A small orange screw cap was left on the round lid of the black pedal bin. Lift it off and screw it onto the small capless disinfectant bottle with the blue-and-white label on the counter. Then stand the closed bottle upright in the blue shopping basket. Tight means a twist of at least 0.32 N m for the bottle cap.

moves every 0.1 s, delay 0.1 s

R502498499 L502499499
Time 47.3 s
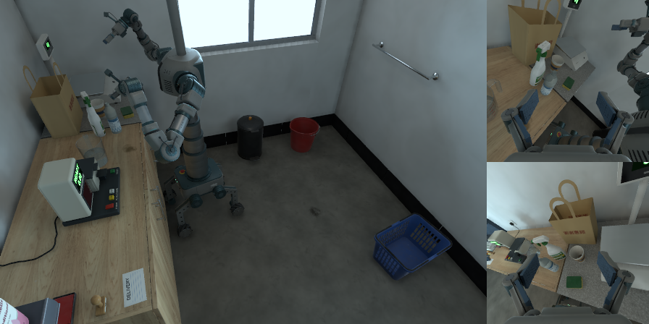C542 R298653679437546437448535578096e342698750 L346672574439542568555460574096e414709500

B498499497
B494498490
L502498501 B488497481
B482495471
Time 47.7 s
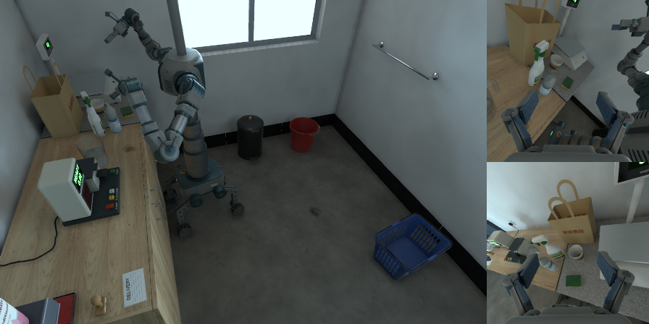C542 R300653682436546439450535579096e344698752 L346672576441542569556460572096e414709500

B477493461
B471491452
B466490445
R502499503 B462490439
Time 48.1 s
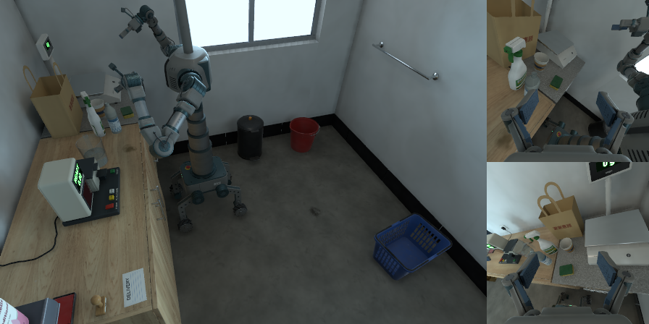C542 R317653704429546447460535585096e366698766 L348672594450542576565460564096e406709508

B459490432
B456489427
B454489424
B452488421
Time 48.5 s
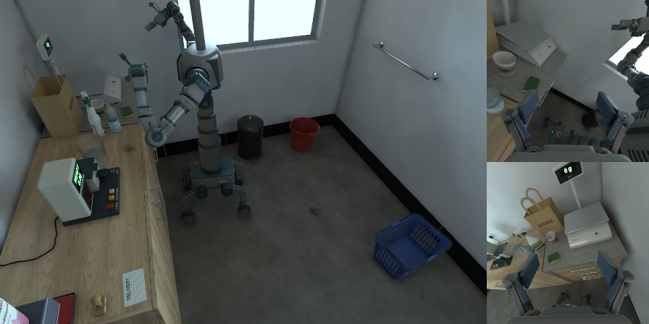C542 R349653737419546463479536591096e409698785 L357672622467542585577460549096e396709525

B452488421
B452488421
B453488424
B454488426
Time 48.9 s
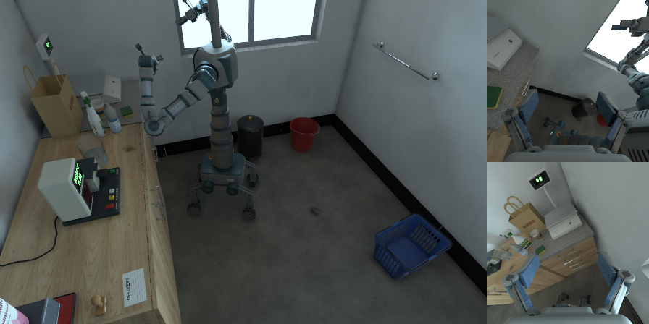C542 R395653763413546484501536593096e464698796 L374672650489542590587460529096e388709546

B457489429
B461490435
B464491441
B469492449
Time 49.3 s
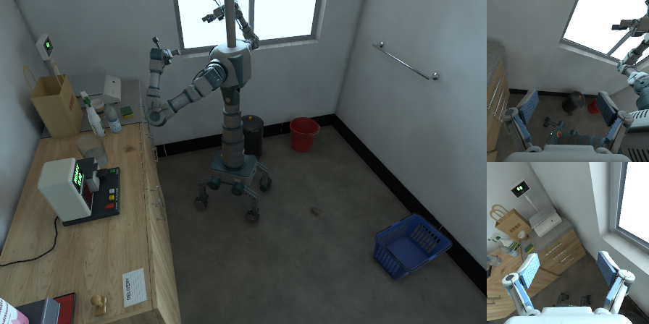C542 R438653777411546503521535591096e514697795 L394672671508542590591460510096e386710566

B474493456
B479494464
B484495474
B490497484
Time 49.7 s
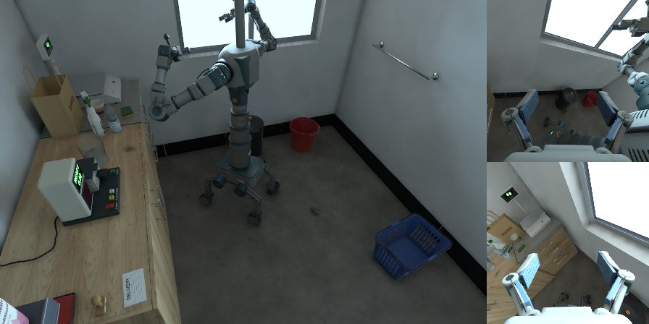C542 R465653780412546514532535588096e545697788 L408672680519542589592460499096e387710579

hold
hold
hold
hold
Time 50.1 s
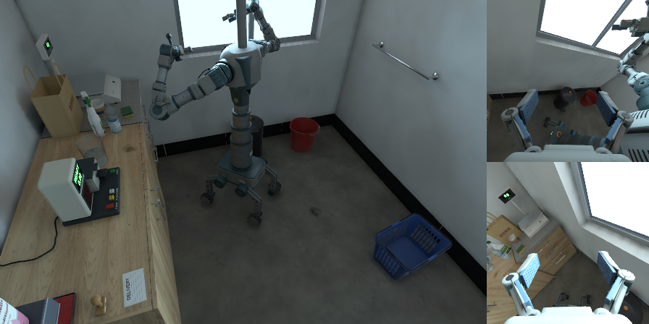C542 R468653780413546516534535587096e552697786 L409672682521542588592460497096e388710582

hold
hold
hold
hold
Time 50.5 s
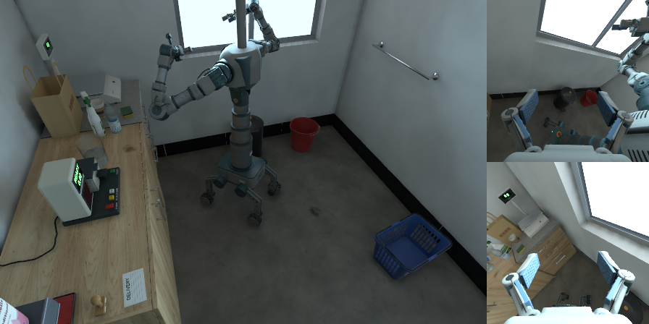C542 R468653780413546516534535587096e552698785 L410672681521542588592460497096e387709582

hold
hold
R501501498 L501501498
R500508499e491513503 L500508499e499504494
R499516499e485523505 L500517499e498509491
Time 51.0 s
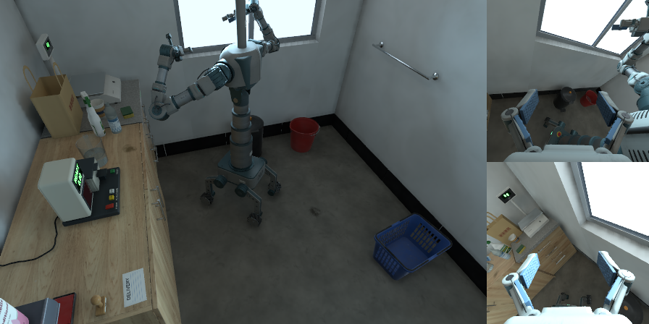C542 R468654780413546516534535587096e552698785 L410673682521542588592460497096e388710582

R499521499e485528505 L499523499e498515491
R499523499e486529504 L499523499e499518493
R501522498e487527504 L501522498e498518494
R502515497e490520505 L502516498e496514498
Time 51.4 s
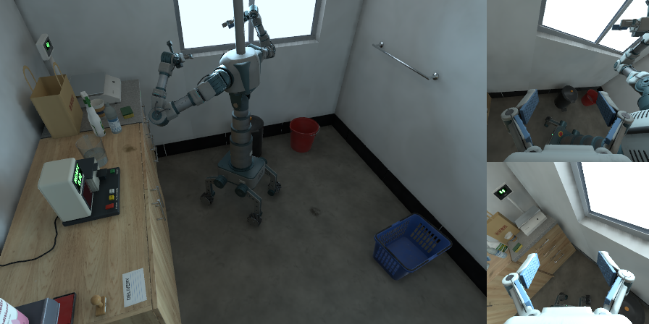C542 R468665781413546516534535587096e545711787 L409684682521542588592460497096e387716578

R501507497e492511505 L502508497e495508499
R501500498e495503503 Le498501499
L501498498
hold
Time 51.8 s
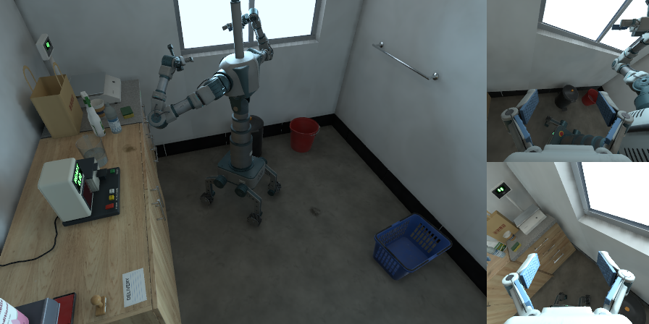C542 R468668780413546516534535587096e541716789 L409687681521542588592460497096e385719577

hold
hold
R504509506504500498500
R508520514508501495500e502521492
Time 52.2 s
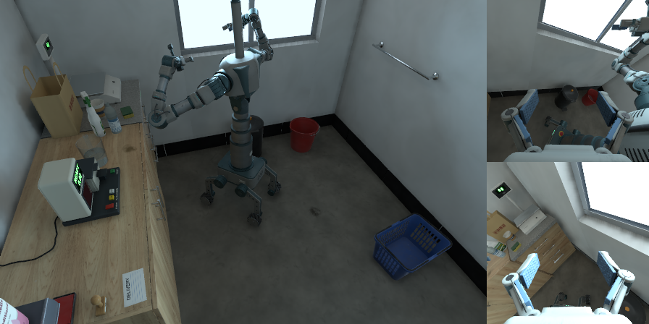C542 R468669781413546516534534587096e541716789 L409687681521542588592460497096e385719577

R512530523510502493500e513525485
R514535530512502491500e524526479
R516540532513502490500e522528475
R515541529513502490460e518529474
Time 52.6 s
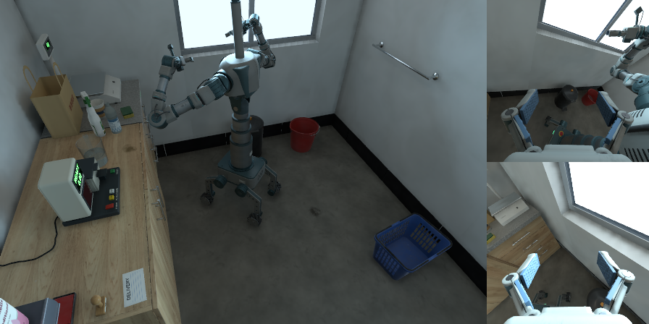C542 R473683793419552526539516591096e546727782 L410687681521542588592460497096e385719577

R515543528513502490460e514530472
R514544526513502490460e511530471
R514546523512502490470e509529468
R513547520511502489500
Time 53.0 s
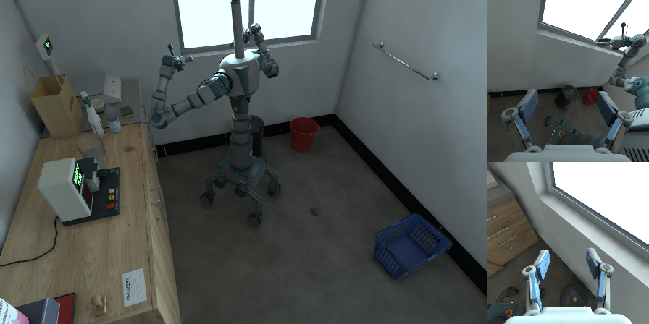C542 R480703805428558538542493591055e552741770 L410687681521542588592460497096e385719577

R512547517511501489500
R512550514511501489500
R512550510511501489500
R512550507510501488500
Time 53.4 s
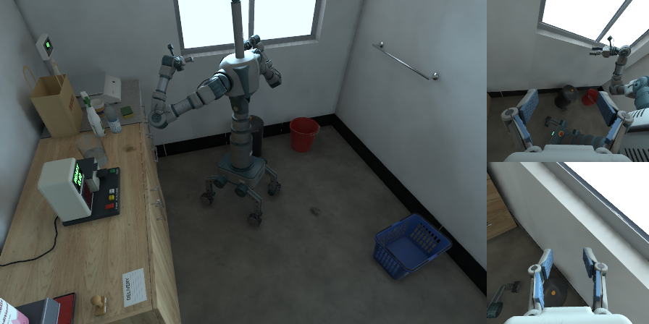C542 R485726813438562549540471587053e557752754 L410687681521542588592460497096e385719577

R512551503510501488500
R511551498509500487500
R512550489505497486500
R513548482501493485500
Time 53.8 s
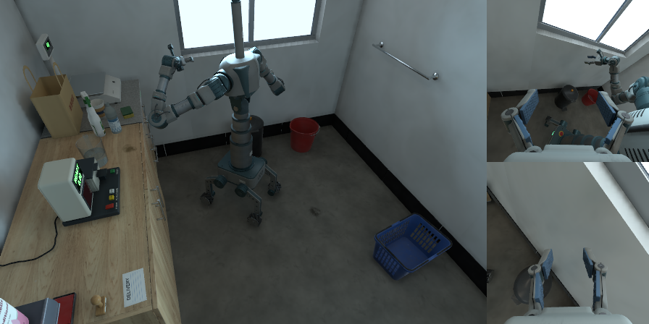C542 R490749814451566557532453582053e562757736 L410687681521542588592460497096e385719577

R513546482498491485500
R513547484496490485500
R513550489495490485500
R514550494495490486500
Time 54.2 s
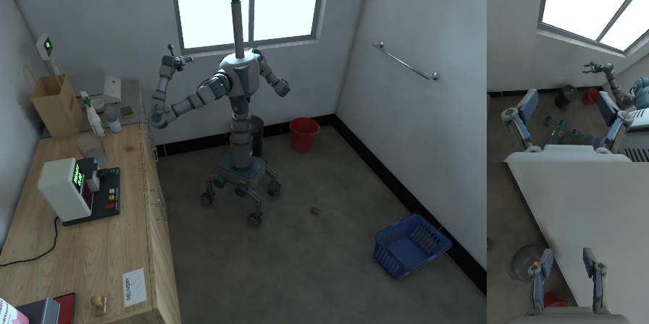C542 R496771808460578549509451586053e569755726 L410687681521542588592460497096e385719577

R514552496494489486500
R513551496494489487500e503495508
R513551496494489488500
R513551495494488488500
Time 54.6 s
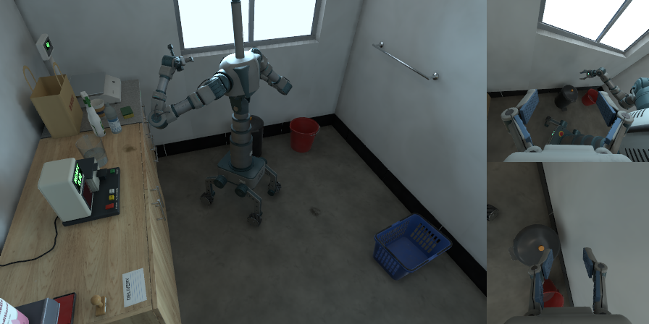C542 R502795806471589536485459590053e573751728 L409687681521542588592460497096e385719577

R514551495494488488500
R514551496494488489500
R513550496493488490500e491503517
R513551495493488490500e487505518
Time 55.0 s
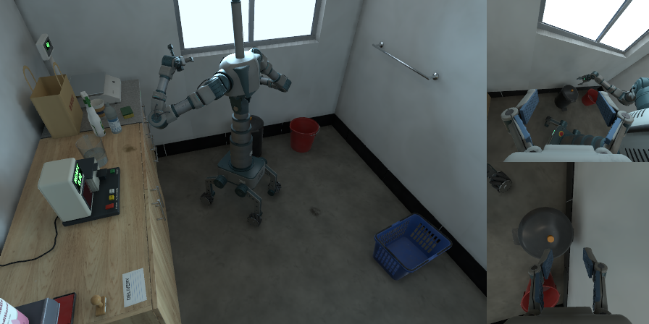C542 R508819805482596523462472588053e572750735 L410687681521542588592460497096e386719577

R513551495492487490500e484506520
R513549496492487491500e480507520
R512545496493489492500e478509517
R511540496494490493500e477509515
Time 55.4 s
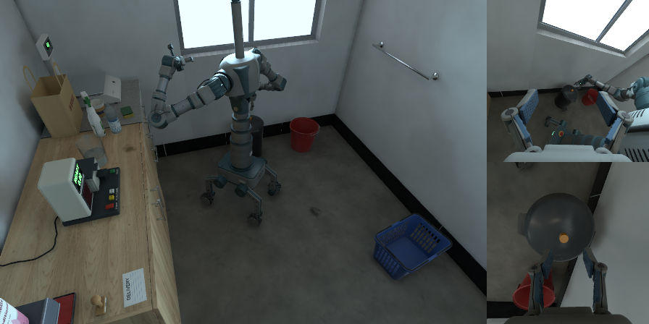C542 R513842803493599508443489581053e565752743 L409687681521542588592460497096e385719577

R508530496495492495500e480508512
R506521498496494496500e483507508
R503510499
hold
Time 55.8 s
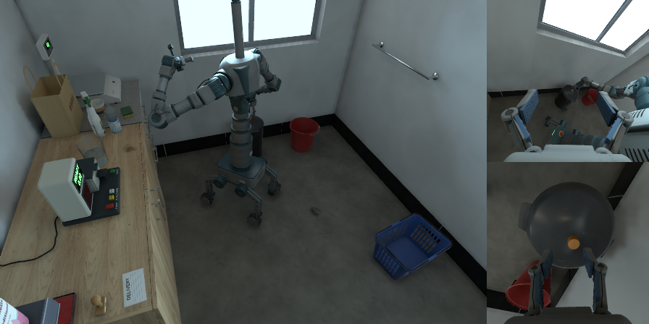C542 R517855803500600500434500575053e556756748 L410687682521542588592460497096e385719577

hold
R501498499500500500500
hold
R498503503
R495512508
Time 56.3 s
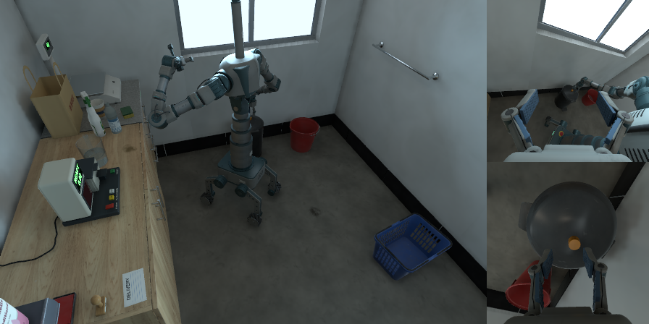C542 R517855802500600500434500575053e556756748 L410687681521542588592460497096e385719577

R494521509
R496528505
R499525501
R500513500
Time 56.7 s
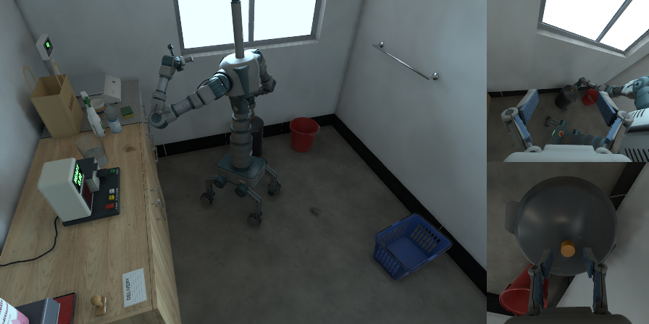C542 R515865806500600499434500575053e545760751 L409687682521542588592460497096e385719577

R500504499
hold
hold
R501498500500500499460
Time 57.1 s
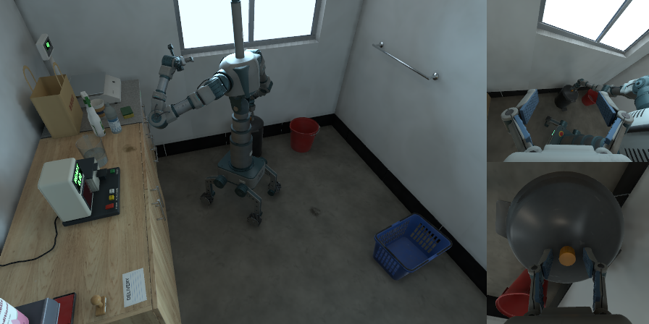C542 R515869806500600500434500575053e541761752 L410687681521542588592460497096e385719577

R501499500500500499460
R500499499500500500460
R500498499500500500466
hold
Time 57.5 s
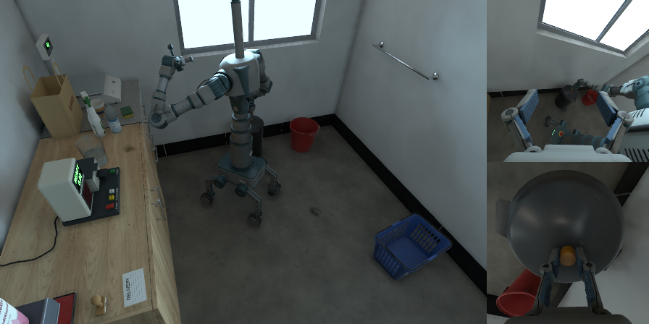C542 R515869806501600500434501575026e540761752 L409687681521542588592460497096e385719577

hold
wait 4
R500497499
hold
R501497499
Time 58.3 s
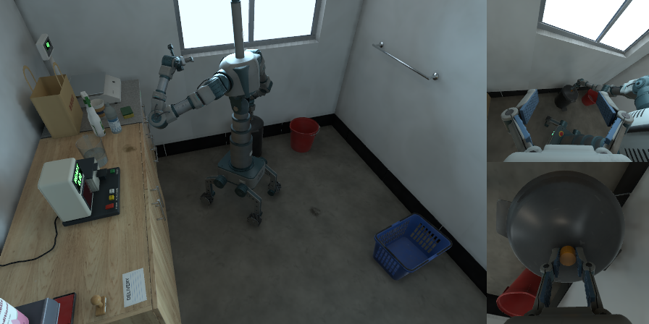C542 R515869806501600500434501575025e541761752 L409687681521542588592460497096e385719577

hold
hold
R500486499 L494502495500500502500
R499472498500500501500e524492495 L486505491500499503500
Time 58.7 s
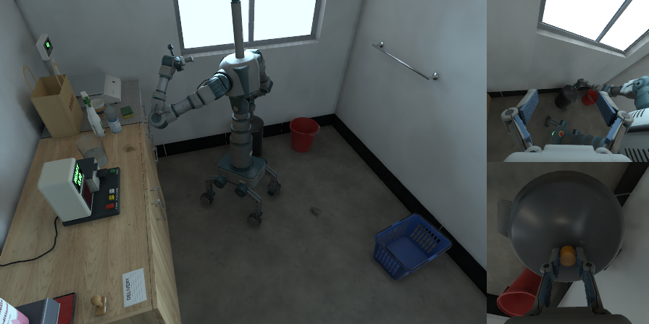C542 R515868805501600499434501575025e541761752 L409687681521542588592461497096e385719577

R495459495500499502500e531488494 L480508487500499504500
R489452493499499504500e532485496 L476511484501499506500
R481455489498497509500e527486496 L476514482501499507500
R474462486497495515500e521490493 L478516480500499506500
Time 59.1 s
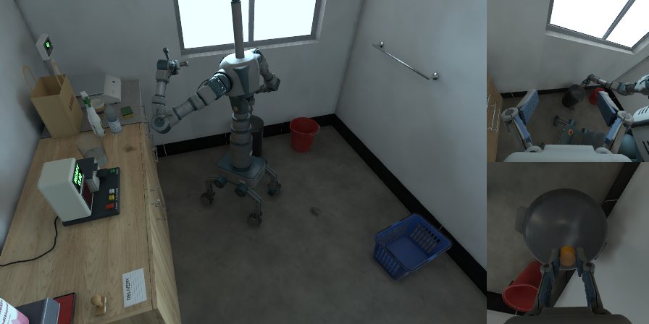C542 R511851804496600500433498574025e554756750 L400692676516542589595468498096e390721569

R469466483496495518500e516494491 L480517479499498507500
R466468481496495519500e512497490 L482518478499498507500
R464468481497494519500e509499490 L483518478500499507500
R463468482498494519500e506501489 L482518478500499507500
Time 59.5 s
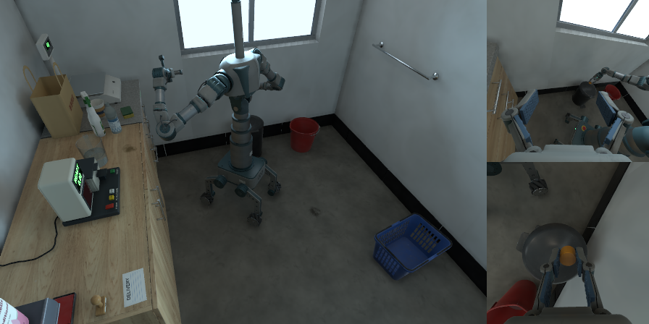C542 R498837796471596494429483569025e562753746 L391700667510544589597478500096e399723558

R465468481498495519500 L482518478499498507500
R464468481499495519500 L483518479499498507500
R464468481499495519500 L482518479499498508500
R465468482499495519500 L481517480499499507500
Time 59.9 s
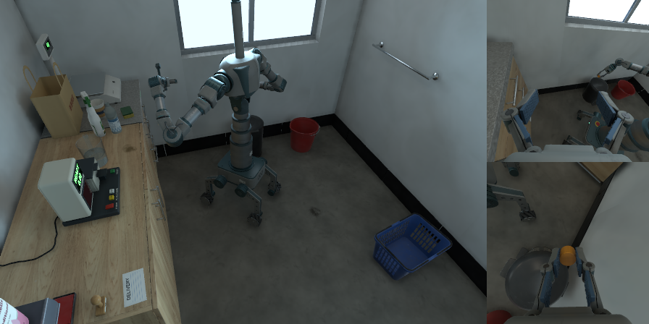C542 R482823788447584489431465563025e565753741 L383709657504545589599488502096e409726549

R468470484500496518500e495509486 L483515481499499506500
R471474485500497516500 L485513483499499506500
R478479488500498513500 L488510487499499505500
R485485492500498509500 L491507491499499503500
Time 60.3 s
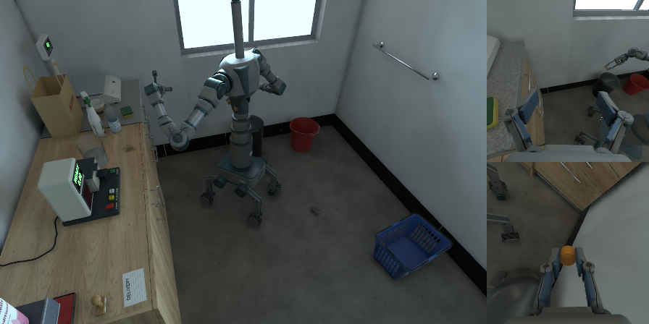C542 R468812781429569485438449559025e564756736 L375716649498546589600498503096e417731546

R492492496 L496503496
L499500499
R501498500500500501500
hold
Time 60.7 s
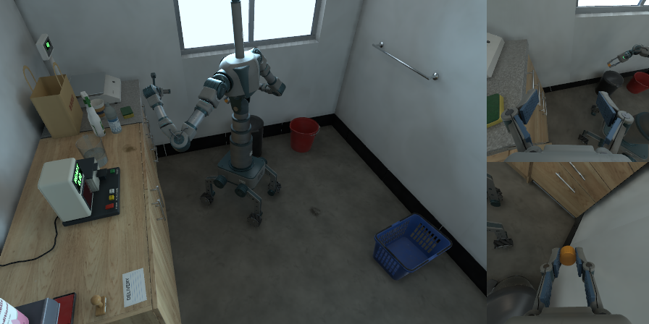C542 R465809779425564484440445559025e563758734 L373717648497547588600500504096e418732546

hold
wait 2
R501500500 L502497500
L502496500500500501500
hold
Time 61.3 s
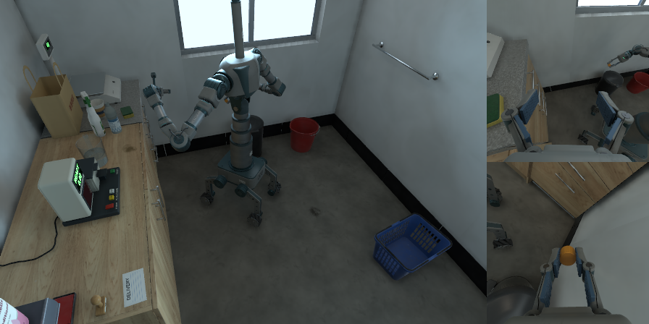C542 R465809779425564484440445559025e563758734 L374717648497547588600500504096e418732546

R501499500
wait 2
B502501503
B506504511
B512509523
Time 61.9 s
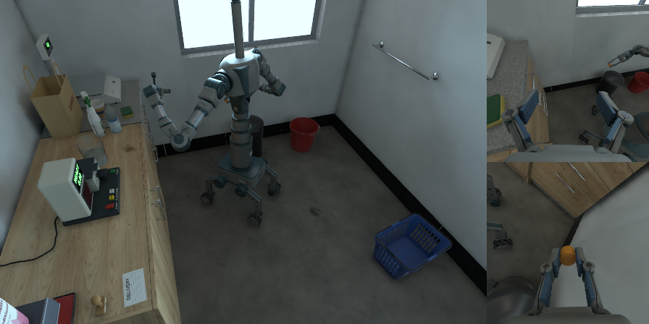C542 R465809779425564484440445558025e562758734 L374717648496547588600500504096e418732546

L499500498 B518514536
B524518547
B529522556
B533525564
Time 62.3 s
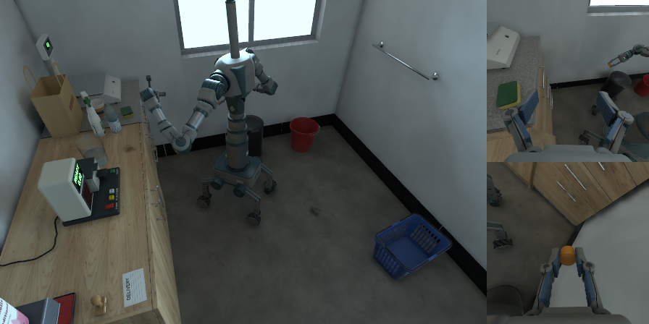C542 R443809775427564476435445552025e545758739 L366716634487547587599501515096e421732537

B535527570
B537528575
B537529576
B537529574
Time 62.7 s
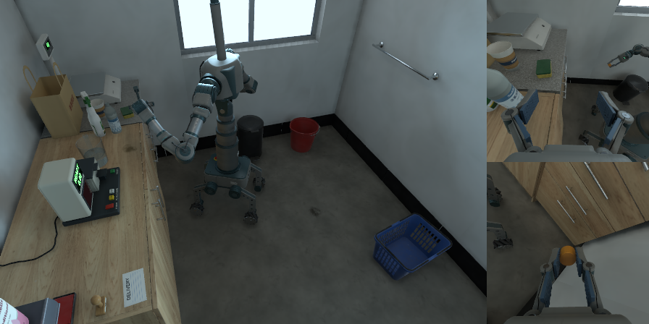C542 R400809756434564461425445537025e507758743 L354717603469547583594500535096e429732520

B536528572
B533526567
B530523560
B526520551
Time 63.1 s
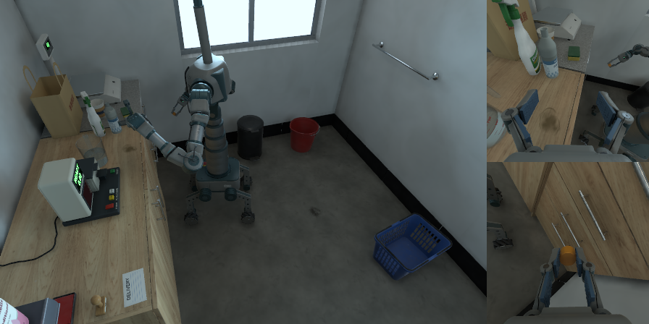C542 R361809728444564447419445519025e468758739 L350717568452547574584500555096e441732504

B521516542
B515511530
B509506518
hold
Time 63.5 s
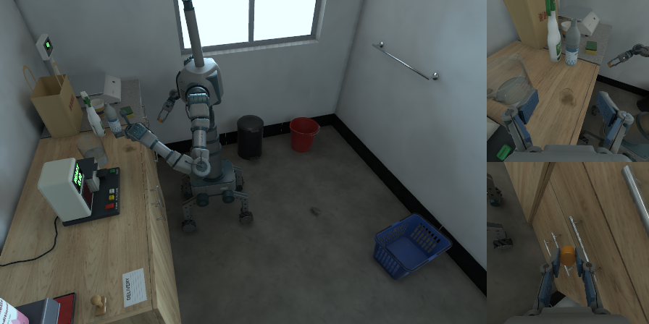C542 R341809707452564441417445508025e445758733 L351717547442547567576500565096e449732496

hold
hold
hold
hold
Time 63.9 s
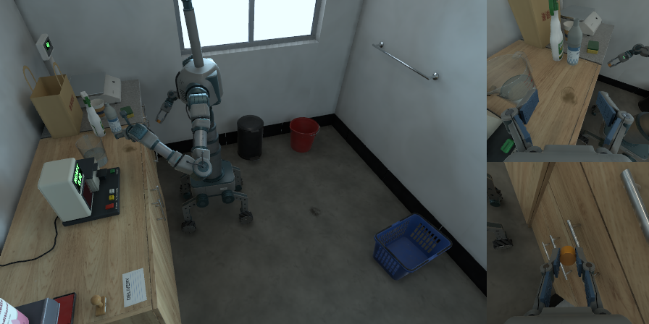C542 R339809706452564440417445508025e443758732 L352717546442547566575500566096e450732495

hold
hold
hold
hold
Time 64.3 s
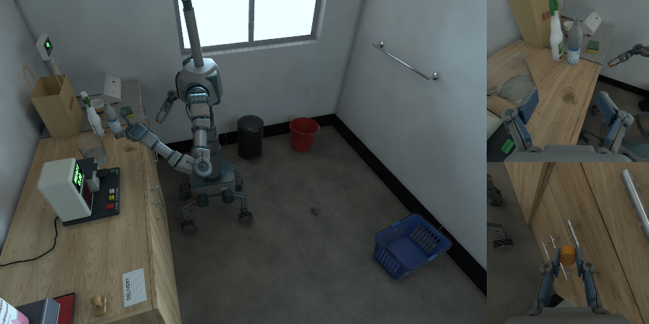C542 R339809706452564440417445508025e444758732 L351717546442547566575500566096e450732495

R499487496503498502500 L499499503500500500476
R496473492507496504500 L496500507
R494460488510493505500 L493501510501501501500
R493452486512491506500e492490516 L492503512501502501500
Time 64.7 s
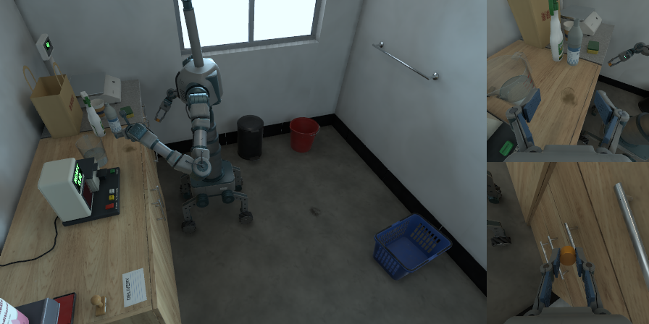C542 R338804704452566442418442502025e444756734 L350717548442547566575500566084e449731495

R492447484513491506500 L491503513501502501500
R491447484513491506500 L491502514501501501500
R491448484513490506500 L491502514501501501500
R491449485512489506500 L491502513501501501500
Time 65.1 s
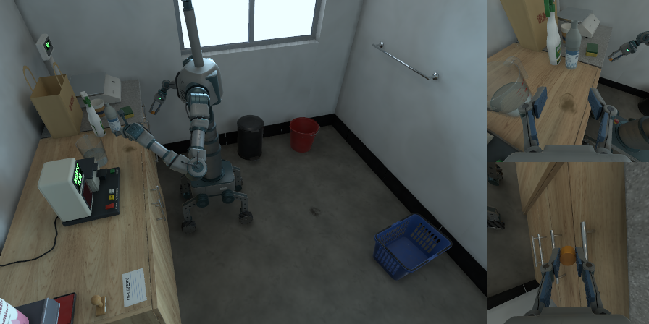C542 R335782697453573450425437480025e438751742 L346719553443545569577500564072e444732495

R489448485512489505500 L491502513501501501500
R486449486513489505500e448479521 L491502513501501501500
R485449486513488505500e443473519 L491502513501501501500
R485450485512489504500e442466517 L491502513501501501500
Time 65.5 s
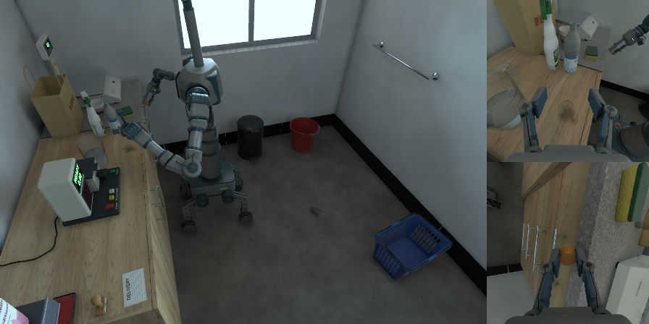C542 R329759690454578458435438455025e419743752 L341721559444544570578500563072e438735497

R488455485511490503500 L493502511501501501500
R492459484510490503500e452456511 L494502510501501501500
R494463482509491503500e456459505 L494501509501501501500
R496465480508491502500 L494501509
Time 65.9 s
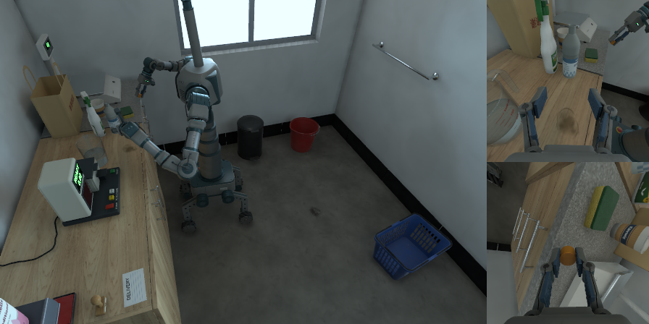C542 R324740684456583466447445435025e395725758 L337722564444542572579500561072e432738499

R497466479508490502500 L494501509501501501500
R498465474510489502500 L493502510
R498461468512488502500 L492502512501501501500
R496461464513486500500e438478456 L492502512
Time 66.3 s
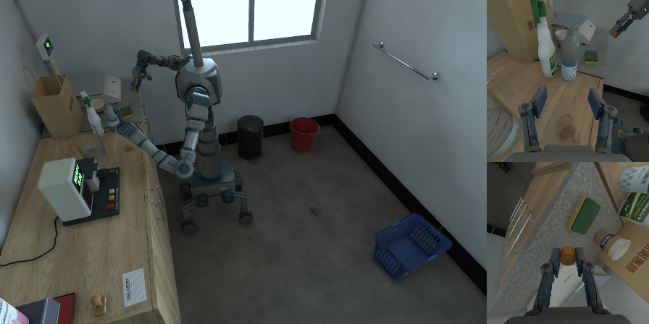C542 R322725674458586471458454422025e375720751 L334724569445541573580500560072e428740502

R495465463512485498500e448462461 L492503512501501501500
R494469462511485496500e458456464 L492502512502501501500
R493471461510485495500e464454462 L492502513501501501500
R491474459509485495500e470454460 L491502513501501501500
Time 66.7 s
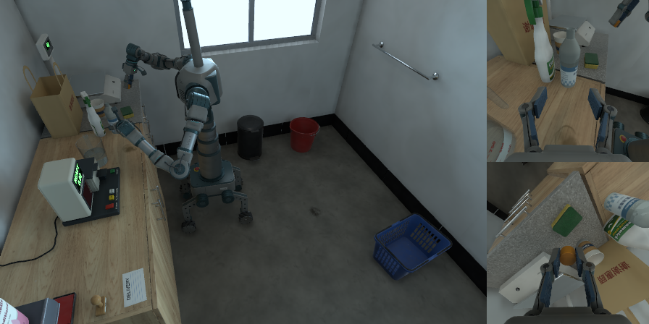C542 R320711658467592480476472407025e351706732 L329725574446539575581500559072e423743505

R491477456508485494500e476455459 L491502512501501501500
R491479454508485494500e482452458 L491502513501501501500
R491481452508485494500e487453454 L492502513501501501500e493503506
R490482451507485494500e491456450 L492502513501502501500e488505511
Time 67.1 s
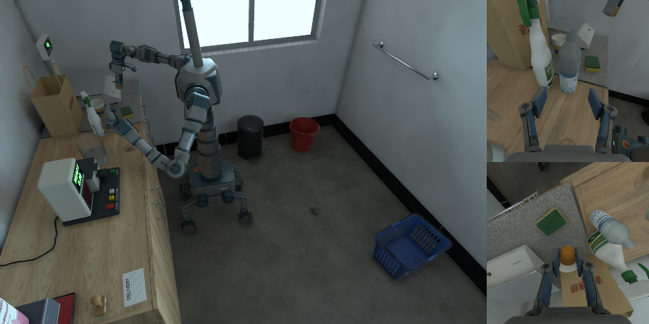C542 R315701638481597489497488401025e340684714 L325727580447537576582500557072e417745510

R490483449506484493500e496457446 L491502513e486508514
R490484452505485493500e502462446 L491502513501501500500
R491485456504486494500e507465446 L493502512
R493488465502489496500e509473455 L495501510501501501500
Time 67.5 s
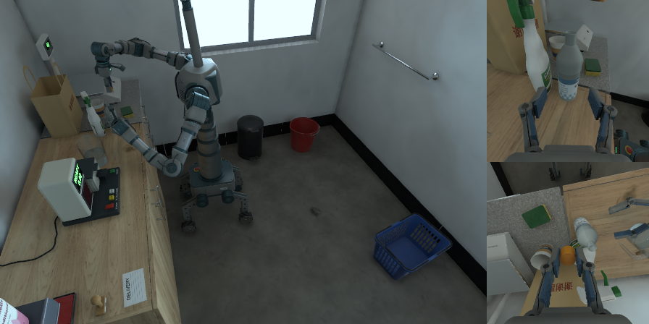C542 R311694617494600497519498402025e338665690 L320729586448535578583500555072e412748514

R495490474501491497500e507486462 L496500507
R498494485500494498500e503496474 L498499505
hold
R500499501499500500500
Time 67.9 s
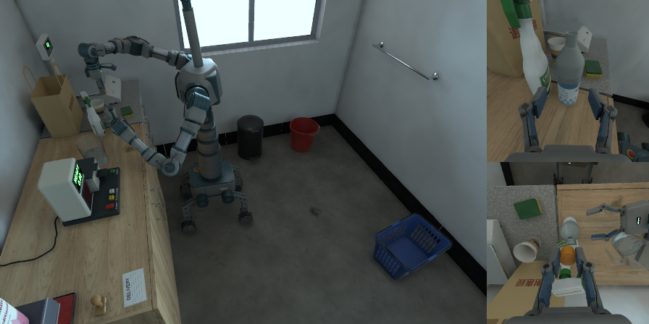C542 R308690604500600501532501405025e342657674 L318730589449534579584500554072e410749517

hold
hold
R502498500 L498500506
R503496499 L493503513
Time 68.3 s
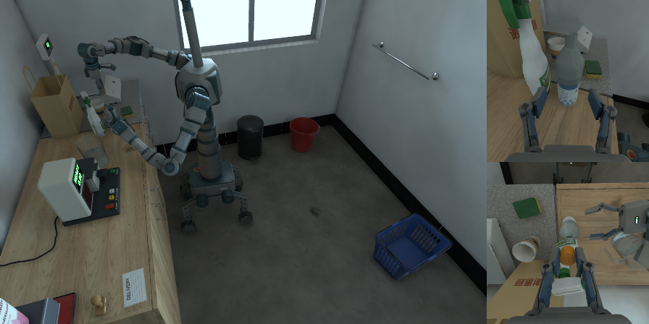C542 R308690604500600500532500405025e342657674 L318730589449534579584500554072e410749517

R503496500500495500500 L488507522
R502497501500487500500 L484510529
R501498502500477499500 L483511530
R501499502500470499500 L484509527
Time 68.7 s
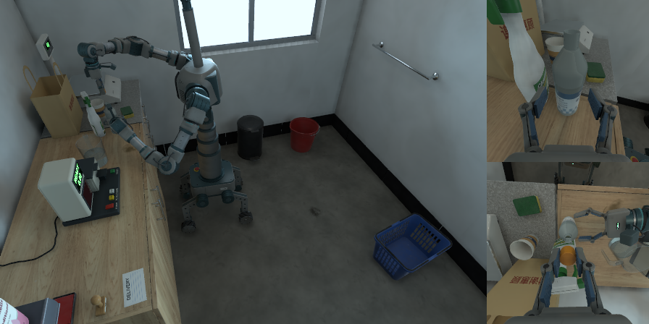C542 R309689604500600500541500409025e342657673 L313733597449534579584500554072e404750523

R501499501499466500500 L489506519
R501498501499465500500 L495502511500499500460
R502500501500475500500 L499500505500499500460
R502503501501489500500 L500499502500500500460
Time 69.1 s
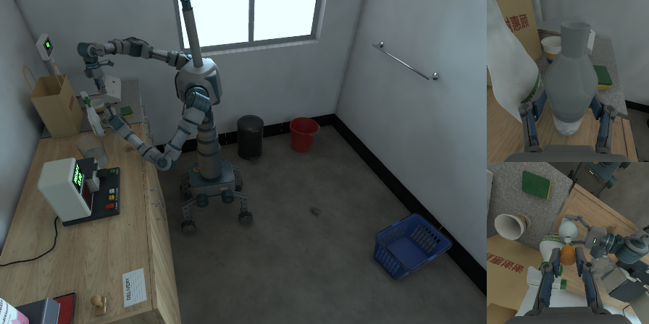C542 R308689604500600499580499439025e341659673 L307737606449534579584500555072e399752529

R501503501 L501499500500500500460
R501503501 L501499500500500500490
L501499501500500500490
L501499501499500500490
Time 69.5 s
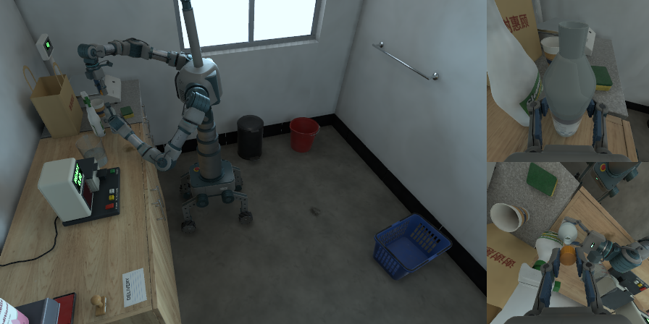C542 R308691604500600500585500448025e341660673 L307737606449534579584500555056e399752530

L501499501500500500490
hold
hold
hold
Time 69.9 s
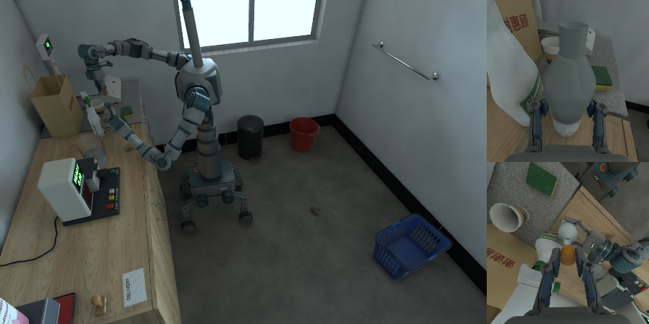C542 R308691604500600500585500447025e341660673 L307737606449534579584500555056e399752530

hold
R501499501
hold
R501498502
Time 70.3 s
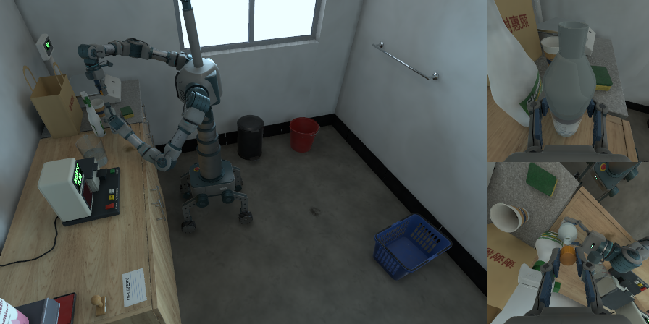C542 R308691604500600500585500447025e341660673 L307737606449534579584500555056e399752530

hold
hold
R502500501
R501508500499500500500
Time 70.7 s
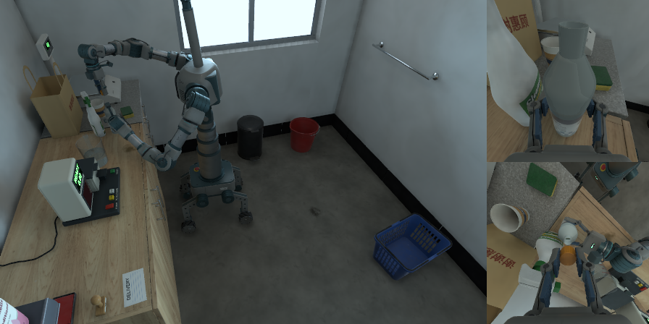C542 R308691604500600500585500447025e341660673 L307737606449534579584500555056e399752530

R501516500
R500524500499500501500
R500528500
R501522500
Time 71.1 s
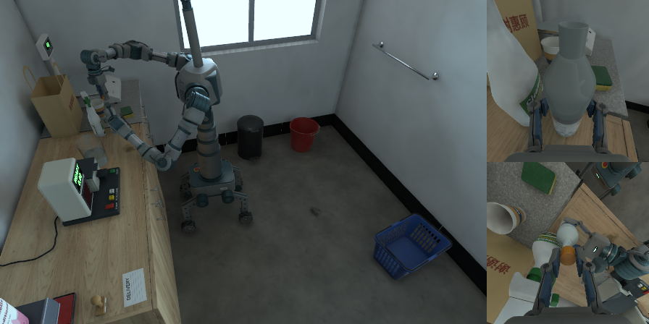C542 R308700603499600499585500447025e339663675 L307737606449534579584500555056e399752530

R501513501499500500500
R501506501
R501504501
hold
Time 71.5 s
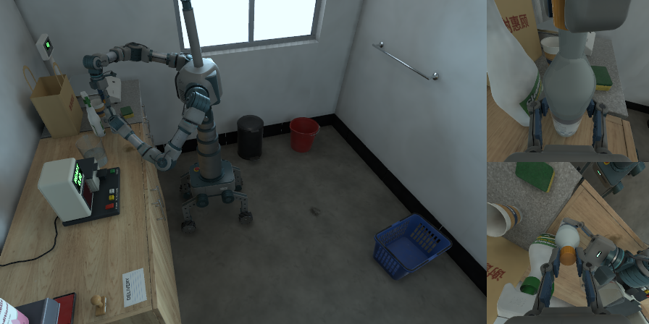C542 R308705603499600498585500447025e338667677 L307737606449534579584500555056e399752530

hold
R501502501
R501500502
R500500501
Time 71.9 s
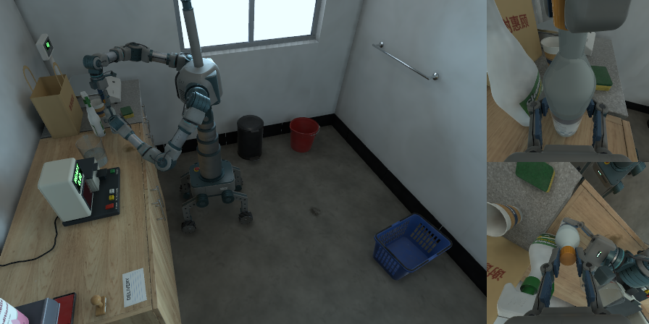C542 R308705603499600498585500447025e338667677 L307737606449534579584500555056e399752530

hold
hold
R500500500
R501501501
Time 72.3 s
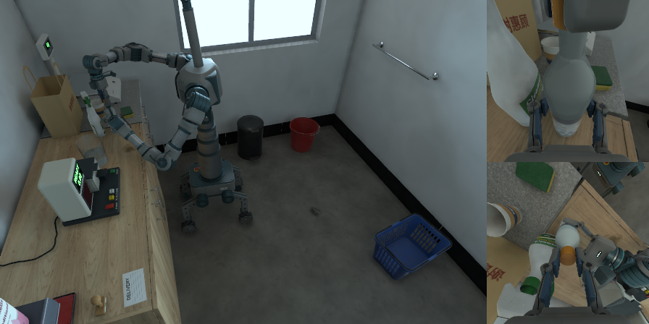C542 R308705603499600499585500447025e338667676 L307737606449534579584500555056e399752530

R501502501
R501503502
R501504502
hold
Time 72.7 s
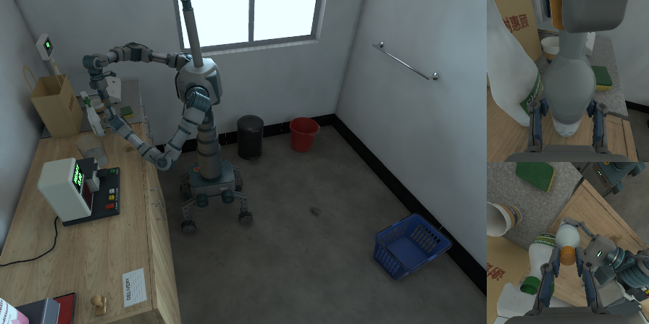C542 R308705603499600498585500447025e338667677 L307737606449534579584500555056e399752530

R501504501 L501499501500500500500
hold
hold
R501502502
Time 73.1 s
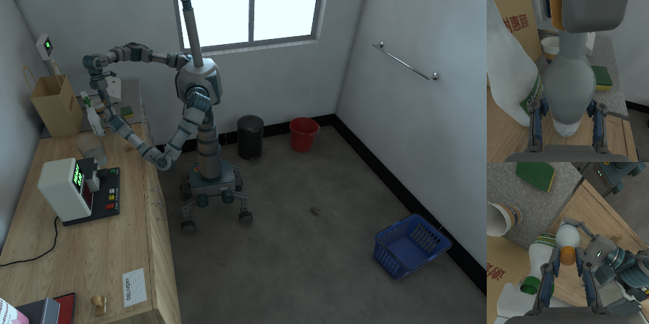C542 R308705603499600499585500447025e338667676 L307737606449534579584500555056e399752530

R501500502
hold
R502500503
hold
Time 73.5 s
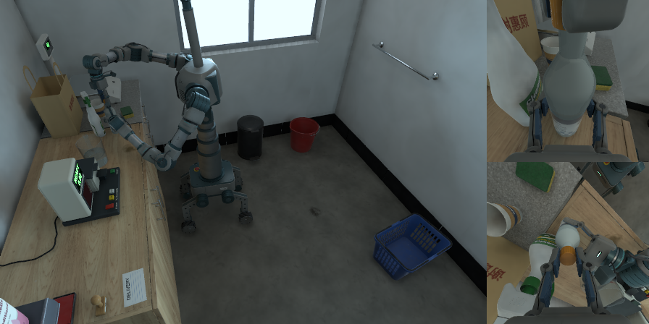C542 R308705603499600498585500447025e338667677 L307737606449534579584500555056e399752530

hold
R501499501
R501500501
R501501501
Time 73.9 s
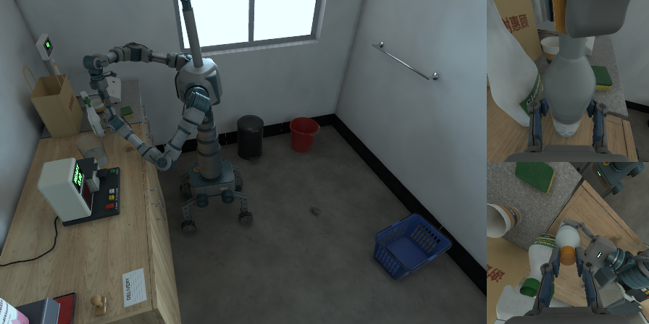C542 R308706604499600499585500447025e338667677 L307737606449534579584500555056e399752530

R501501501
hold
hold
hold
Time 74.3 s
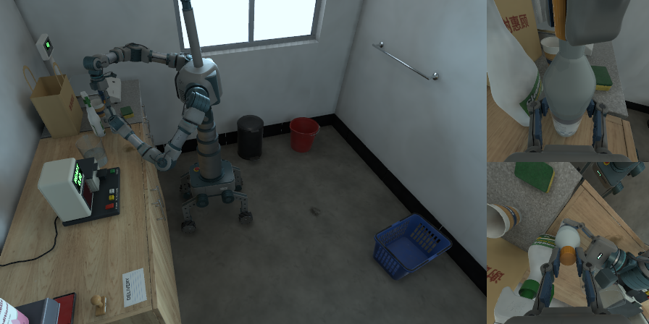C542 R308706604499600499585500447025e338668677 L307737606449534579584500555056e399752530

R501503501
R501506501
R501506501
R501504501500502500500
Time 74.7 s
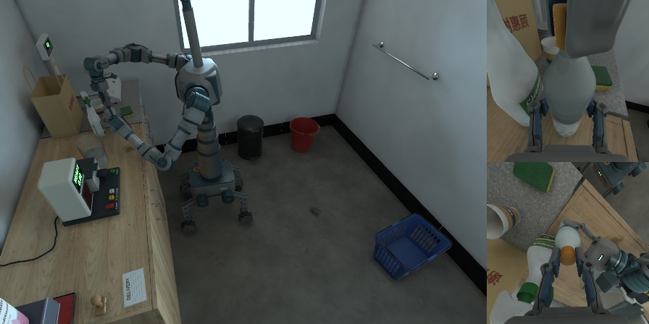C542 R308708604499600499585500447026e337669677 L307737606449534579584500555056e399752530

R501502501500512500500e501497499
R501502501500524500500 L500499500
R501502502500537500500
R501502502500547499500 L500499500499498500500
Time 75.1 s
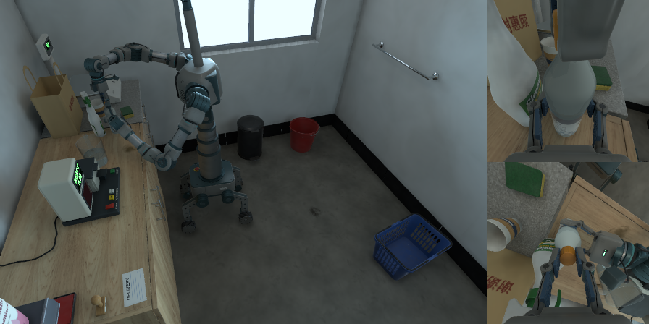C542 R308709604499600498569500427025e338667678 L307737606449534579584500555056e399751530

R501502502500551499500
R501502502500552500500 L500499500500498501500
R501502502500552500500 L500499500500497501500
R501502502499552499500 L500499500500497500500
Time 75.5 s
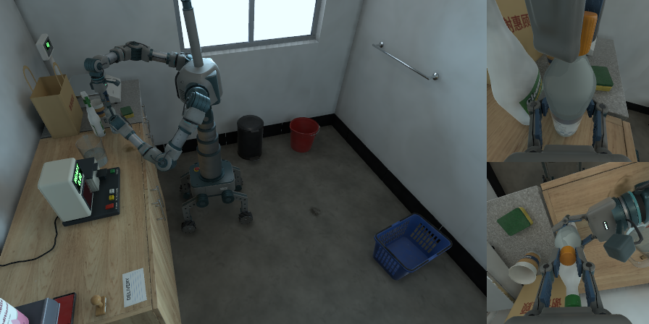C542 R308709604499600499499498400025e338666678 L307737606447534577582500557056e399752530

R501502502499552499500 L500499500500497500500
R501502503500552500500e502494500 L500499500500496501500
R501502502500552500500 L500499500500496501500
R501502502500552500500 L499499500500496500500
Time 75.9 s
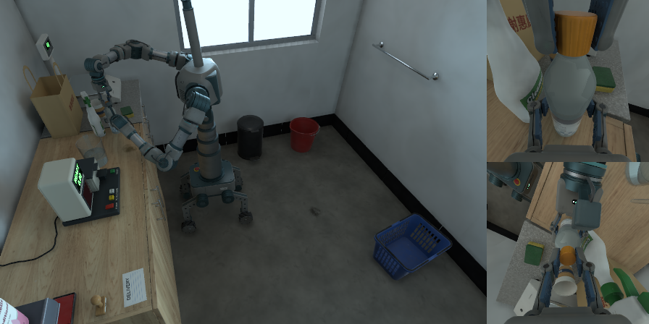C542 R308709604499600498429498430025e339664678 L308737606443534574579500561056e400753530

R500502502500552500500 L499499500500496500500
R501501502499551500500 L499499500501495501500
R501501502500551500500 L499499500501495501500
R501501502500552500500e503493499 L499499500500495500500
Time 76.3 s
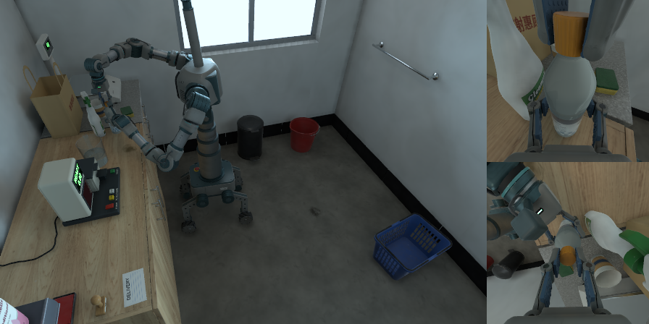C542 R308709604500600498400500500025e339661678 L307737606438534571575500566056e401754531

R501501502500553500500 L499499500500495500500
R502501502500552500500 L499499500500495500500
R501501502500552501500 L499499500500495500500
R501501502500552500500 L499499500500495500500
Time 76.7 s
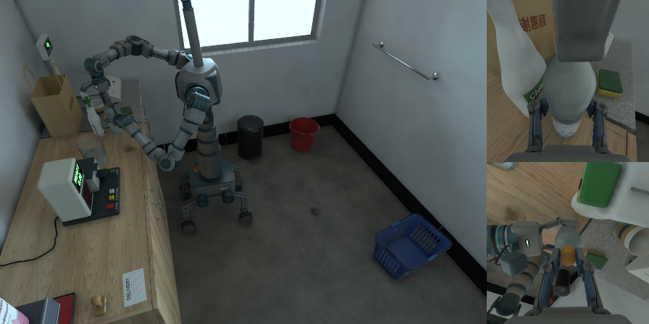C542 R309709604500600498429501571025e341658678 L307736606433534566571501571056e403756533

R501501502501552500500e504492495 L500499500501496500500
R501501502501552500500 L500499500501496499500
R501501502501553500500 L499499500500495499500
R501501502501553500500 L499499501500495500500
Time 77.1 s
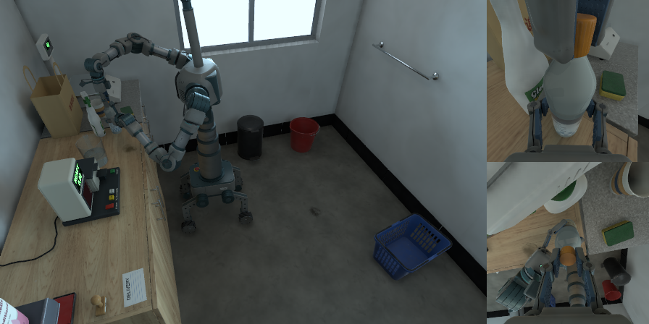C542 R309709604500600497500503600025e342654678 L307736606429534562566500575056e403758535

R501501502501552500500 L500499501501496500500
R501501502501552500500e506489492 L500499500500497500500
R500500502501552500500 L500499500500497500500
R500500502501551500500 L500499500500497500500
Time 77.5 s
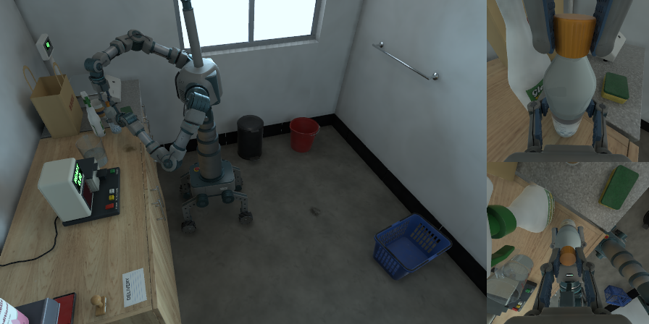C542 R309709603500600497571502571025e345650676 L307736606426534558562500579056e404759538

R500500502501547500500 L500499500500497500500
R500500502501542500500
R500500502501535500500 L500499500500498500500
R500500502501529500500 L500499500500498500500
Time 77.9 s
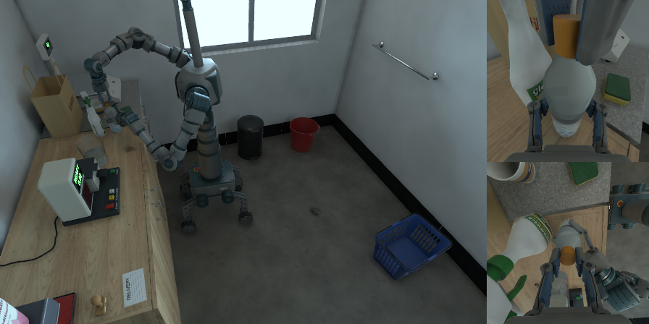C542 R308709603500600498599501512025e347646674 L307736606424534556559500581056e405760539

R500500502501523500500
R501500502500517501500
R502500502500509500500
hold
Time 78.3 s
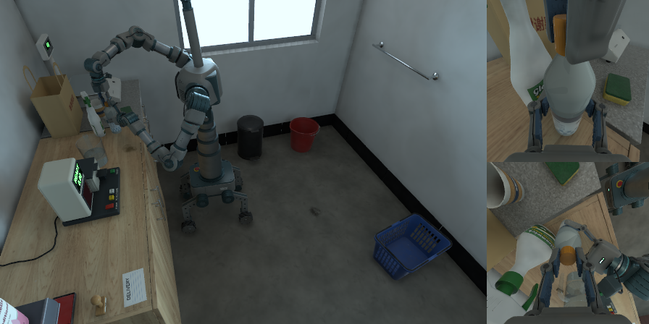C542 R308709603499600498599501484025e348644673 L307736605424534555559501581055e405760539

hold
hold
L500500501501498499518
R501499502 L501499500
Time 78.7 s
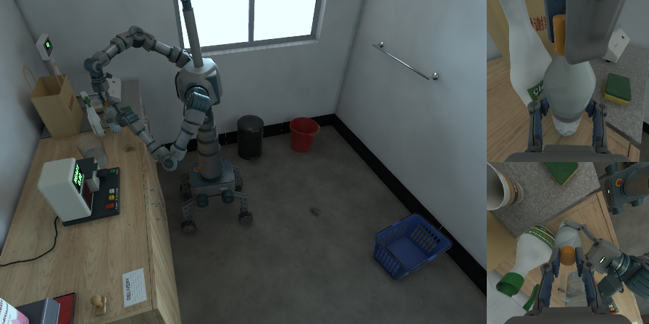C542 R308709603499600498599500483025e348644673 L307736605424534555559501581055e405760539

L509494495500498500500
R502498501 L519490489499499500500
R502495501501496500500 L527488483497500497500
R502491501501491500500 L531486480495500493500
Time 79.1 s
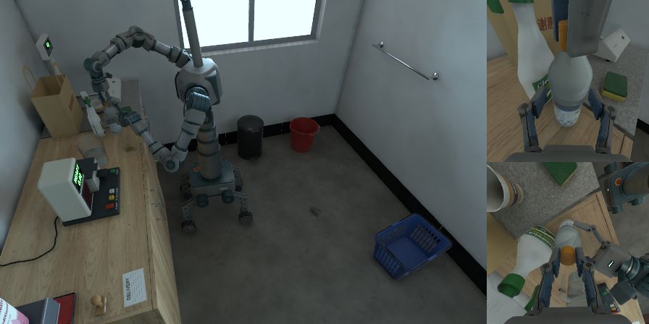C542 R308709604500600498598500483025e349644673 L312734602423535554558500582073e407761537

R501487500500487500500 L531486479493500489500
R501484501500484500500 L529488481491500487500
R501483501500482500500 L522490486492500489500
R501482501500482500500 L515493492495501493500
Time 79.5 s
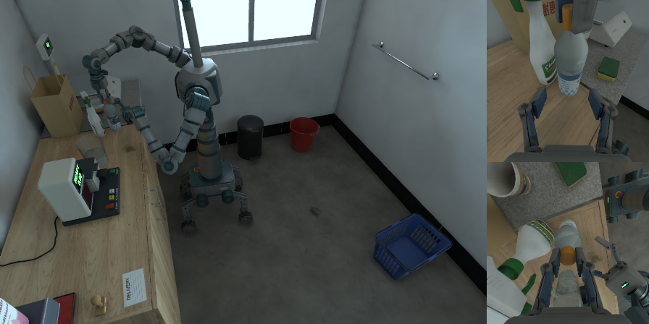C542 R308704604500600499600500504025e349644673 L324729593430552549557500582073e407755527

R502483501500482500500 L508497497497501496500
R501484501500483500500 L503498500
R501487501500487500500
R501491501500491500500
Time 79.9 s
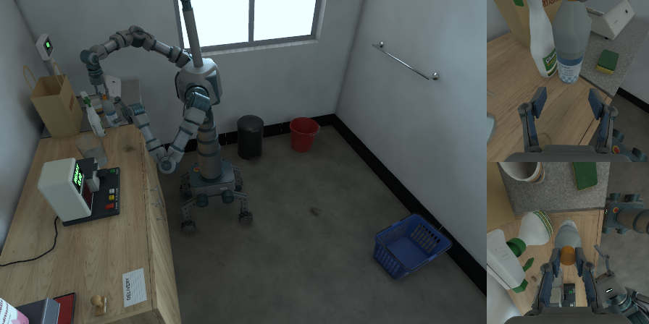C542 R308698603500600499595500530025e349643673 L327728591433557547558500582073e404752525

hold
R502497501500499500500
hold
hold
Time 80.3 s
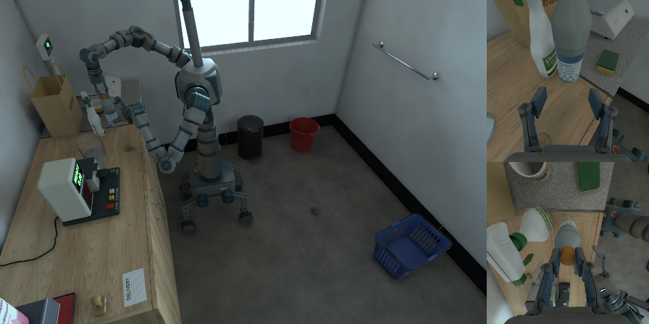C542 R308697603500600499593500536025e349643673 L327728591433557547558500582073e404752525

hold
B498499498
B495498493
B491496488
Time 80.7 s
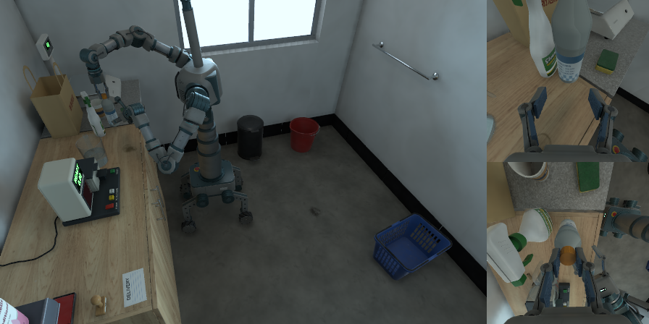C542 R308697604500600500594500535025e349643673 L327729591433557548558500581073e404752525

B486495483
R502497504 B482493478
B479492473
B476491469
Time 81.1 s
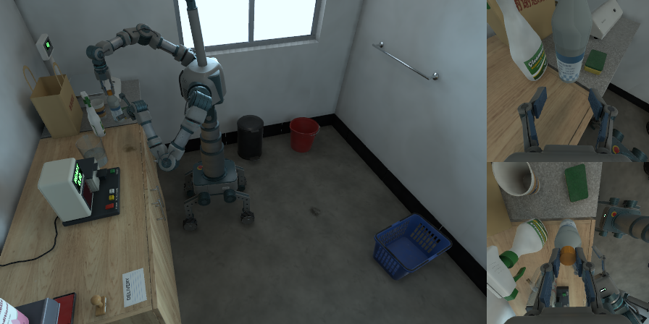C542 R313697616500600500595500530025e357643682 L331728602436557552563500578073e404752530

B471490464
B468488459
B465487455
B461487451
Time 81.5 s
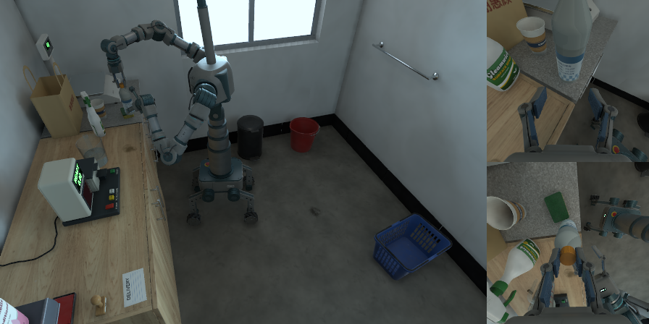C542 R325697638500600499598500518025e374643697 L341728622443557558571500570073e405752542

B457486446
B455484443
B452483439
B449483436
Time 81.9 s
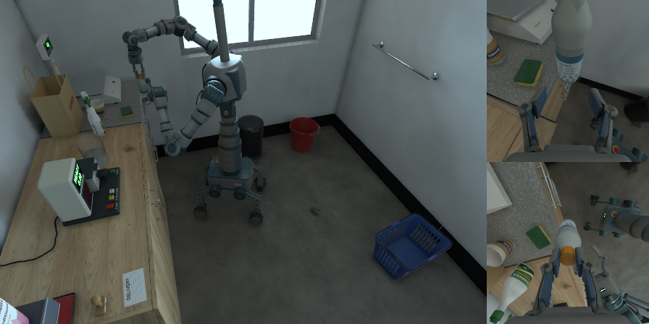C542 R345697667500600499600500502025e403643716 L359729649453557567582500557073e408752558

B448483434
B445482430
B442481427
B440480425
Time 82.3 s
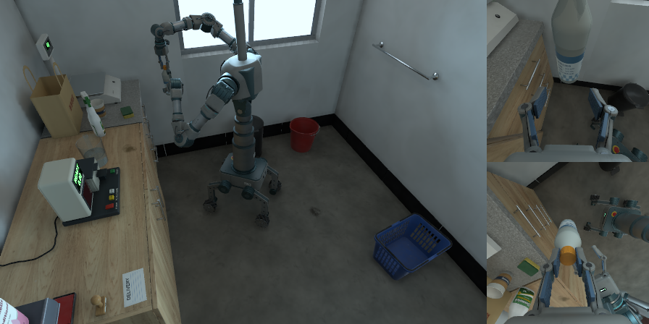C542 R378697698500600499598500480025e444643733 L387729677469557576592500538073e416752577

B439480423
B438480421
B436479419
B434479418
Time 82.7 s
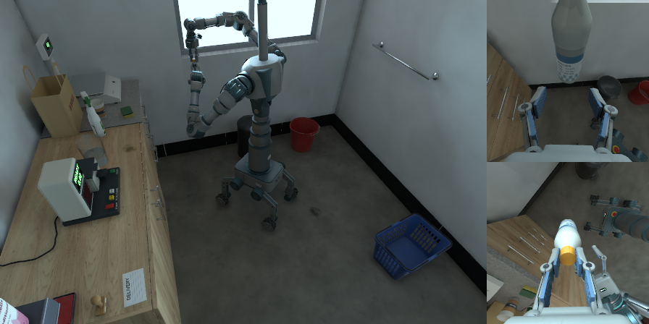C542 R422697724499600499591500458025e494643743 L426729702487558581599500515073e430752598

R501497497501500500500 B433479417
B432479415
B433478415
B433478416
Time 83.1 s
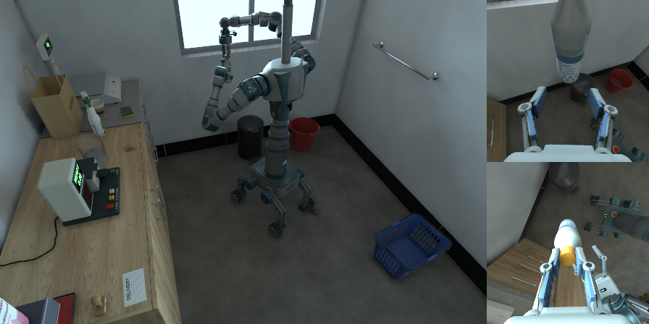C542 R476697739499600500577500436025e549643738 L474728717509558581599500489073e450752615

B433479416
B433479415
R500496496 B433479416
B434479418
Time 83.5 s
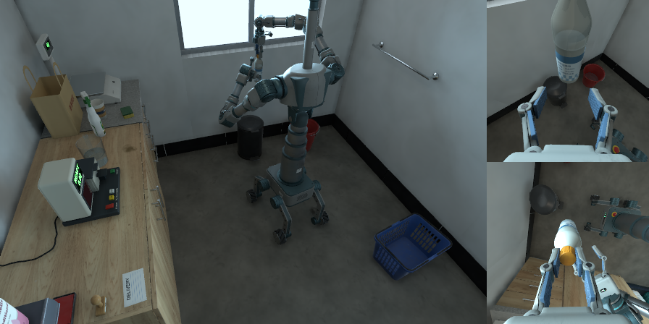C542 R531697740499600500557500418025e602643720 L524728719529558576593500464073e474752627

B435479418
B437480420
B438480422
B439480423
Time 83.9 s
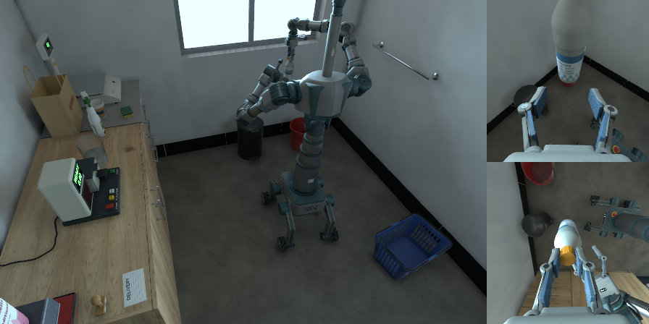C542 R583697728499600500535500406025e647643691 L571729709548558567581500442073e500752632

B442481427
B443482429
B446482432
B448482434
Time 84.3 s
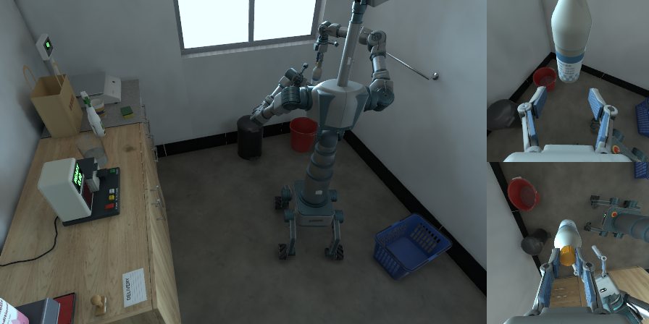C542 R626697705499600500513500401025e680643654 L609728690561558554566500425073e523752630

B451483438
B453484441
B456485445
B460486449
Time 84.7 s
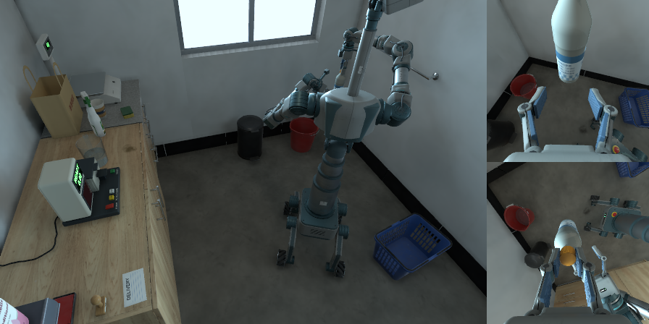C542 R657697680499600500494500400025e701643618 L638728668570558542551500414073e543752625

B463487453
B467488457
B470489462
B474491467
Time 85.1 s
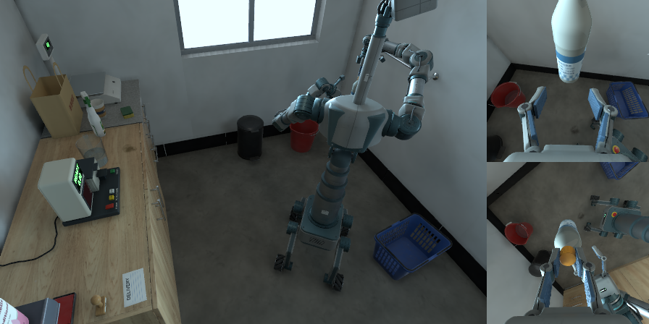C542 R677697657500600500480500402025e712643589 L656728648576557532538500408073e557752619

B477492471
B481493476
B485494481
B489496485
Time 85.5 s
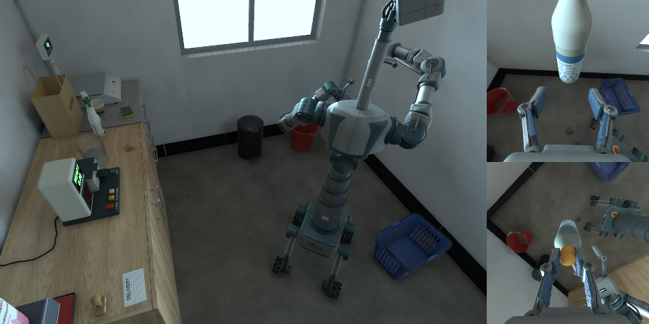C542 R686697642500600501472500404025e717643570 L665728635578557525530500405073e565752614

B493497491
B497499496
hold
hold
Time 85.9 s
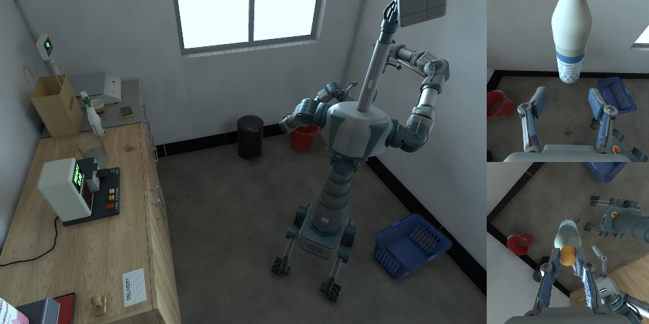C542 R689697638500600500470500405025e718643563 L668728631579557523528500404073e567752612

hold
hold
hold
hold
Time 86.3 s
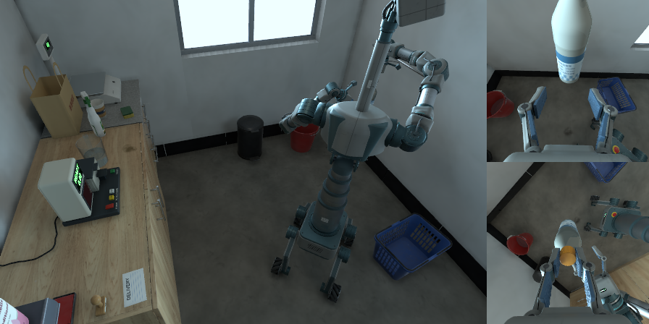C542 R689697639500600500470500405025e718643563 L667728632579557523528500404073e567752612

hold
R500500498 L500500499
R500504498e501511504 L500505498e498504503
R501510499e503518505 L500511498e497508505
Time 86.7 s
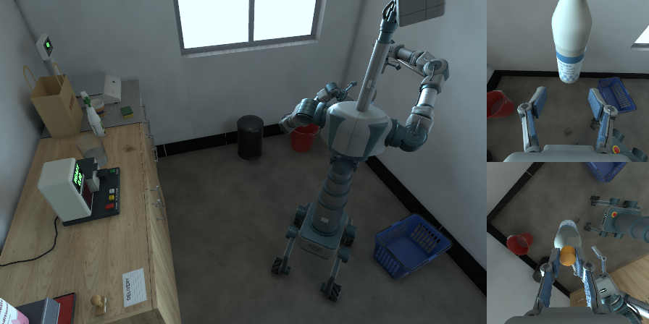C542 R689697638500600500470500405025e718643563 L667729632579557523528500404073e567752612

R501515499e504522506 L501515499e498514506
R501518499e504525506 L501519500e499518505
R500523498499500500500e505528506 L500524499499500500500e498522504
R500526498e506529507 L500527499e497523502
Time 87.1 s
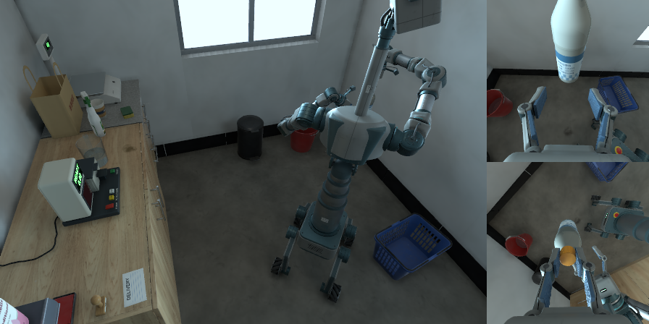C542 R689706639500600500470500405025e720652565 L667738632579558523528500404073e565758614

R501523499e506527506 L501523499e499522503
R501519499e506525505 L501520498e501521504
R500517498500500501500e505524505 L500519498e501521504
R500518498e505524505 L500520498e501522504
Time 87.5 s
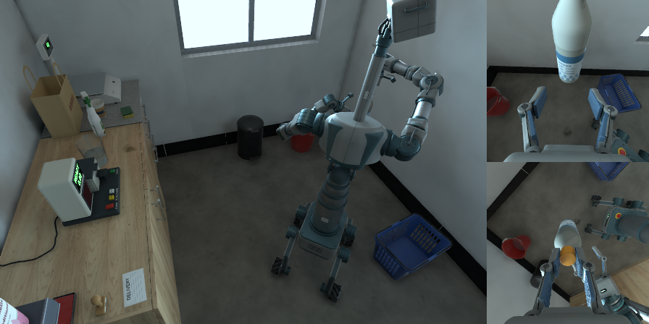C542 R689718639500600499470499405025e723663567 L667749632579558523528499404073e565768615

R500519498e505525506 L500520498e502522505
R500520498e506526506 L500520498e502523505
R501520499e506526507 L500520499e503523505
R500521499e506526507 L501521499e502523504
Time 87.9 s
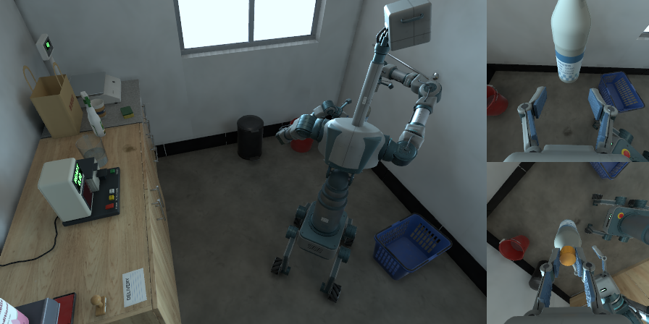C542 R689727639499600499470499405025e726673568 L667759632578558523528499404073e565778617

R500518498e505525507 L501520499e503522505
R500518498e506525507 L500520498e502523505
R500518498e506526507 L500519498500500501500e503523505
R500517498e506525507 L500518499e503522505
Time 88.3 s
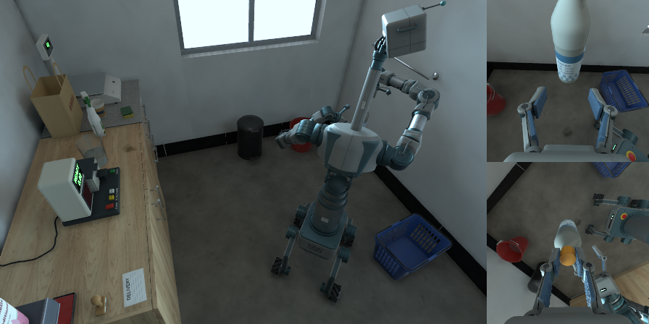C542 R689737639499600499470499405025e729684570 L667769632578558523528499404073e565788619

R500517498e505523507 L500517499500500500500e502521504
R500515498e505523507 L500516498e502521505
R500514498e506523507 L500516499e502520506
R500515498e506524507 L501518499e501519507
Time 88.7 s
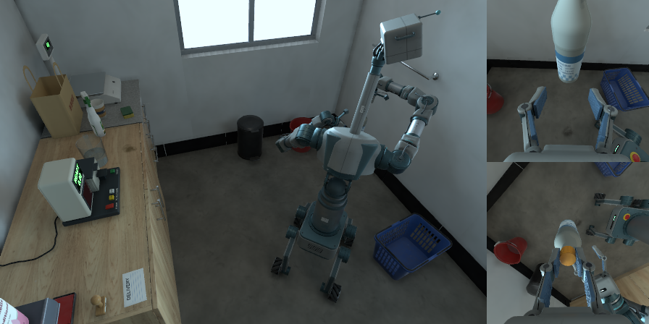C542 R689745639499600499470499405025e733693572 L667777632578558522528499404073e566797621

R500514498e506524507 L501522500499500501500e500521506
R500511498e506523507 L501522500498500501500e503523505
R500505497501500499500e504518506 L501516499498500501500e504519503
R499499497e502511504 L500507498e502509501
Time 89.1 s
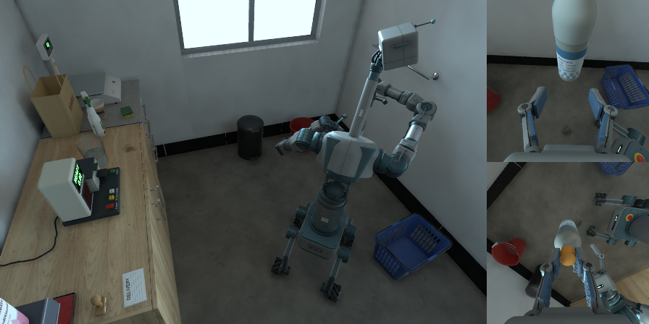C542 R689752639499600499470499405025e736703574 L667787632577560521528497404073e567807624

R499495497 L500500498
hold
hold
hold
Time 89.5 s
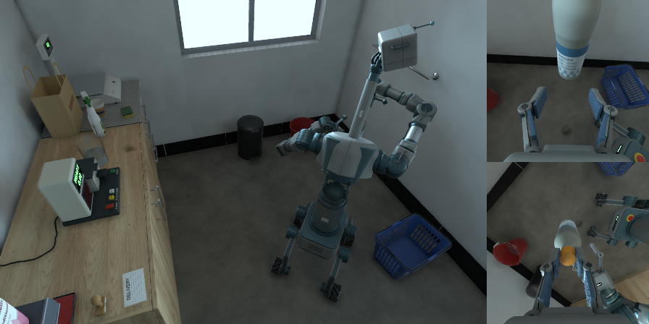C542 R689751638500600500470500405025e736705574 L668787632577560521528497404073e568809625

hold
R508504490500498500500
R517511481500497500500
R527517473500497500500
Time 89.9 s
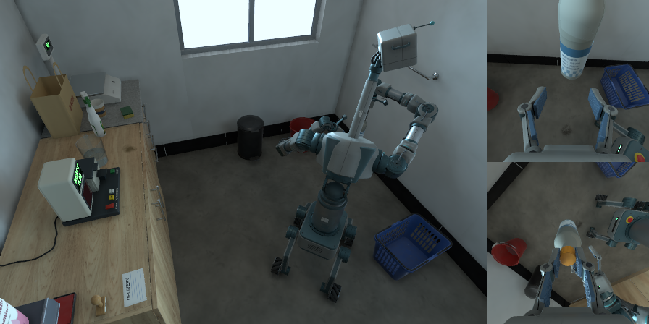C542 R691754636500600500471500404025e738705573 L667788632577560521528497404073e568809625

R532520467500496500500
R534522464499495500500
R534523464499495501500
R534523465499495501500
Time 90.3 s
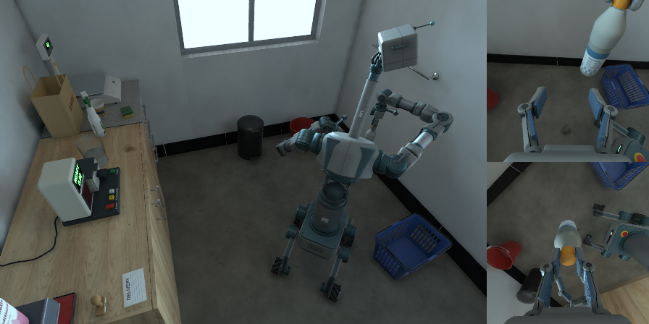C542 R705764622500600501477501403025e753711561 L668788632577560521528497404073e568809625

R533522465499495500500
R533522464499495500500
R533522464499495500500e521519461
R532523465499495500500e518519460
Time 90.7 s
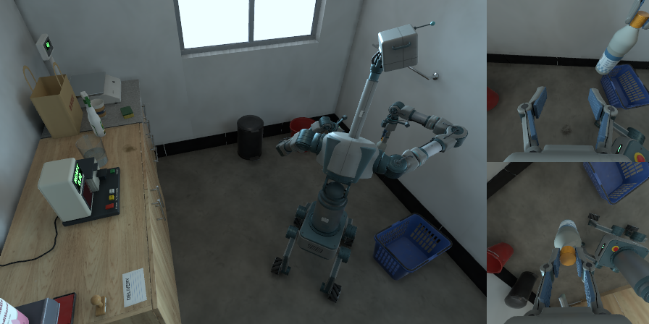C542 R720775607499600501485501401025e766720544 L668788632577560521528497404073e568809625

R531523466499495499500e516522460
R530524465500495499500e512522459
R529525464500495500500e508522457
R528525464499495500500e506522455
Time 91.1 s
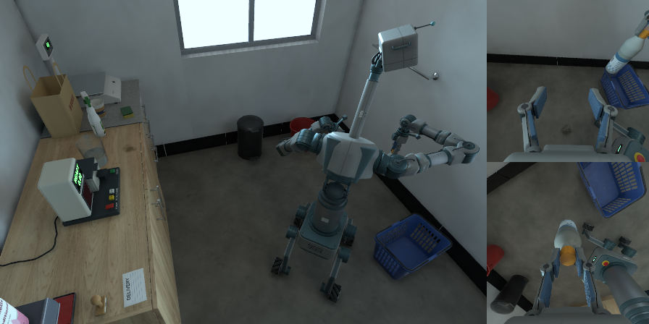C542 R735787592500600501492501400025e773729524 L668788632577560521528497404073e568809625

R527526464499495500500e502523457
R526527465500494500500e498522458
R524527465500494500500
R523527464500495500500
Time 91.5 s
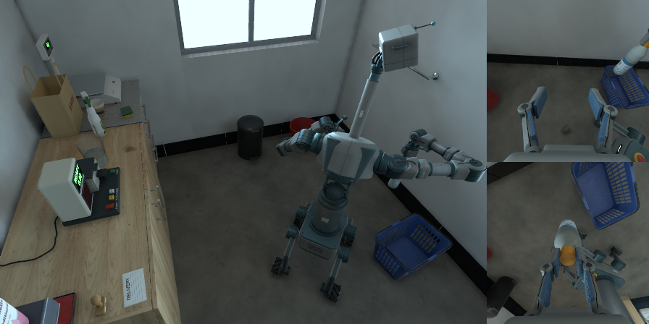C542 R747800576499600501501501400025e774739503 L668788632577560521528497404073e568809624

R523529463499495500500
R522530464499495499500
R521530464500495499500
R519530464500495500500
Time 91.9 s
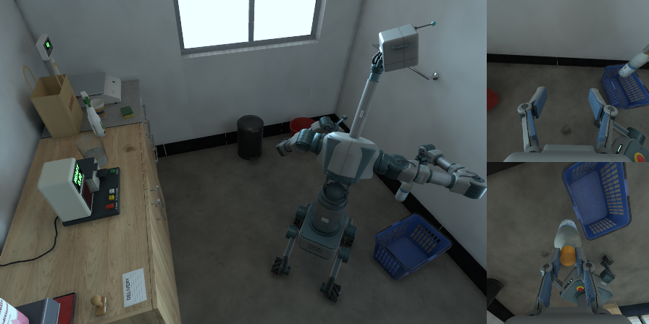C542 R758815560500600500509500400025e769747483 L668788632577560521528497404073e567809624

R518530464500495500500e483509470
R517532464500495499500e483509473
R517532464500495499500e484507477
R516533465500495500500e486503483
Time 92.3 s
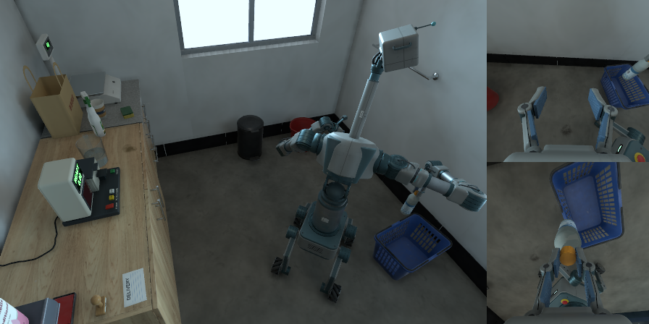C542 R766830544500600500517500401025e761752468 L668788632577560521528497404073e567809625

R516535465500495500500e491499489
R515537467500495500500e498493499
R513539470500495500500e506489508
R511541475500495499500e513490519
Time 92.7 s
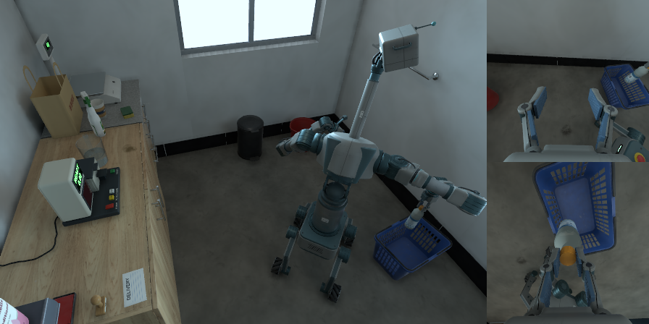C542 R774848529499600500525501403025e757751462 L668788632577560521528497404073e567809624

R509543478500496499500e517496526
R507546482e522504532
R506548487
R503548491
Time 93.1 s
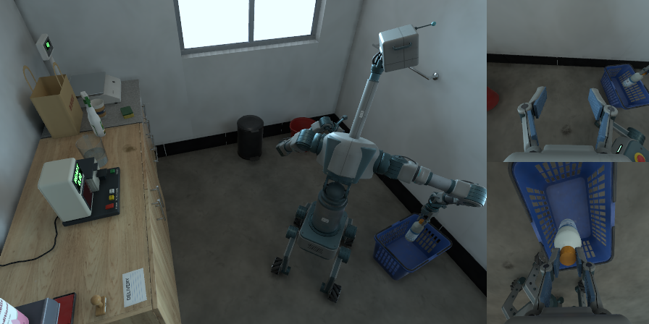C542 R778869520500600500529501404025e764749472 L668788632577560521528497404073e567809624

R501549494
R499550497e510535539
R499550500
R498550500
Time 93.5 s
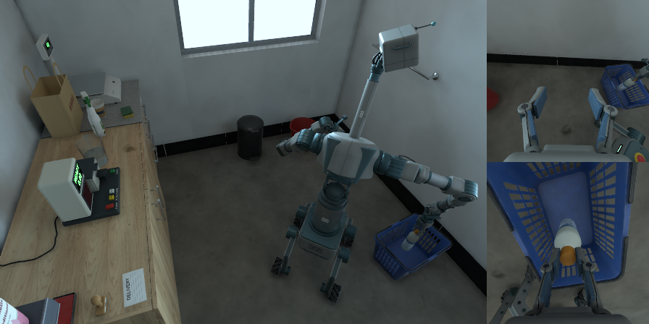C542 R779893518500600500529501404025e770761489 L668788632577560521528497404073e567809624

R500547501e493546530
R499542500
R500535500
R501523501
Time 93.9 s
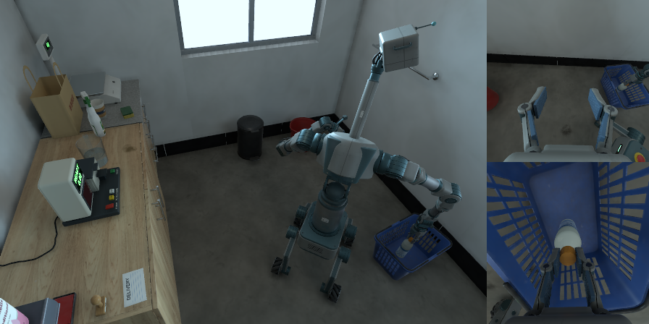C542 R779915518500600501529501404025e768780502 L668788632577560521528497404073e567809624

R500513500
R500506500
R499503499
R499501499
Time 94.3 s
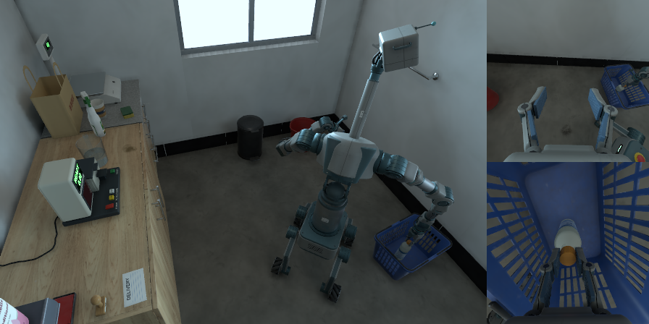C542 R779921518500600500529500404025e763789505 L668788632577560521528497404073e567809624

hold
hold
hold
R499504500
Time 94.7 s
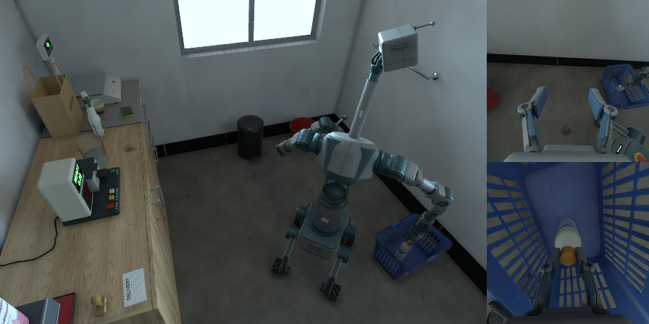C542 R779921518500600501529501404025e763790504 L668788632577560521528497404073e567809624

R499506500
R498507500
hold
hold
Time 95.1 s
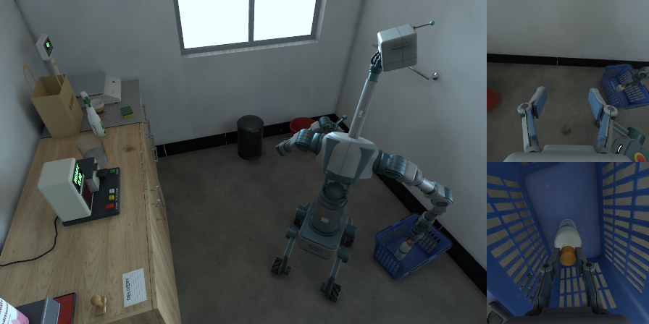C542 R779921518500600501529500404025e763790504 L667788632577560521528497404073e568809624

R499504500
R500503500500500500536 L501498499
hold
hold
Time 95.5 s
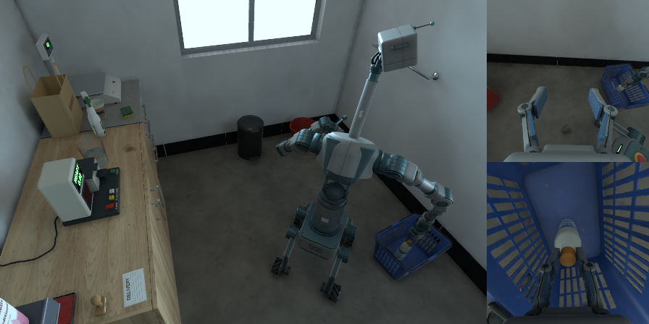C542 R780922518500600501529501404032e763790504 L668788632577560521528497404073e568809624

R500497500
hold
hold
R499496501
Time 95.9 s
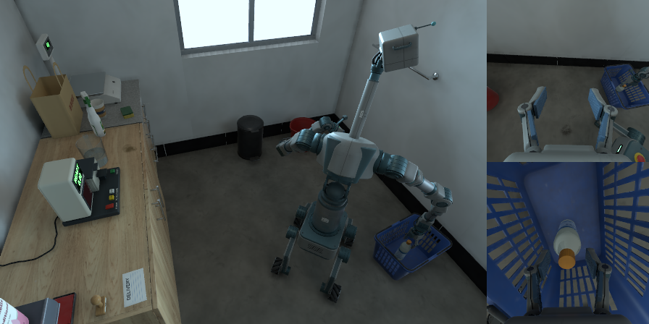C542 R780923518500600501529501404062e763791504 L668788632577560521528497404073e568809625

R500486501
R500474500
R499462499e515465489
R498453499e513460478
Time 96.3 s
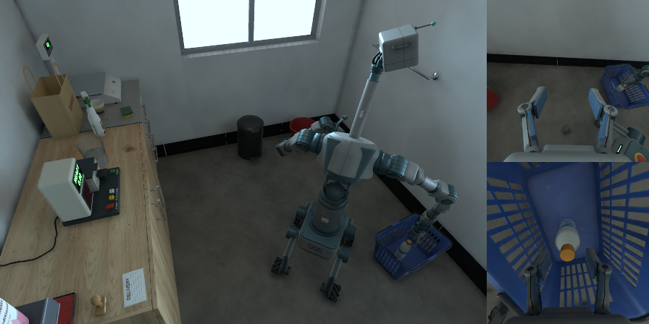C542 R780915518500600501529501404062e766785504 L668788632577560521528497404073e567809624

R498449499
R498449500
R498450500
R498452500
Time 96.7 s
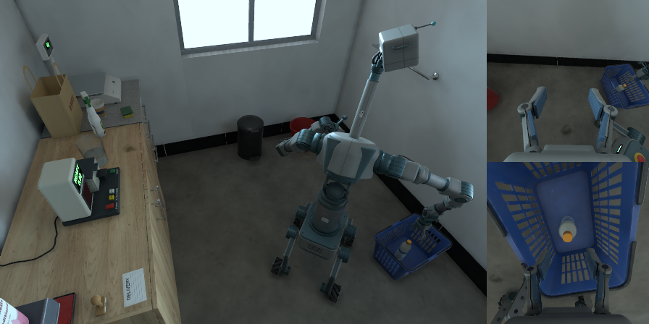C542 R780894518501600501529500404062e770767492 L668788632577560521528497404073e567809624

R498462500
R499475500
R499487500
hold
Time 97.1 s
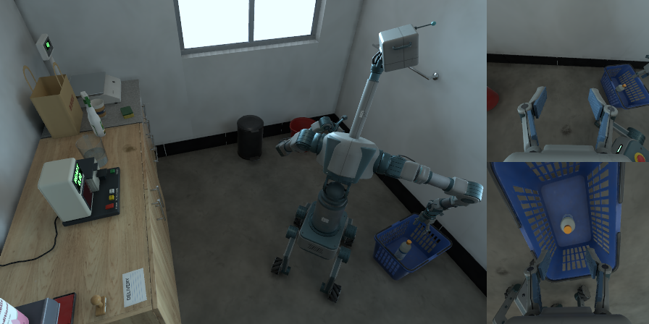C542 R780880518500600501529500404062e768755482 L668788632577560521528497404073e567809624

hold
hold
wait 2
R499498501
hold
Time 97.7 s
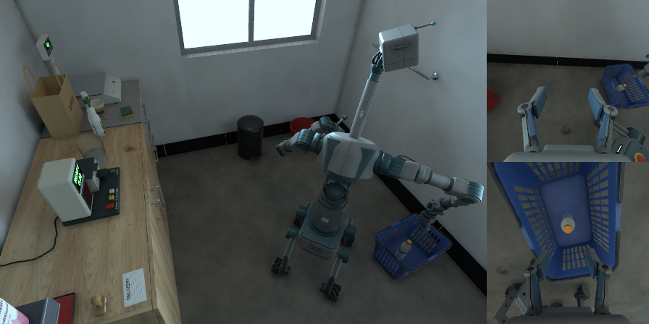C542 R780880518500600500529500404062e768755481 L668788632577560521528497404073e567809624

R499498501
hold
R499498500
hold
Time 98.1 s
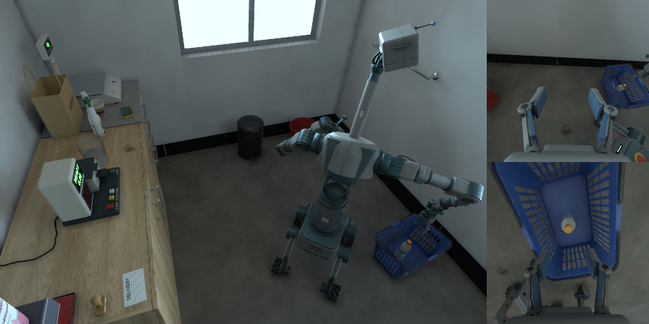C542 R780880518500600500529500404062e768755482 L668788632577560521528497404073e567809624

hold
hold
hold
hold
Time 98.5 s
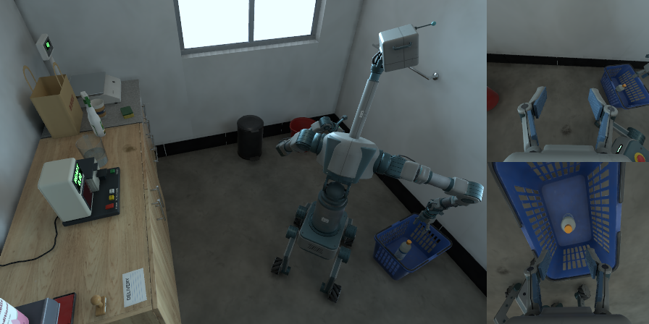C542 R779880518500600501529500404062e768755482 L668788632577560521528497404073e567809624

done
